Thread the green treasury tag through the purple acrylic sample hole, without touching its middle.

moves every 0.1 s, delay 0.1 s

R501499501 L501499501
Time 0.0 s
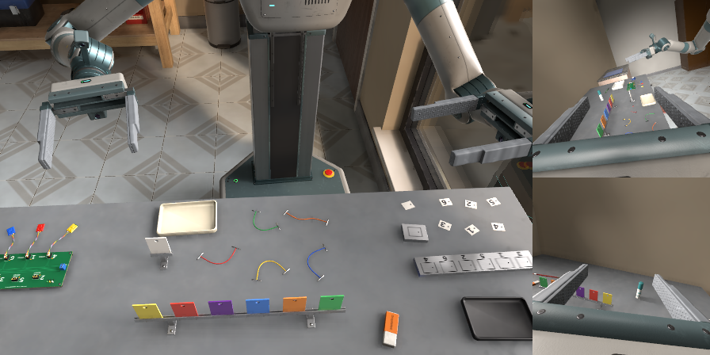C547 R426609367526510404403502474128e365629500 L567608379402507482483515597128e626650462

R503500500501500500500 L500499501501499500500
R505503497503499501490 L499500500503498501500
R511507493507499503500 L497501500506496501500
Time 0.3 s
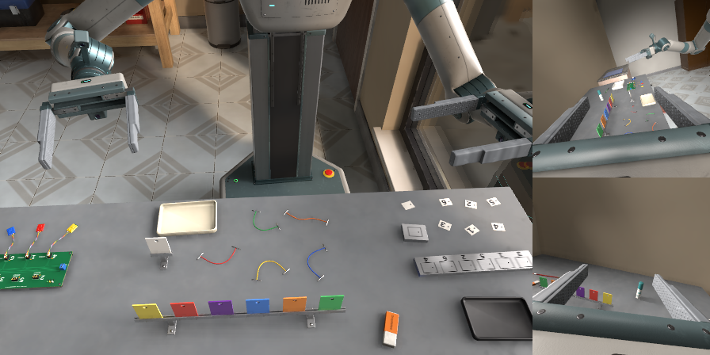C547 R426609367526510404403502474128e365629500 L567608379402507482483515597128e626650462

R518512489511498504490 L495502499510494502495
R526517487516498506500 L493503498513491503500
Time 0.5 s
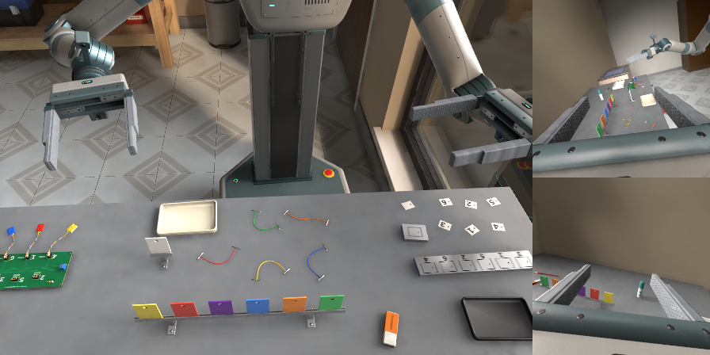C547 R427610366526512404404502474118e364627498 L566608379402507481482513597128e626651462

R531521487519497506500e490473443 L492504497516490503500
R534524488521497507489e501486438 L491504497517489503497
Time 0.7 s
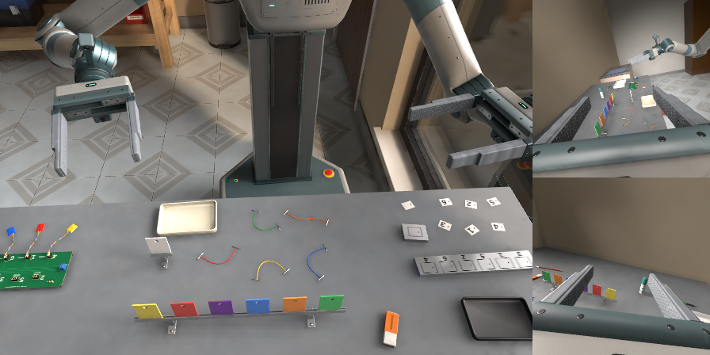C547 R431613364527520406404501473108e362624491 L565609378403507477478506597123e626652464

R538526492522497508500e512500435 L490504497519488503500
R542528495522496508488e521507432 L490505496519487504500
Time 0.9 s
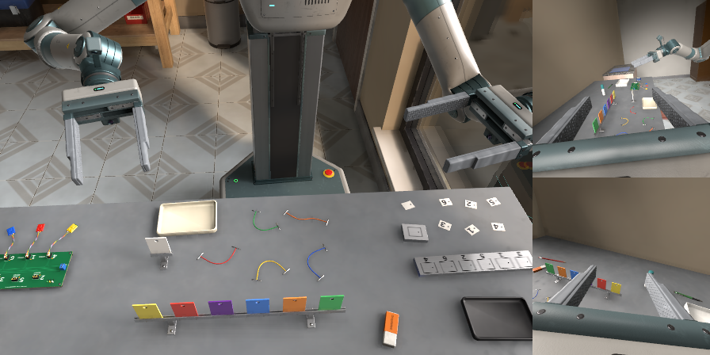C547 R435615362527528408404501472097e362621482 L564609378404507473473499596120e626653466

R549529501523496509500e528510427 L490505496520487504500
R553530505524496509488e536513424 L490505496521486504495
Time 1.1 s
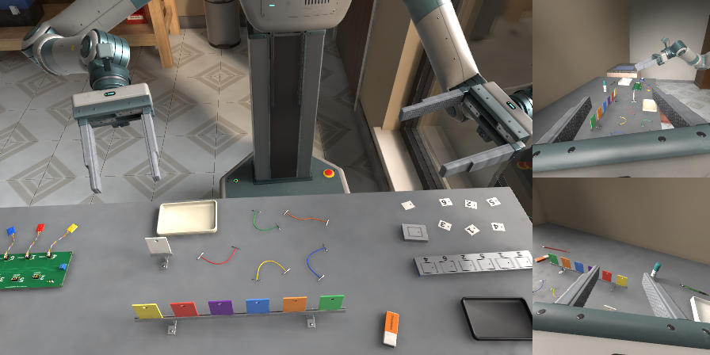C547 R442621360527542413404500470085e365622472 L562610377406509467466487593120e626654468

R558531511525496509500e545515423 L489505496521486504500
R561532516525496509488e553517425 L489505496521486504500
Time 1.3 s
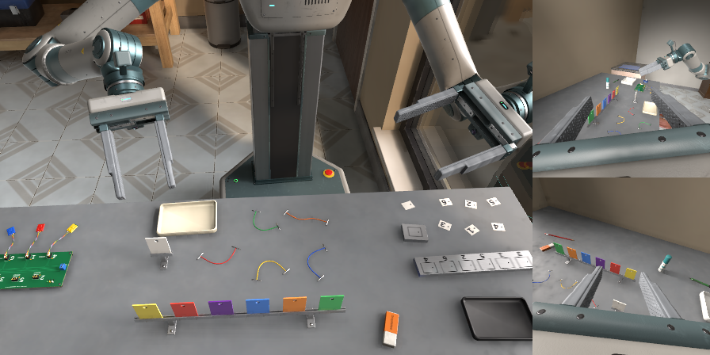C547 R450626361526553419405499469073e370624461 L561612376408511461460476588115e626655470

R563533521525495508500e559517429 L489505496521486504500
R563533523524496508491e563516434 L489505496521486504495
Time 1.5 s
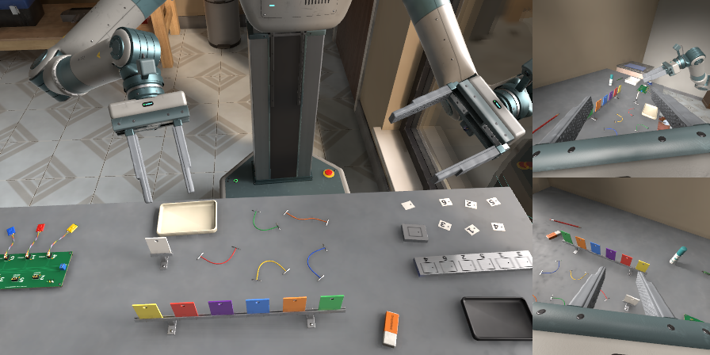C547 R456630362525562425406498467061e377626450 L559612375411513457455467583115e626655472

R562534523523496508500e558507440 L489505496521486504500
R560536522521496508493e551496445 L488505496522486504497
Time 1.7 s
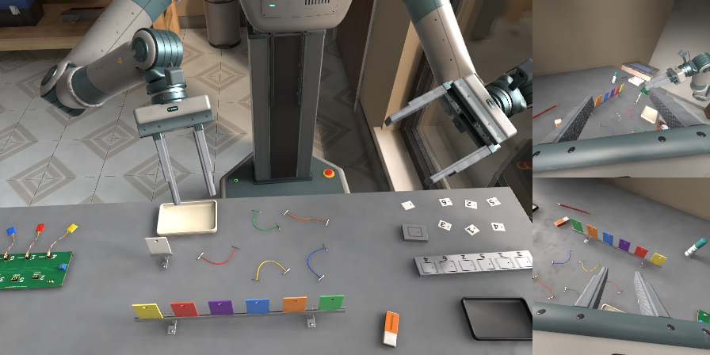C547 R466635365523572435406498465051e387629440 L558613374414516452450457575110e626656472

R557538520520497507500e543488451 L488505496522486504500
R554541518518497506496e541491460 L488505496522486504500
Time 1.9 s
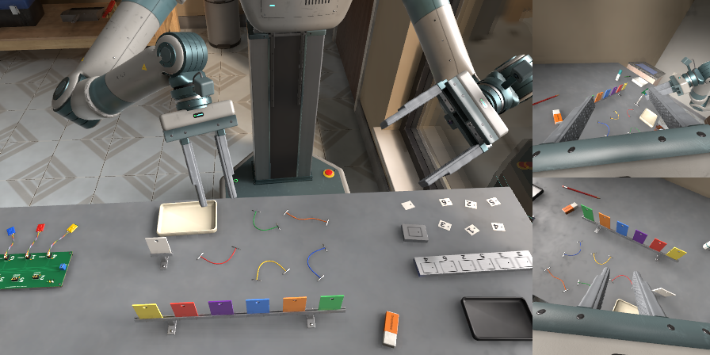C547 R476641369521580444407499463044e396630431 L556614373417520448446448566107e625656472

R551543516516498505500e541498468 L488505496521486504500
R547544514514498504500e538499474 L488505496521486504495
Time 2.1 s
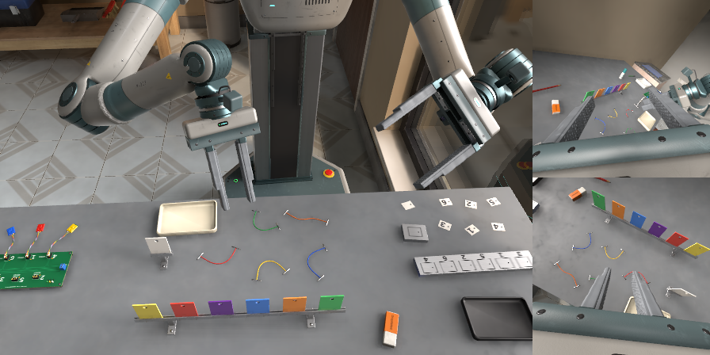C547 R486648373518588455408499461041e402628424 L553615372421525444442437552107e624656470

R543544511511498504500e535503480 L488505496521486504500
R537540508509498503497e532507486 L488504496522486504500
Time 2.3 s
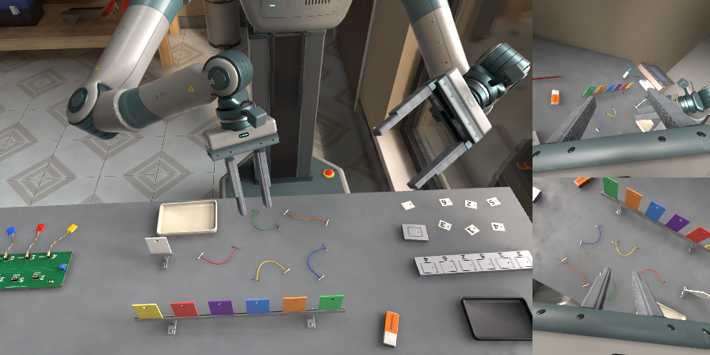C547 R494656375515592463408499460041e409628420 L552617372425530441441430540102e622656468

R529533506507499502500 L488505496522486504500
R520523504505499501500 L488504496521486504496
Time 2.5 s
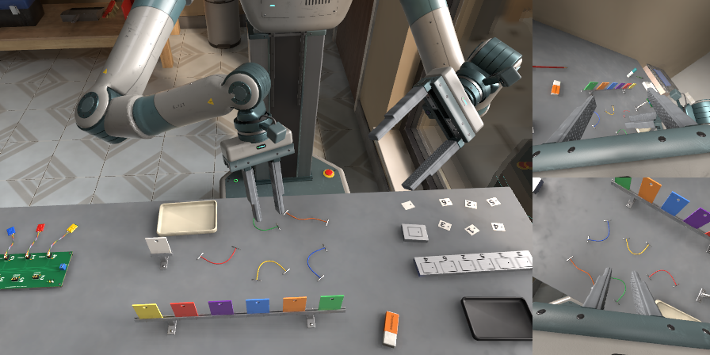C547 R500662377514594468409499459038e414628418 L550617371429535439440425528102e619656465

R512513503 L489504496519487503500e477496478
L490503497516489502500e479496480
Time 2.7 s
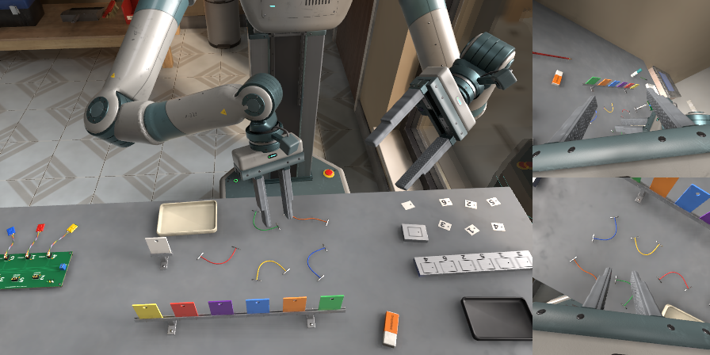C547 R503666377513595471409499458038e418630417 L549618370431539439440422517098e616656461

L492503498513491502500
L495502499510494501500
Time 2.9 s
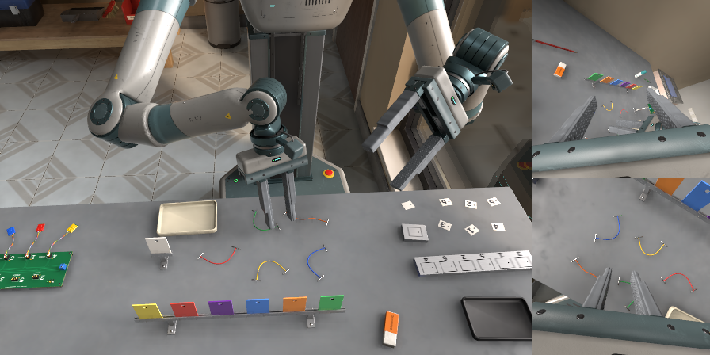C547 R505669378513595472409500458038e419631417 L546619369435545438441419503098e613655458

L497501500506496501500
hold
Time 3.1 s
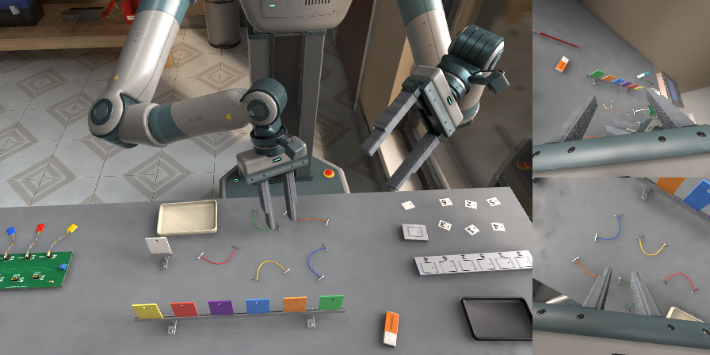C547 R505669378513595472409500458038e419631417 L545619369437548438443418495098e611655456

hold
hold
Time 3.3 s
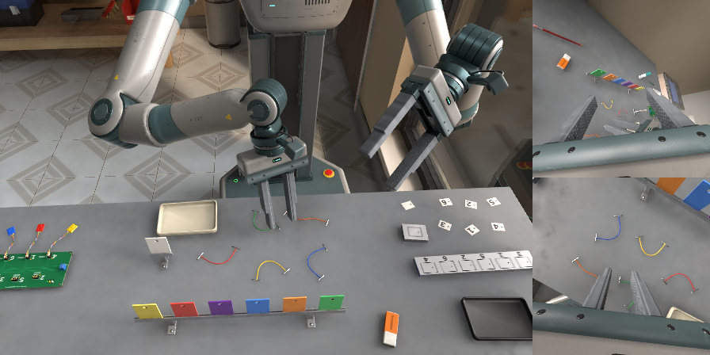C547 R506669378513595472409500458038e419631417 L545620368438549439443418492098e610654455

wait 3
L500498502
R500498501
hold
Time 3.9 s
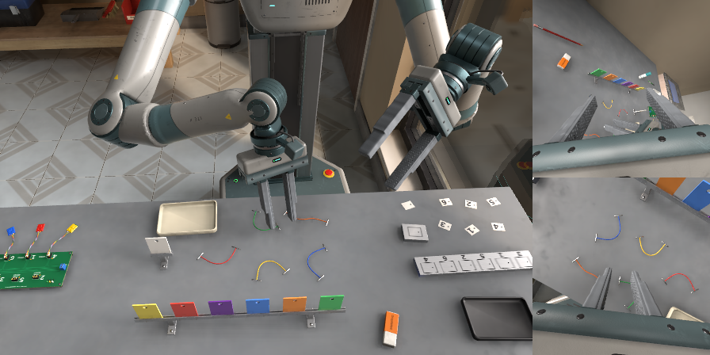C547 R505669378513595472409500458038e419631417 L545620368438549438443418492098e610654455

hold
hold
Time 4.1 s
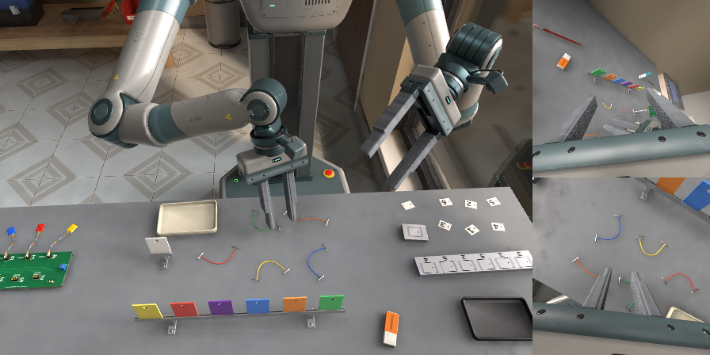C547 R505669378513595472409500458038e419631417 L545620369438549438443418492098e610654455

R500500501500500500491
R500503501
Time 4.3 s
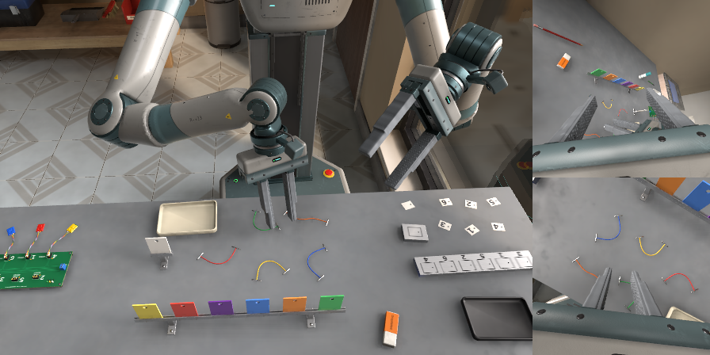C547 R505668378513595472409500458038e419631417 L545620369438549438443418492098e610654455

R500508501500501500484 L499499501
R500514501
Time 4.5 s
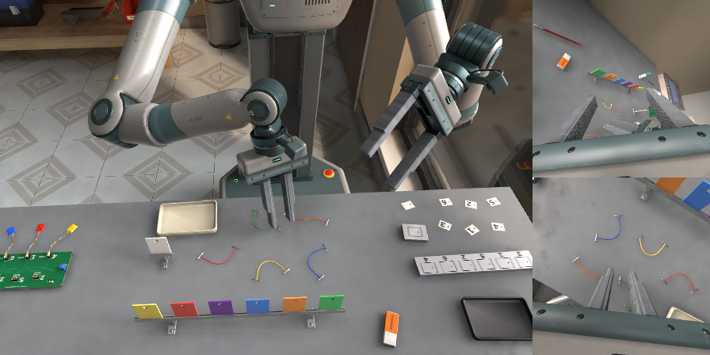C547 R506669378513595472409500458017e419631417 L545620369438549438443418492098e610654455

R500518501500502500500
R500518502
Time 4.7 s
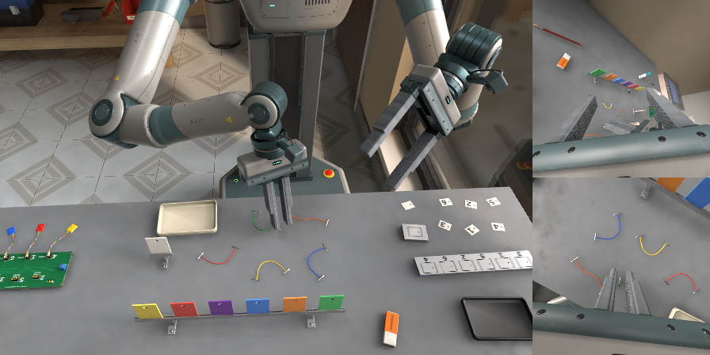C547 R506671378513595472409500459017e419631418 L545620369438549438443418492098e610654455

R500516502
R500513501
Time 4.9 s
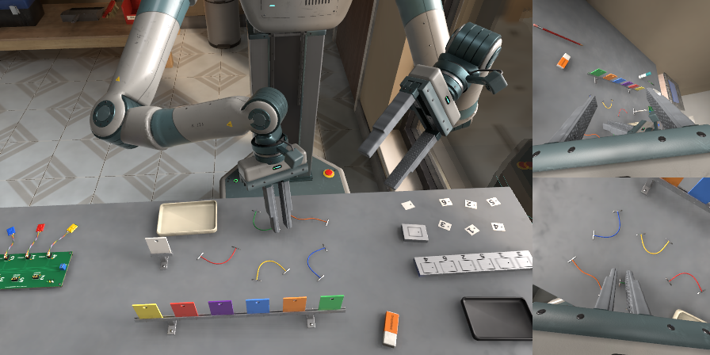C547 R506674378512595472409500459017e419633419 L545620369438549438443418492098e610654455

R499511501
hold
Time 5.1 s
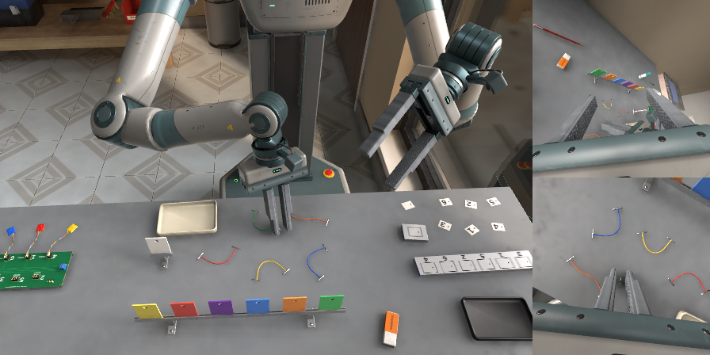C547 R506676378512595472409500460017e419634419 L545620369438549438443418492098e610654455

hold
R500502501
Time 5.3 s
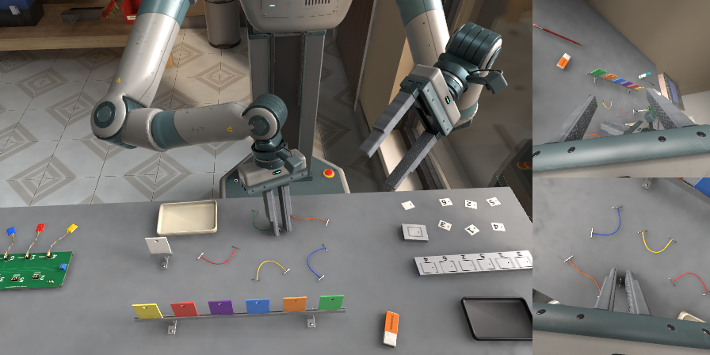C547 R505677378512595472409500460017e418634420 L545620369438549438443418492098e610654455

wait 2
R500502501500500500483
hold
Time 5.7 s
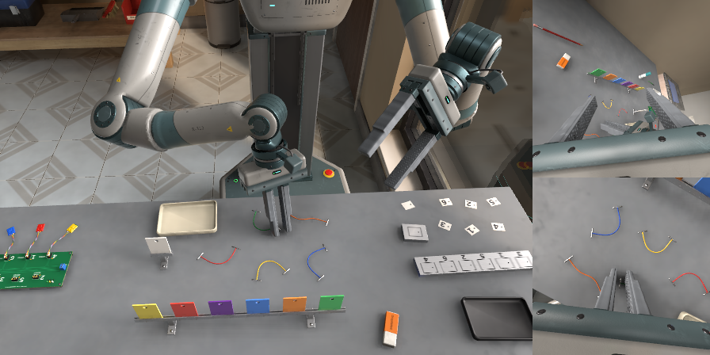C547 R505677378512595472409500460017e418634420 L545620369438549438443418492098e610654455

hold
hold
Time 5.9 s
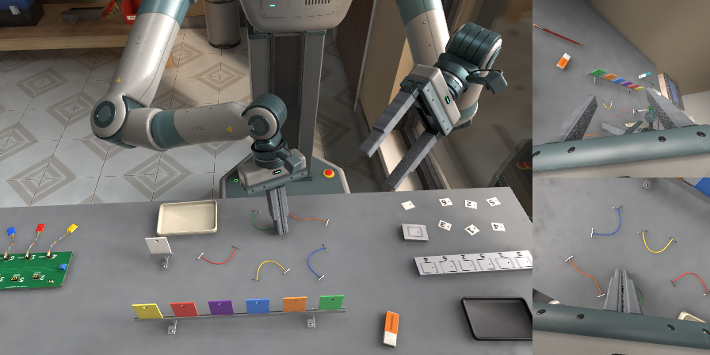C547 R506677378513595472409500459001e418634420 L545620369438549438443418492098e610654455

R500501501
R499498501
R498493502
R497485503
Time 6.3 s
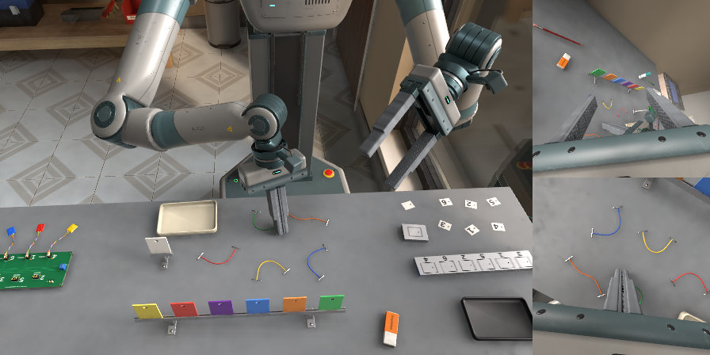C547 R506677378512595472409500460001e418634420 L545620369438549438443418492098e610654455

R496474504500501499500
R495465506500502498500e497490494
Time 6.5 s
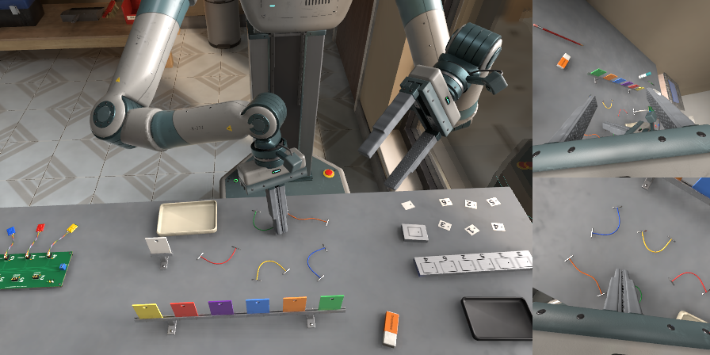C547 R505677378512595472409500460001e418634420 L545620368438549439443418492098e610654455

R493458507501504497500e493483491
R491454509502505496500e486471486
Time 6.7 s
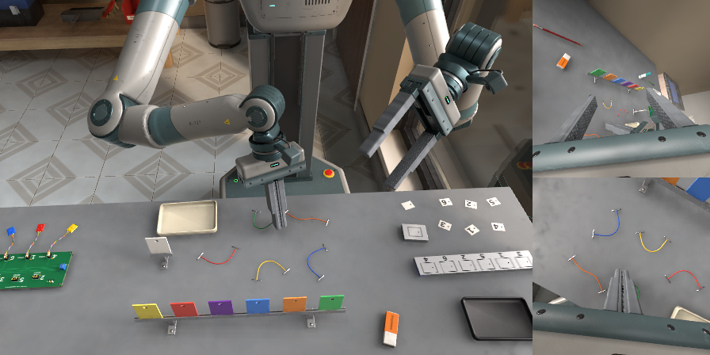C547 R505673378513595472408501460001e417632419 L545620369438549438443418492098e610654455

R489452509503507495500e479459483
R489451510503507494500e479459485
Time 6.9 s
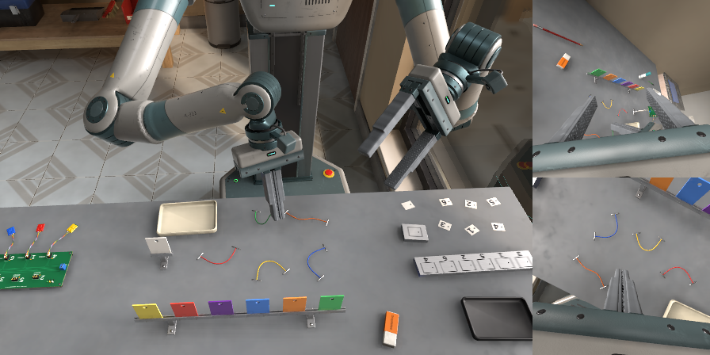C547 R504666379514595472408502462001e416629417 L545620369438549438443418492098e610654455

R490455509503507494500e481464489
R492461508502506494500e484466491
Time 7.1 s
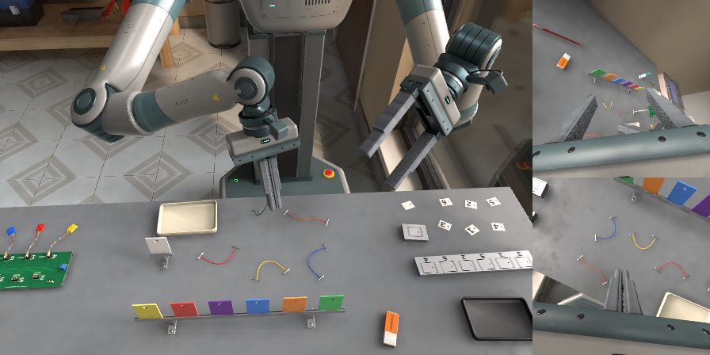C547 R501657381516595473406506466001e413622414 L545620369438549438443418492098e610654455

R494471507502505496500e485472493
R496480505
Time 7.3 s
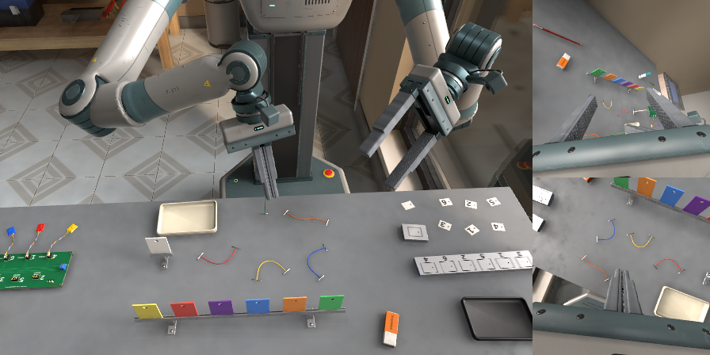C547 R500652382518595474405509469001e410617413 L545620369438549439443418492098e610654455

R498488504
R499493502501501499500
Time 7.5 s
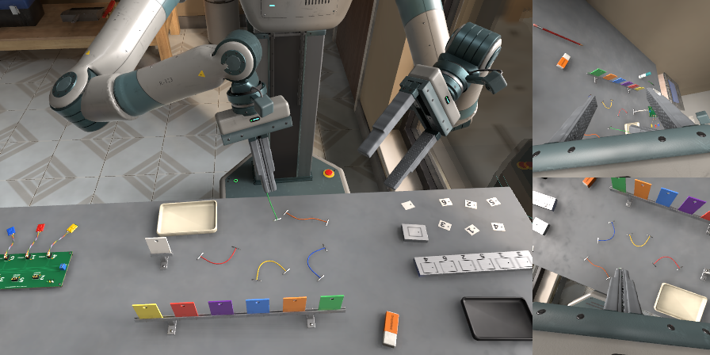C547 R499647383519595474405512472001e408613412 L545620369438549438443418492098e610654455

hold
hold
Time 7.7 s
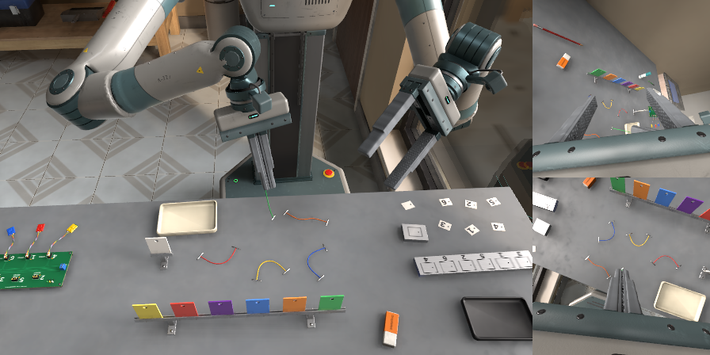C547 R499646383519595474405512472001e407612411 L545620369438549438443418492098e610654455

hold
hold
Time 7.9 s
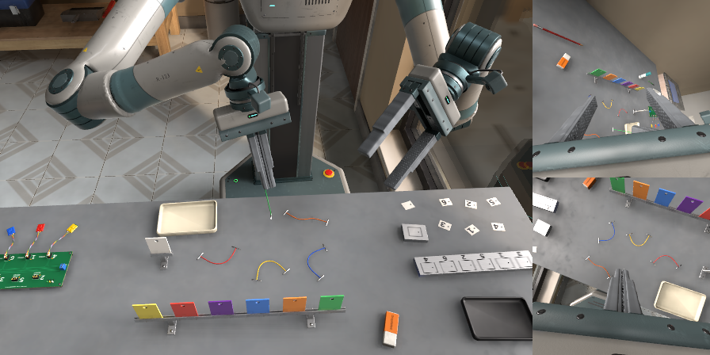C547 R499645383520595475405513473001e407612412 L545620369438549438443418492098e610654455

hold
hold
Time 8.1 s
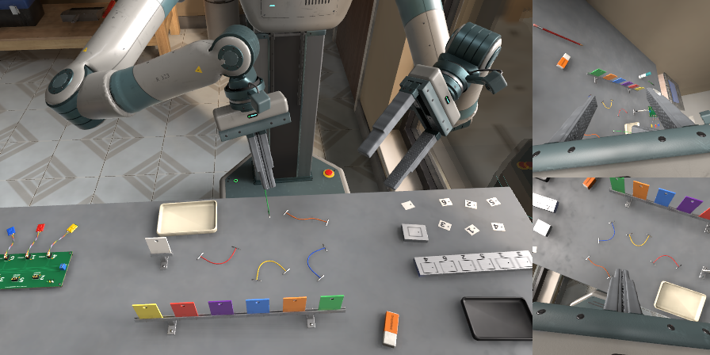C547 R499645383520595475405513473001e407612412 L545620369438549438443418492098e610654455

hold
hold
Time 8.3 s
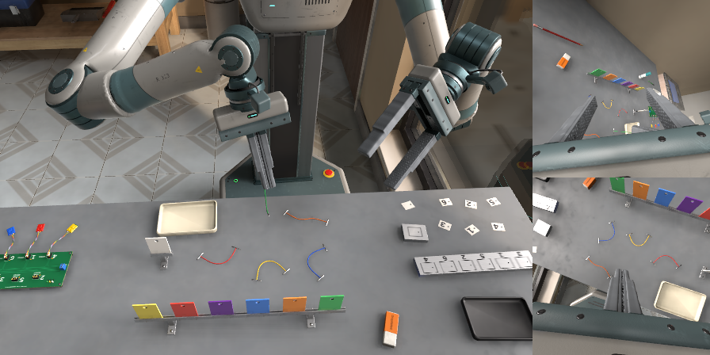C547 R499645383520595475405513473001e407612412 L545620369438549438443418492098e610654455

hold
hold
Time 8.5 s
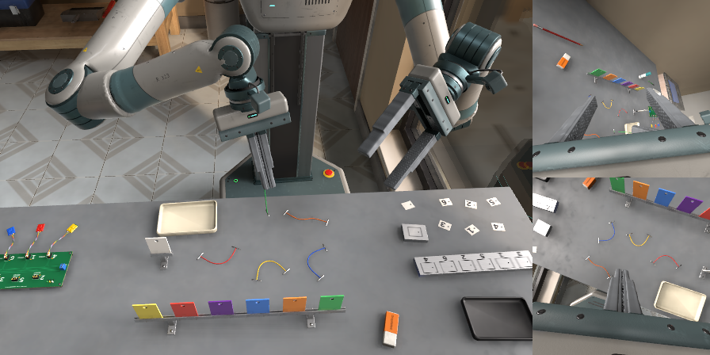C547 R499645383520595475405513473001e407612412 L545620369438549438443418492098e610654455

R500498499
R499497495
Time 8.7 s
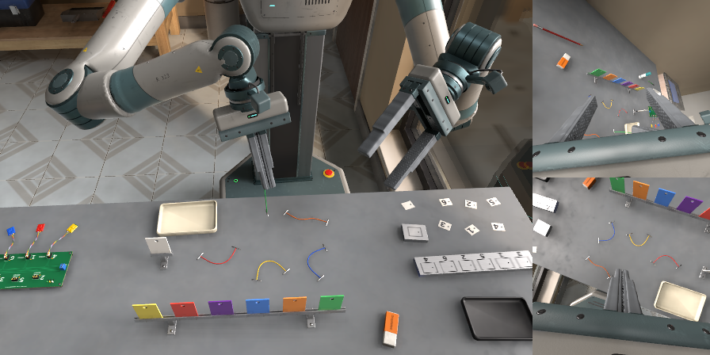C547 R499646383520595475405513473001e407612412 L545620369438549438443418492098e610654455

R497494487500501499500
R495491479
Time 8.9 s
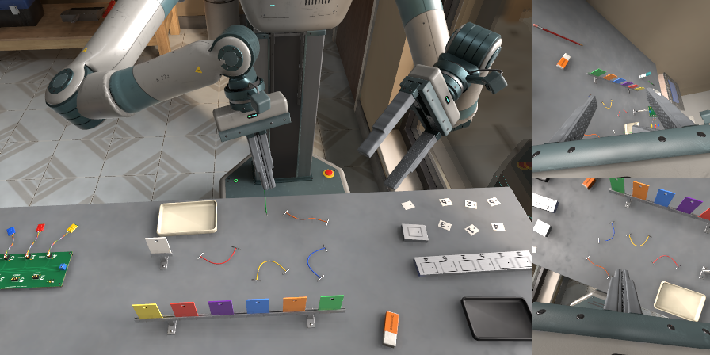C547 R499645383520595475405513473001e407611411 L545620369438549438443418492098e610654455

R492486469500502498500
R490483459501503498500
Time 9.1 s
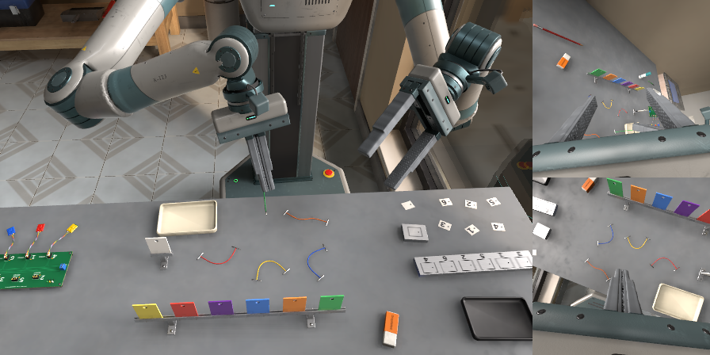C547 R498644380520595475404513474001e407611411 L545620369438549438443418492098e610654455

R487479449501503497500
R485476442501504497500 L500499501500500500496
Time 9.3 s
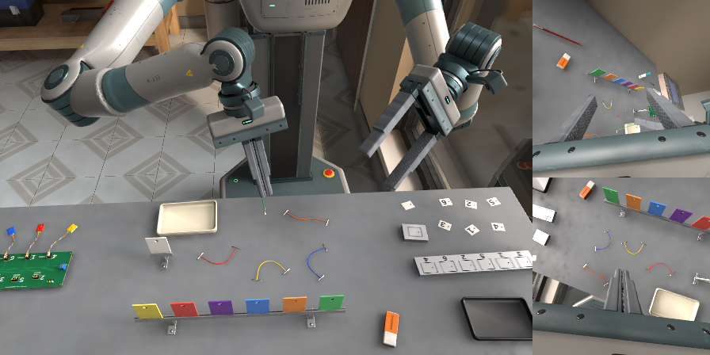C547 R497642374521595475404514475001e406609411 L545620369438549438443418492098e610654455

R484475438500504496500 L496501500
R484474437500504496500 L490504498500500500491
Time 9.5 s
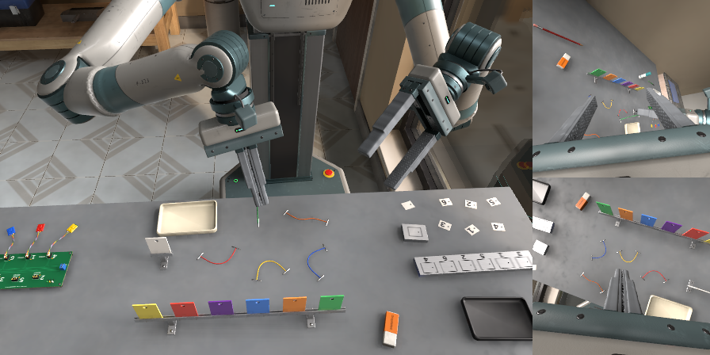C547 R495639365522595476404516477001e406606409 L545620369438549438443418492094e610654455

R484475436500505496500 L479510494
R483476435500505496500 L469515490500500500488
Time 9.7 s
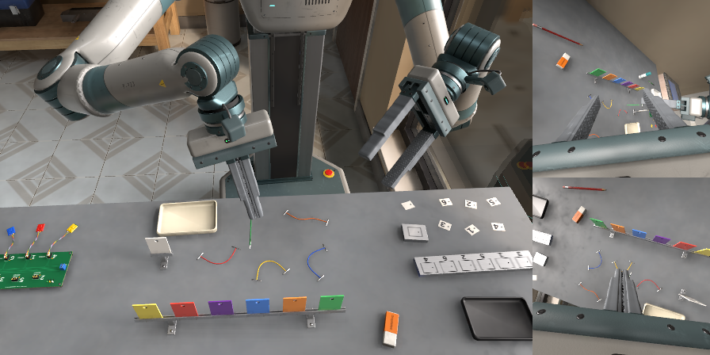C547 R494636358523594476404518478001e407603408 L544620368438549439443418492084e609655455

R482479434501505496500 L457522487
R481482434501505496500 L449526484500500500488
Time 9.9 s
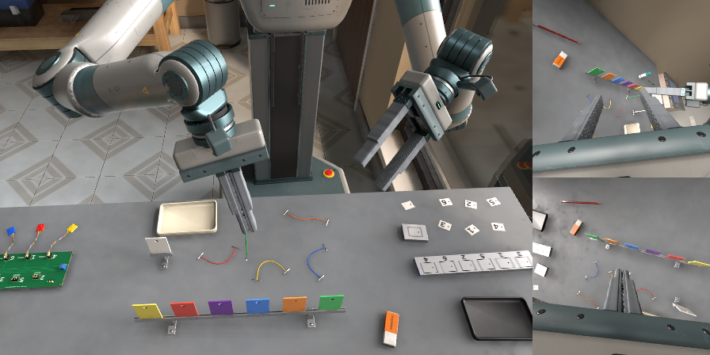C547 R491632345525594476404520481001e409599406 L540622367438549439443418492073e606655454

R481488435500505496500 L443529483
R481496438500505496500 L441530482500500500487
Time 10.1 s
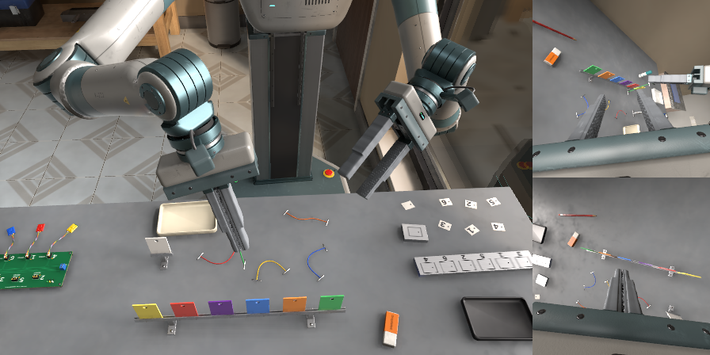C547 R488629335526594477404523484001e412596404 L533626364438549439443418492061e601657454

R482508445500506496500 L440530481
R484519454500505496500 L440531481500500500489
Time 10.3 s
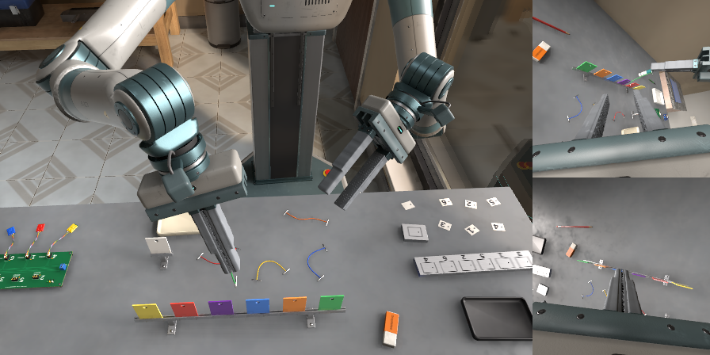C547 R486628327527593477404525486001e415594401 L526630361438550439443418492048e594658453

R487531466500505497500 L440531481
R489541477500504498500 L441530480499500500492
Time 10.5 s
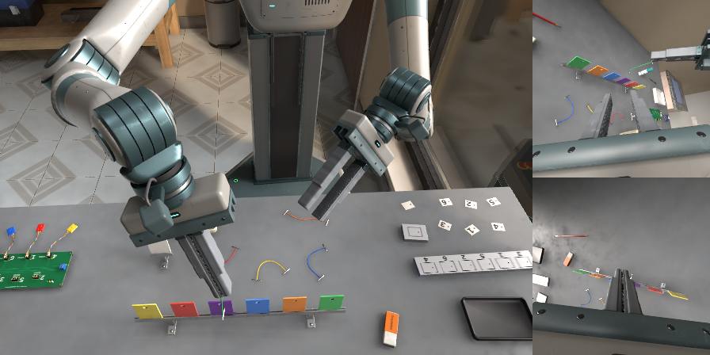C547 R483630316529593477404528490001e419593400 L515636357438550439443418491037e587659453

R492548490499503498500 L444529479
R495551500499502499500 L448528478499500500494
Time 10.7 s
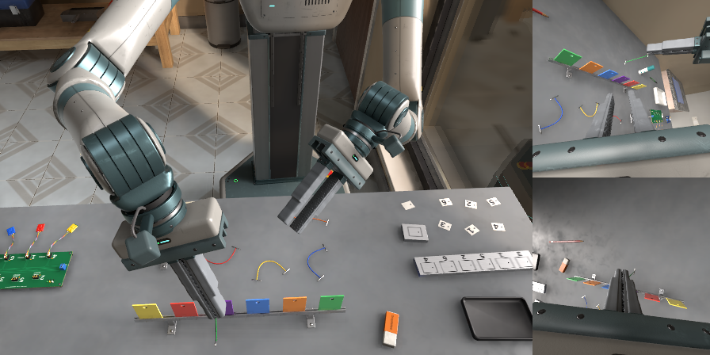C547 R481635312530592477405529492001e421594400 L505641354438550439443418492029e581660452

R497549508499502499500 L453527476
R499544513 L457526475
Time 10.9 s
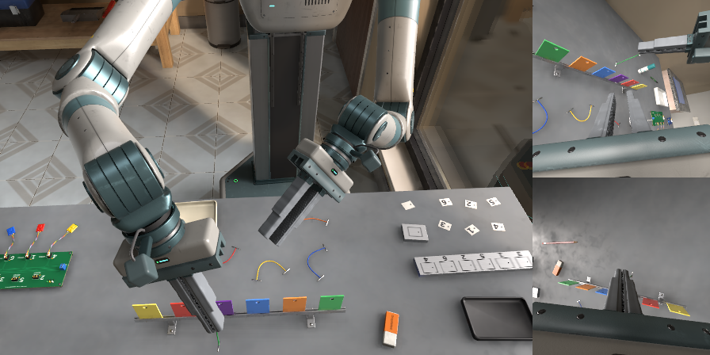C547 R480643311531592476405530493001e420599401 L497645350438550439443418492023e575660451

R500535515 L463524474
R500527515 L468522475500499500497
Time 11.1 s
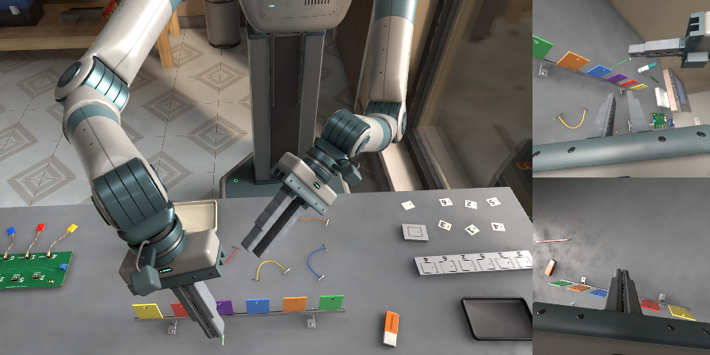C547 R480651312531592476405531494001e419603403 L490650346438550439443419492023e570658450

R500517513 L476517479
R500510511 L482512484
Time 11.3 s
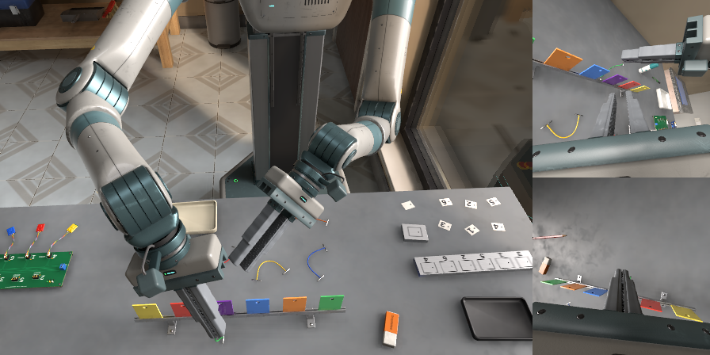C547 R479656314531592475405531494001e417606405 L484654341438550439443419492020e565657448

L490507490
hold
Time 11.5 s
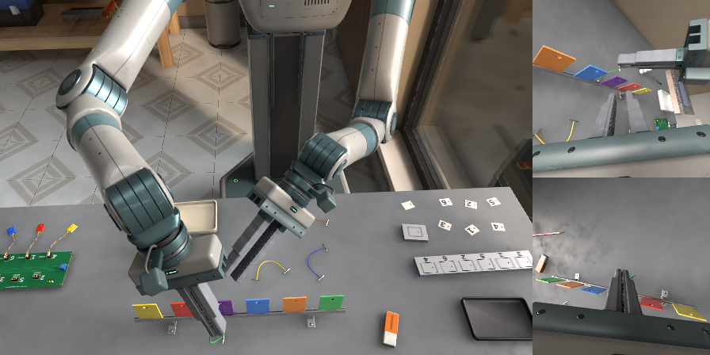C547 R479658316531592475405531494001e416608406 L481656338438550439443419492020e562655447

hold
R501499502501500500500
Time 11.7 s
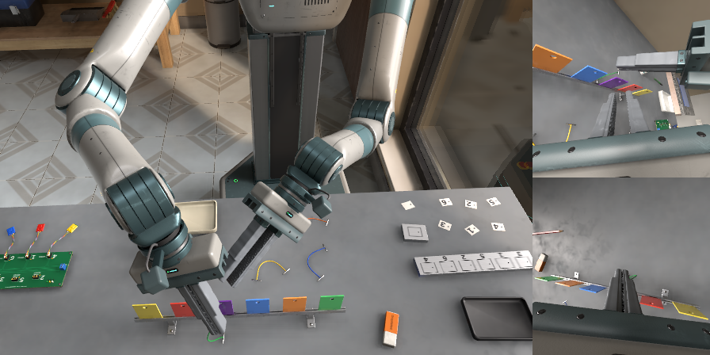C547 R479659317531592475405531494001e415609406 L480657337438550439443419492020e561655446

hold
hold
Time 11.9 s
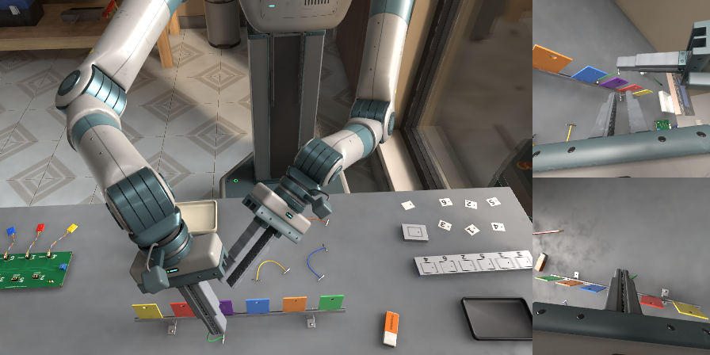C547 R479659317531592476405531494001e415609406 L480657337438550439443419492020e561655446

R501498501
hold
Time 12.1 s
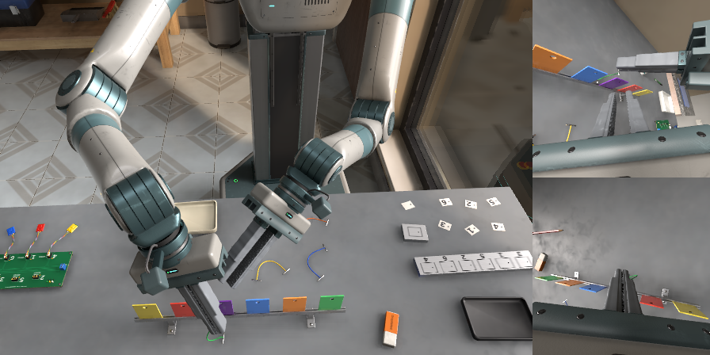C547 R479659317531592476405531494001e416609406 L480657337438550439443419492020e561655446

hold
R502498501 L502498501
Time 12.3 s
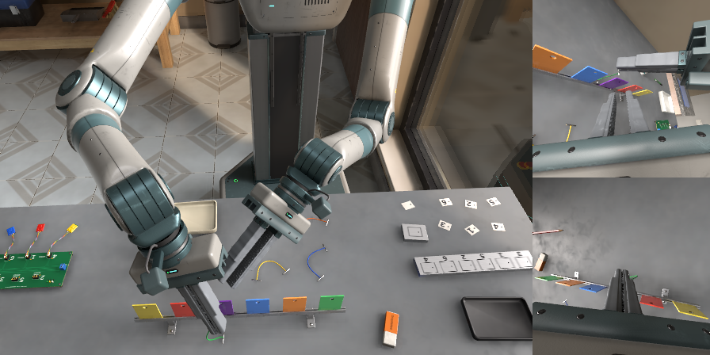C547 R479659317531592476405531494001e416608406 L480657337438550439443419492020e561655446

hold
R502498501
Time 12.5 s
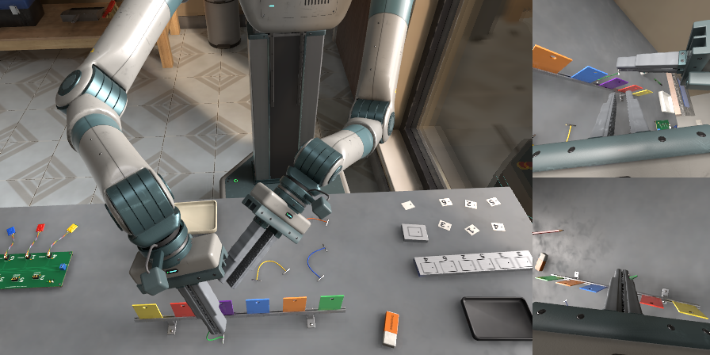C547 R479659317531592476405531494001e416608406 L480657337438550439443419492020e561655446

L502498501
hold
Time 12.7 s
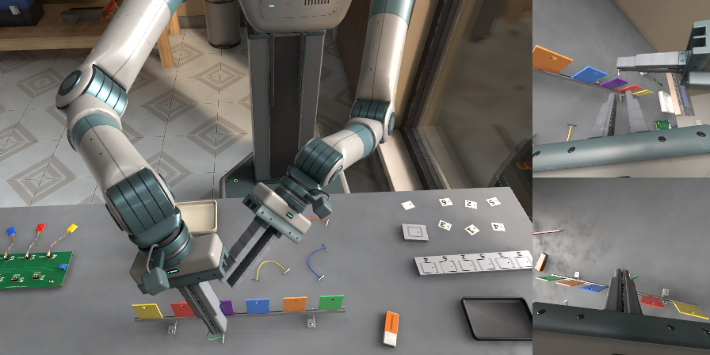C547 R479659317531592476405531494001e416608406 L480657337438550439443419492020e561655446

hold
hold
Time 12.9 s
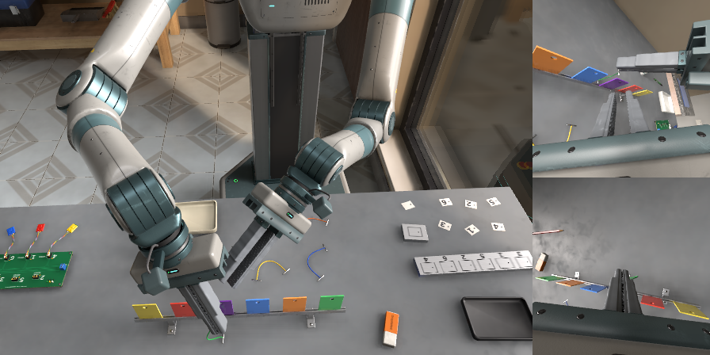C547 R479658317531592476405531494001e416608406 L480657337438550439443419492020e562655446

hold
R501498502
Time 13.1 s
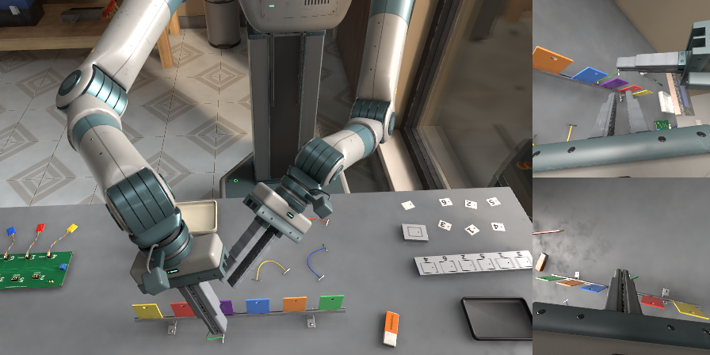C547 R479658317531592476405531494001e416608406 L480657337438550439443419492020e562655446

hold
hold
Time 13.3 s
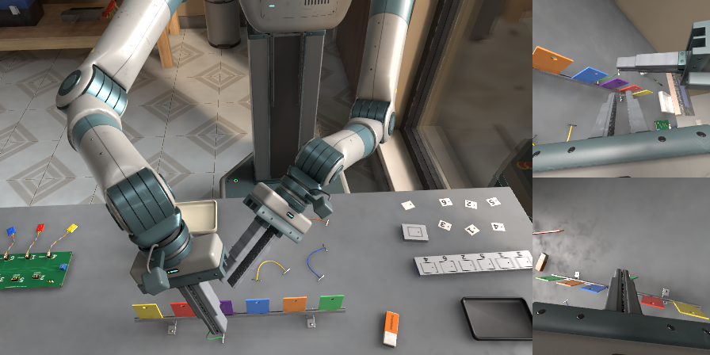C547 R480658317531592476405531494001e416608406 L480657337438550439443419492020e562655446

hold
hold
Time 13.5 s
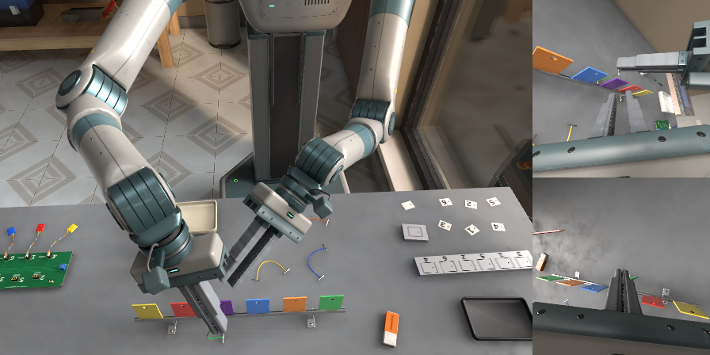C547 R480658317531592476405531494001e416608406 L480657337438550439443419492020e562655446

hold
hold
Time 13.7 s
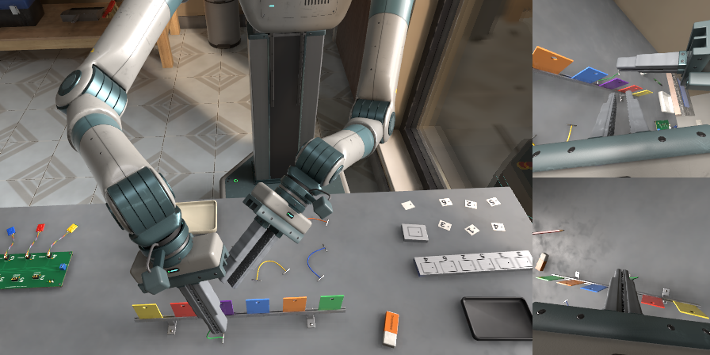C547 R480658317531592476405531494001e416608406 L480657337438550439443419492020e562655446

hold
L500499501
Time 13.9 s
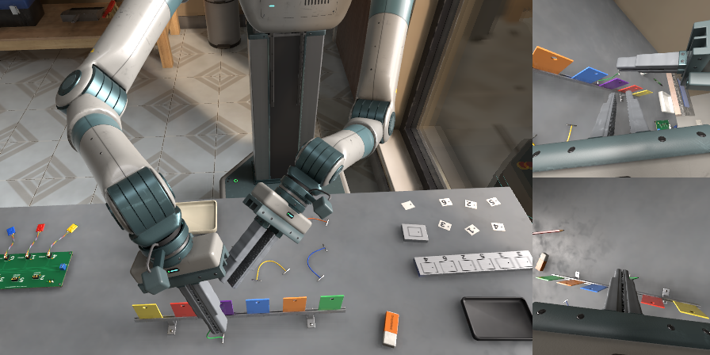C547 R480658317531592476405531494001e416608406 L480657337438550439443419492020e562655446

R501499504 L499500499
R500498506 L498500497
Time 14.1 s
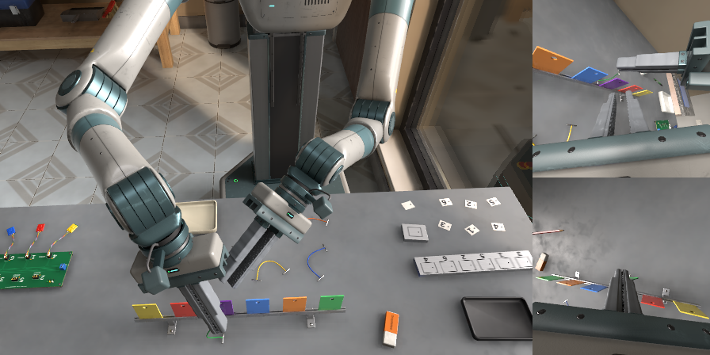C547 R480658317531592476405531494001e416608406 L480657337438550439443419492020e562655446

R500498508 L498501495
R500498508 L497500495500500501497
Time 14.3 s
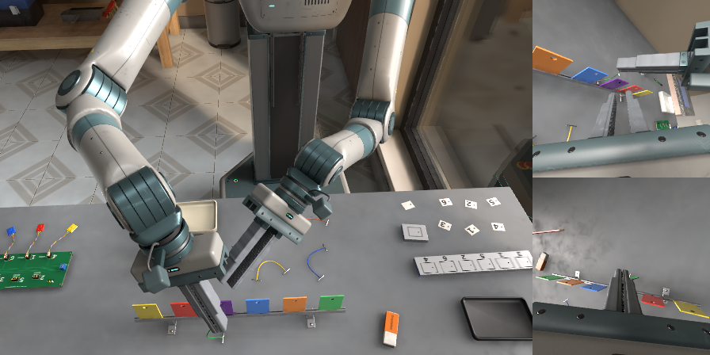C547 R480658317531592476405531494001e415609406 L480657336438550439443419491020e561655446

R500499508 L497501495
R501499508 L497501495
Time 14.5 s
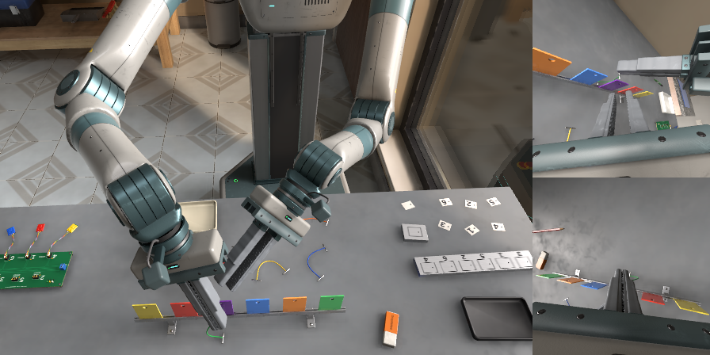C547 R479658318531592476405531494001e414609407 L479658335438550439443419492016e561654445

R500499508 L497501495
R501498508 L497501494
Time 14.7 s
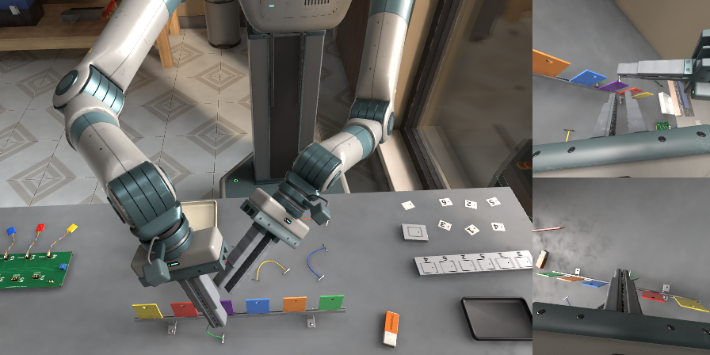C547 R479658320531592476405531494001e414609407 L479658334438549439443418491017e560654445

R501498508 L498501494e503493491
R501498508 L498501494
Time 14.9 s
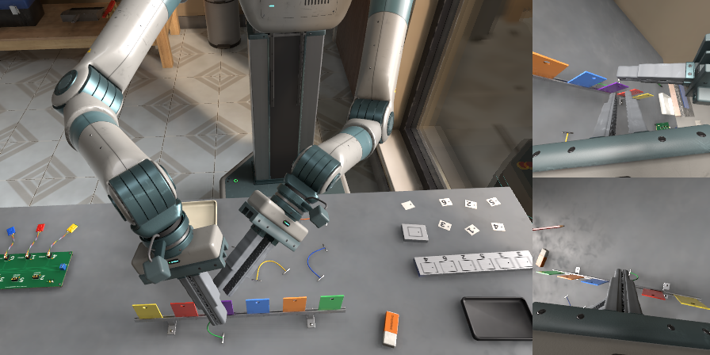C547 R479658321531592476405531494001e413610408 L478658333438549439443418491017e560653444

R500498508 L498501495
L498501496
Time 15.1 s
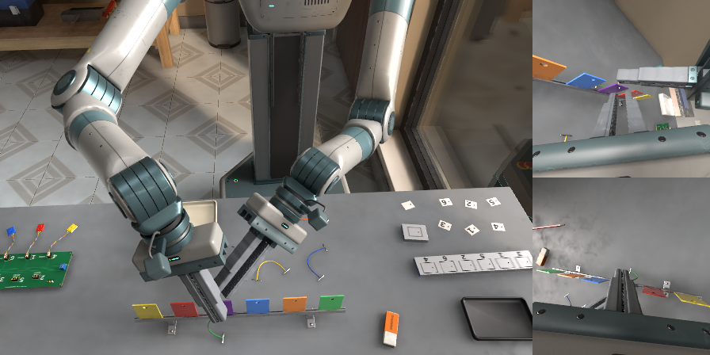C547 R479658322531592476405531494001e412610408 L478659332438549439443418491017e561652443

hold
hold
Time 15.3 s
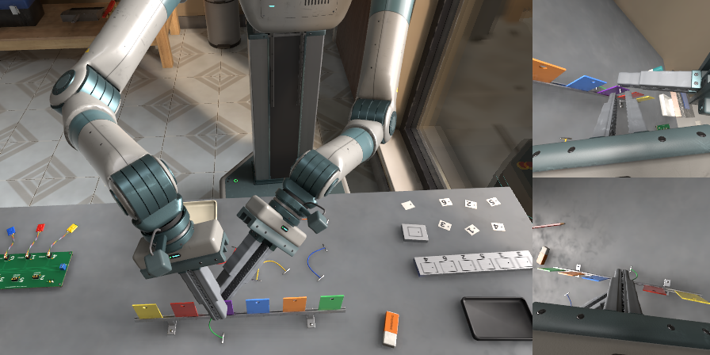C547 R479658323531592476405531494001e411610409 L477659331438549439443418491017e561651442

R501499502
hold
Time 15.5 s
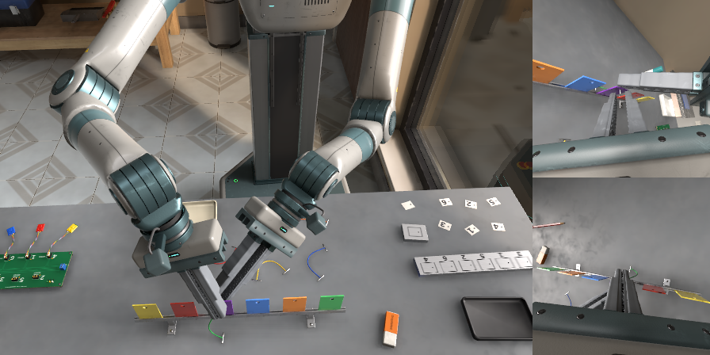C547 R479658323531592476405531494001e411610409 L477659331438549439443418491017e560651442

hold
hold
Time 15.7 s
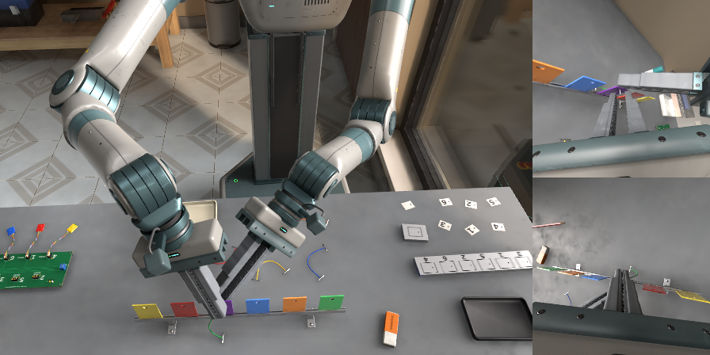C547 R479658323531592476405531494001e411610409 L477659331438549439443418491017e560651442

hold
hold
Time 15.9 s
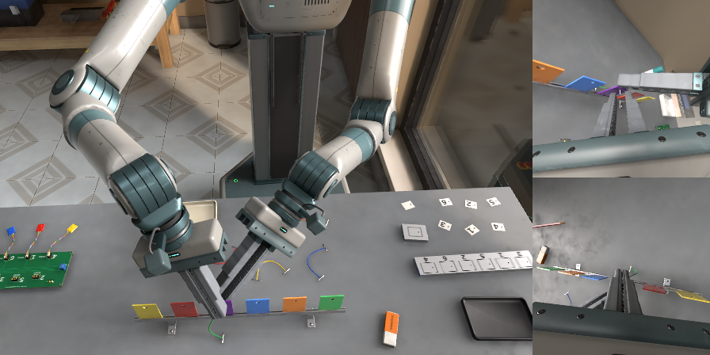C547 R479658323531592476405531494001e411610409 L477659331438549439443418491017e560651442

hold
R501499502499500500500
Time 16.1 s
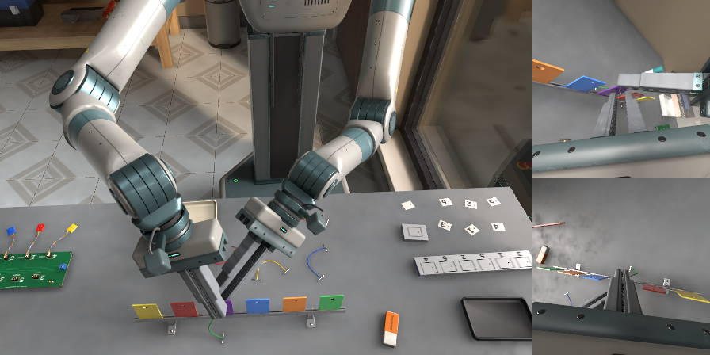C547 R479658323531592476405531494001e411610409 L477659331438549439443418491017e560651442

hold
hold
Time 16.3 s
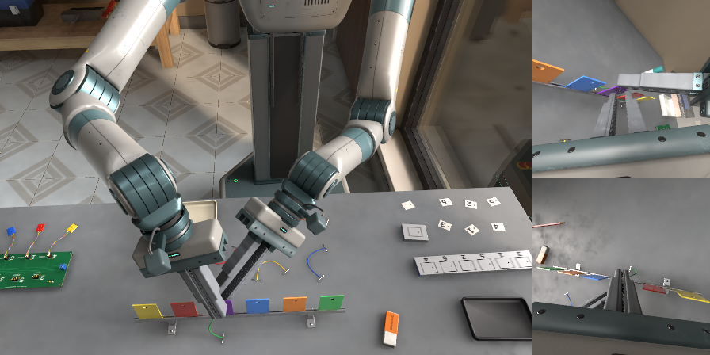C547 R479658323531592476405531494001e411610409 L477659331438549439443418491017e560651442

hold
hold
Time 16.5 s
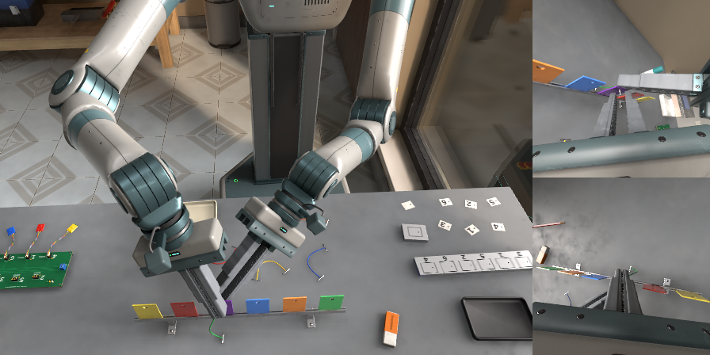C547 R479658323531592476405531494001e411610409 L477659331438549439443418491017e560651442

L501498501499501500483
hold
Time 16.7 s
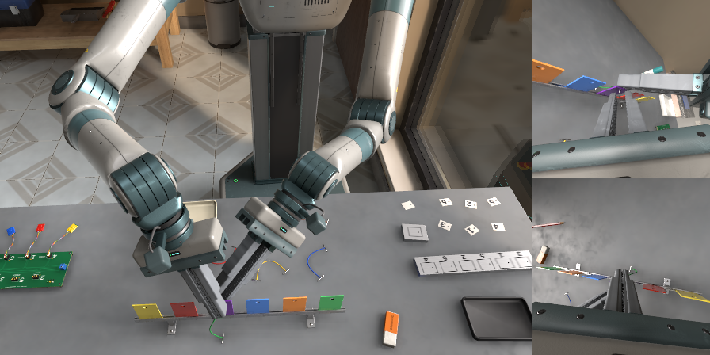C547 R479658323531592475405531494001e410610409 L477659331438549439443418491017e560651442

hold
hold
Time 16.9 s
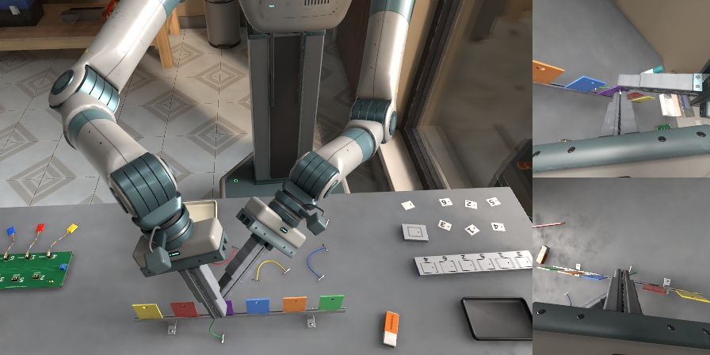C547 R479658323531592475405531494001e410610409 L477659331438549439443418492001e561651442

hold
hold
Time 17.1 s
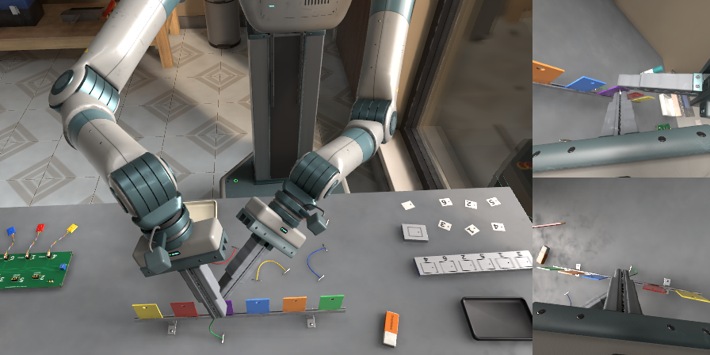C547 R479658323531592475405531494001e410610409 L477659331438549439443418492001e561651442

hold
R501499501500500500513
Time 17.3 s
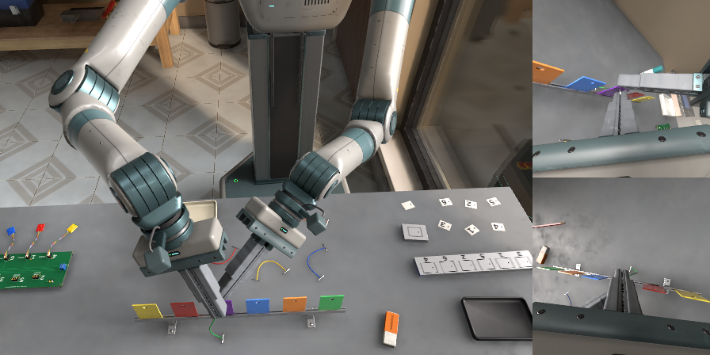C547 R479658323531592475405531494001e410610409 L477659331438549439443418492001e561651442

hold
hold
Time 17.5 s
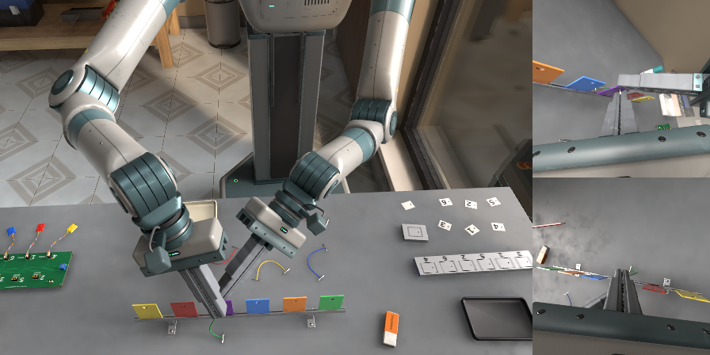C547 R479658323531592475405531494013e410610409 L477659331438549439443418492001e561651442

hold
R501498501
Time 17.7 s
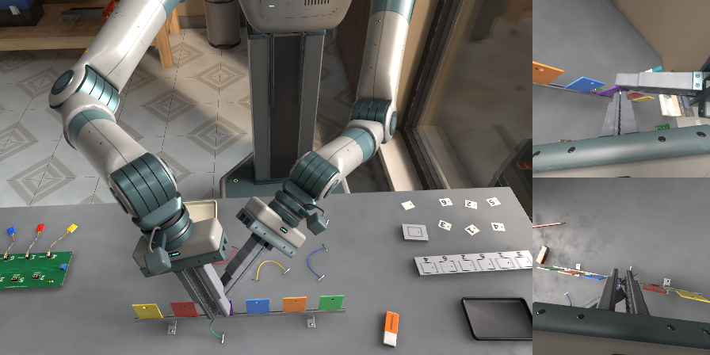C547 R479658323531592475405531494014e410610409 L477659330438549439443418493001e561651442

R501493499 L501499504
R500487497500500500508 L501499508
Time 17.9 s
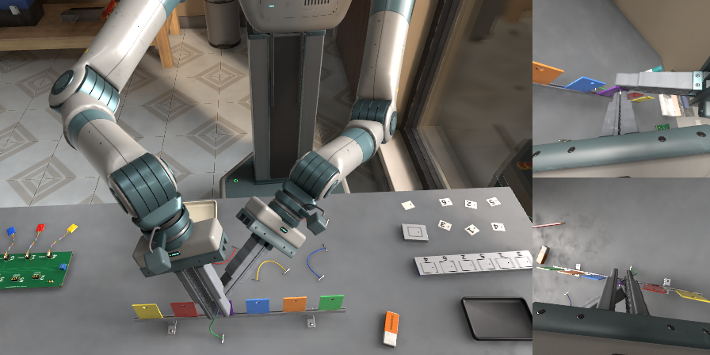C547 R479658323531592475405531494014e410610409 L477659331438549439443418493001e561651442

R497476497499500501500 L501499512
R492467499498500503518 L501500515
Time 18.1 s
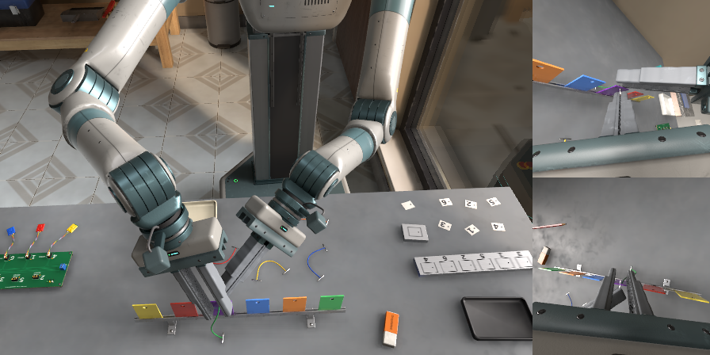C547 R479657322532592475405531494022e411610409 L477659332438549439443418493001e561651442

R484460504497499506500 L500501518
R478458510496499508518 L500504521
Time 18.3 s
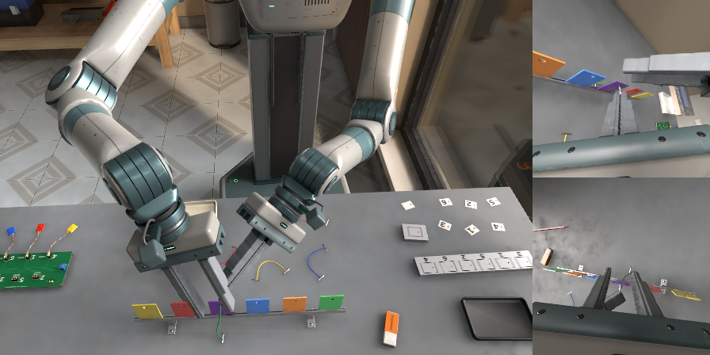C547 R478651322530592474405530494040e410608408 L477659334438549439443418492001e561653444

R473457515495498510500 L500510520
R471457518494498511516 L500515517
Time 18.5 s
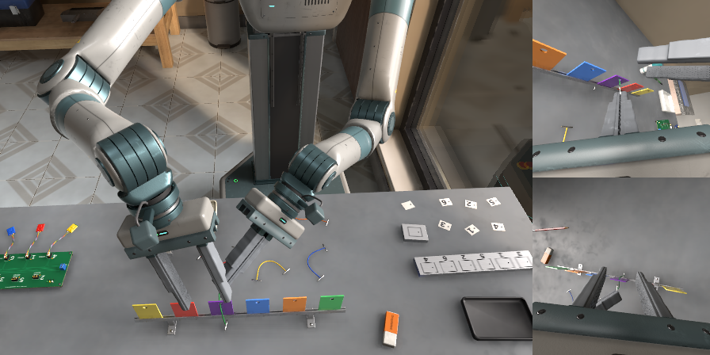C547 R474645323526592472404525493058e408605408 L477660337438549439443418492001e561654446

R471458518494498511500 L500518511
R473460516495498510506 L501518505
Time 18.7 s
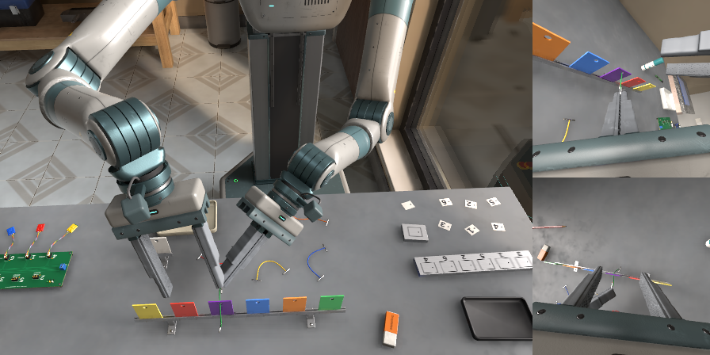C547 R470640325523593470403521491074e404601409 L476662339438549439443418493001e561656448

R478468513496499508500 L501513502
R484475510497499506500
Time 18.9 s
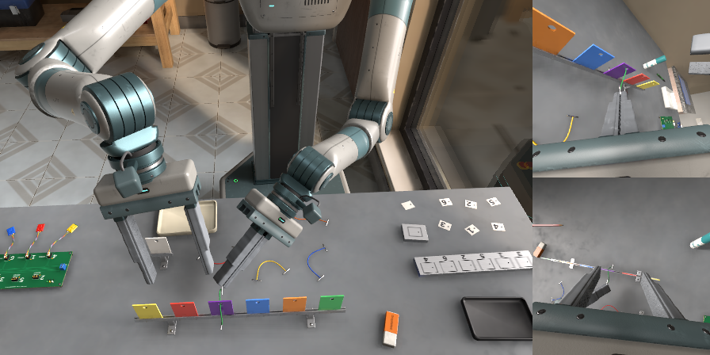C547 R465633328517593466402514489080e400598410 L476665340438549439443418493001e562658450

R491485507
hold
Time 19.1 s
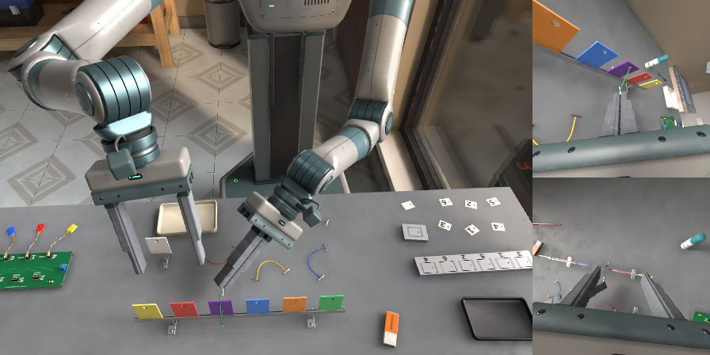C547 R462629329514593465401511488080e398596411 L476667340438549439443418493001e562658450

hold
hold
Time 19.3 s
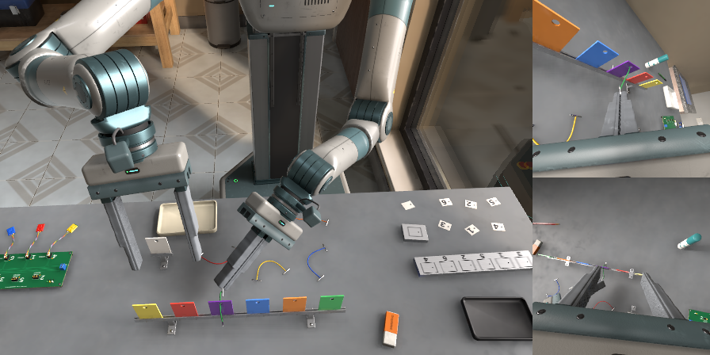C547 R461628330514592464401510488080e397595411 L476667340438549439443418493001e562658451

hold
hold
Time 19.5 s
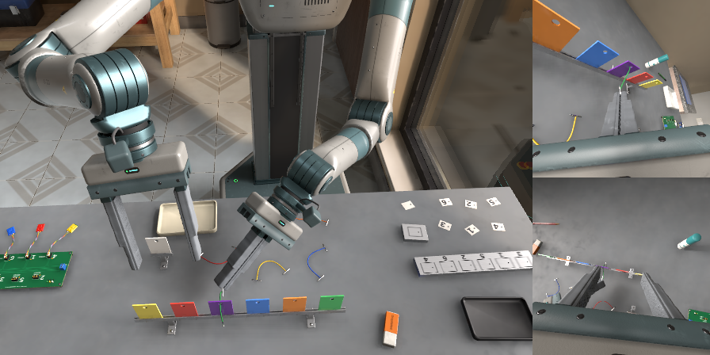C547 R461628330514593465401510488080e397595411 L476667340438549439443418493001e562658451

hold
hold
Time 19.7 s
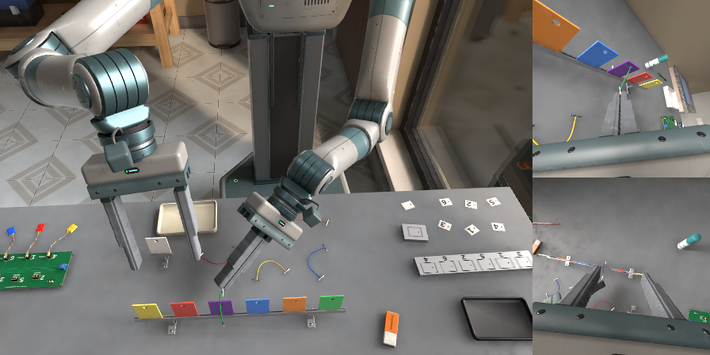C547 R461628330513593465401510488080e397595411 L476667340438549439443418493001e562658451

L501498501500500500519
hold
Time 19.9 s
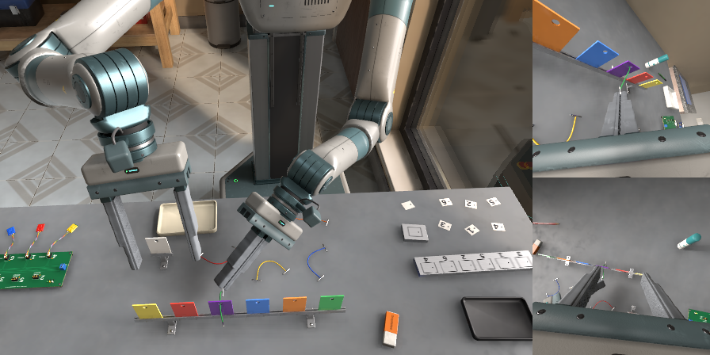C547 R461628330513593465401510488080e397595411 L476667340438549439443418493001e562658451

hold
hold
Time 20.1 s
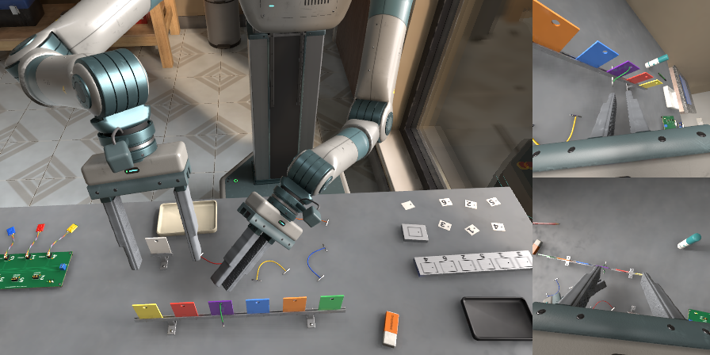C547 R461628330514593465401510488080e397595411 L476667340438549439443418492020e562658450

hold
L504497504
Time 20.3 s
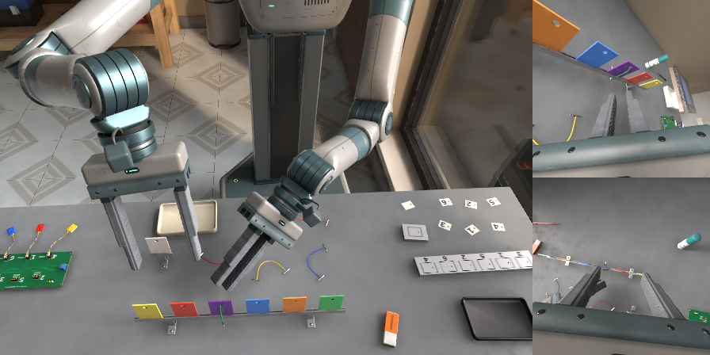C547 R461628330514593465401510488080e397595411 L476667340438549439443418492020e562658450

L508493507500500501510
L514486512
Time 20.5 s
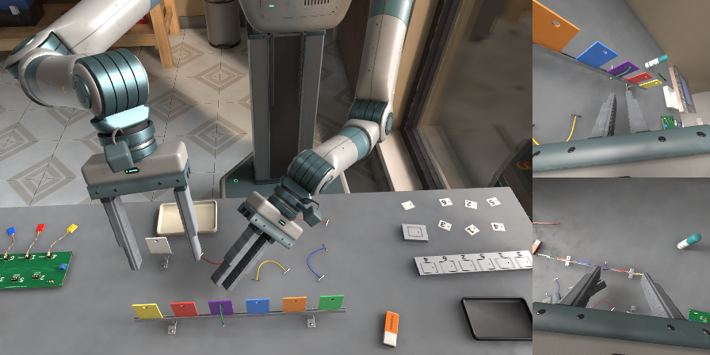C547 R461628330514593465401510488080e397595411 L477667340438549439443418492020e562658450

L520476516500500500525
L524464519500500500500
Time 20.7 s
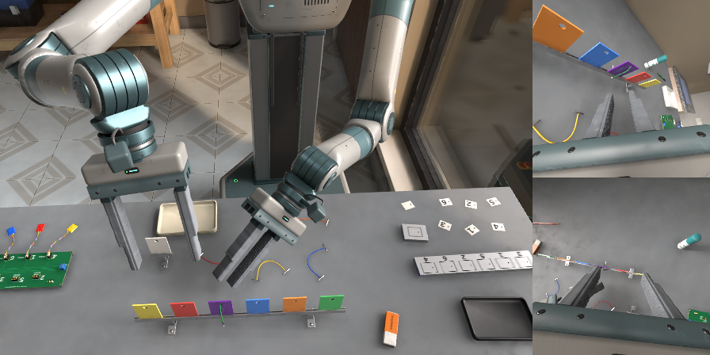C547 R461628330514593465401510488080e397595411 L479665342437549439443418492044e563659451

L527454520500500500518
L527452519
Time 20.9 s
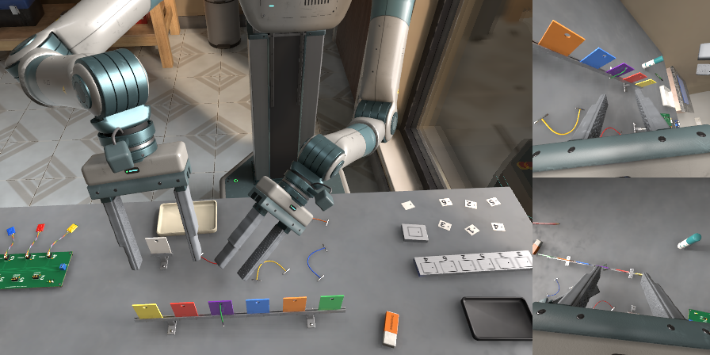C547 R461628330514593465401510488080e397595411 L482659345438549439443418492070e565660452

L524454517500500500507
L519464514
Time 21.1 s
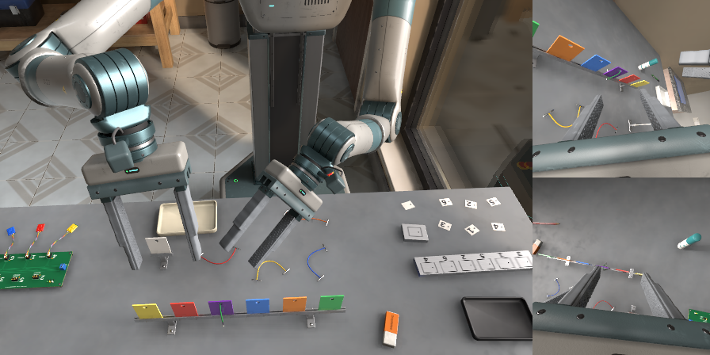C547 R461628330514593465401510488080e397595411 L486652348438549439443418492081e568660452

L514473510
L509483507
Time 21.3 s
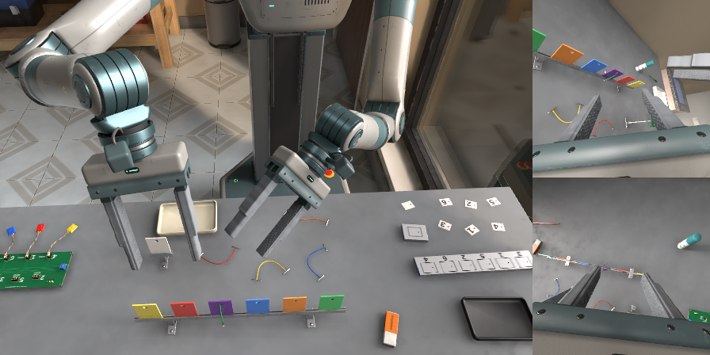C547 R461628330514593465401510488080e397595411 L489647350438549439443418492080e570659451

hold
hold
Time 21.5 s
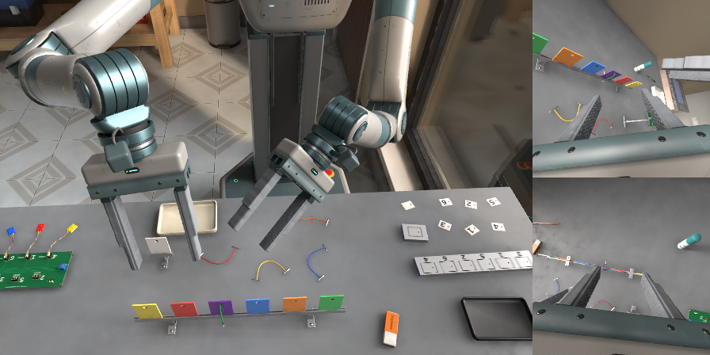C547 R461628330514593465401510488080e397595411 L490644351438549439443418492080e571659451

L501498501
hold
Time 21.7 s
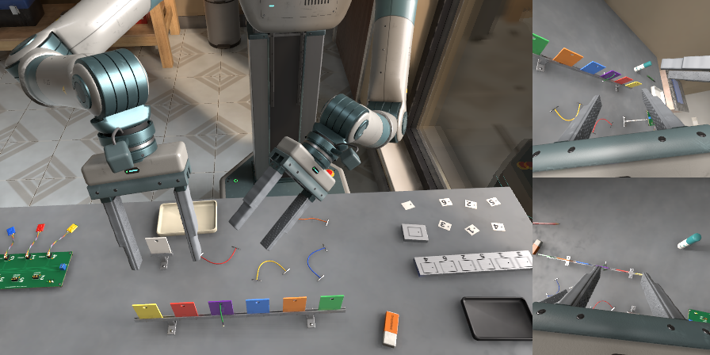C547 R461628330514593465401510488080e397595411 L491644351438549439443418492080e571659451

hold
hold
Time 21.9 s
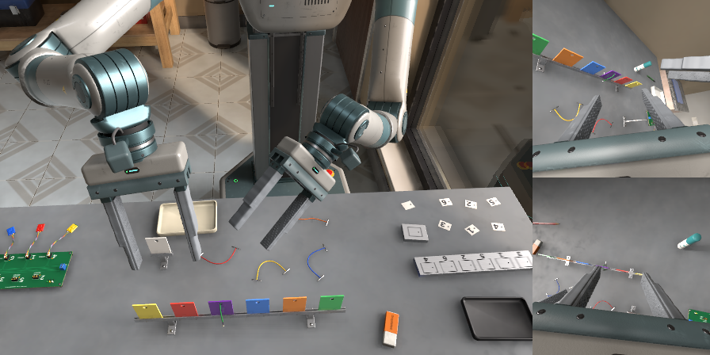C547 R461628330514593465401510488080e397595411 L491643351438549439443418492080e571659451

hold
hold
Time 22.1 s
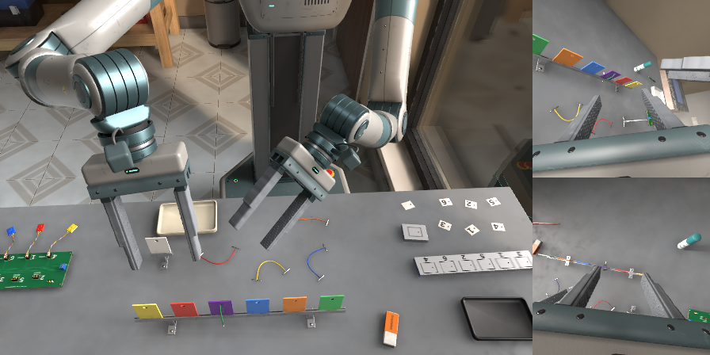C547 R461628330514593465401510488080e397595411 L491643351438549439443418492080e571659450

hold
hold
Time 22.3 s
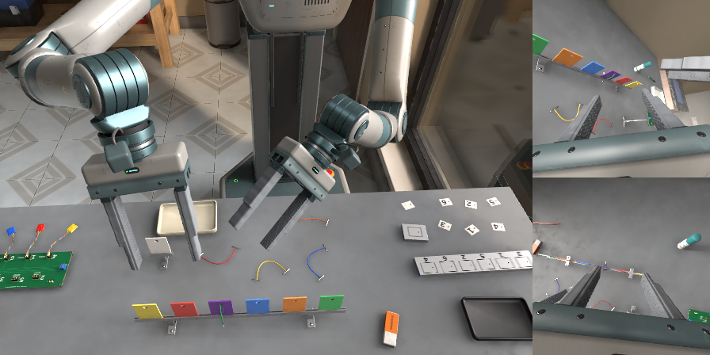C547 R461628330514593465401510488080e397595411 L491643351438549439443418492080e571659450

hold
hold
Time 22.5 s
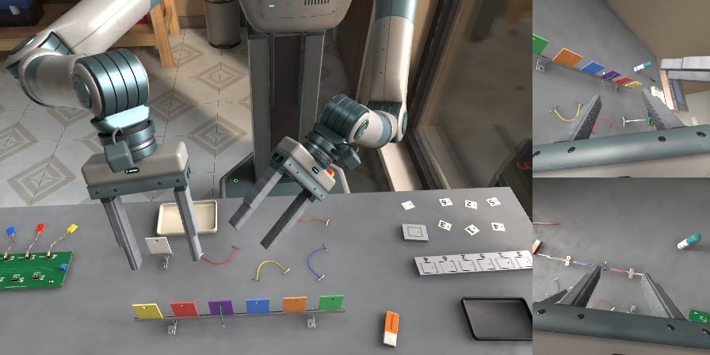C547 R461628330514593465401510488080e397595411 L491643351438549439443418492080e571659450

done
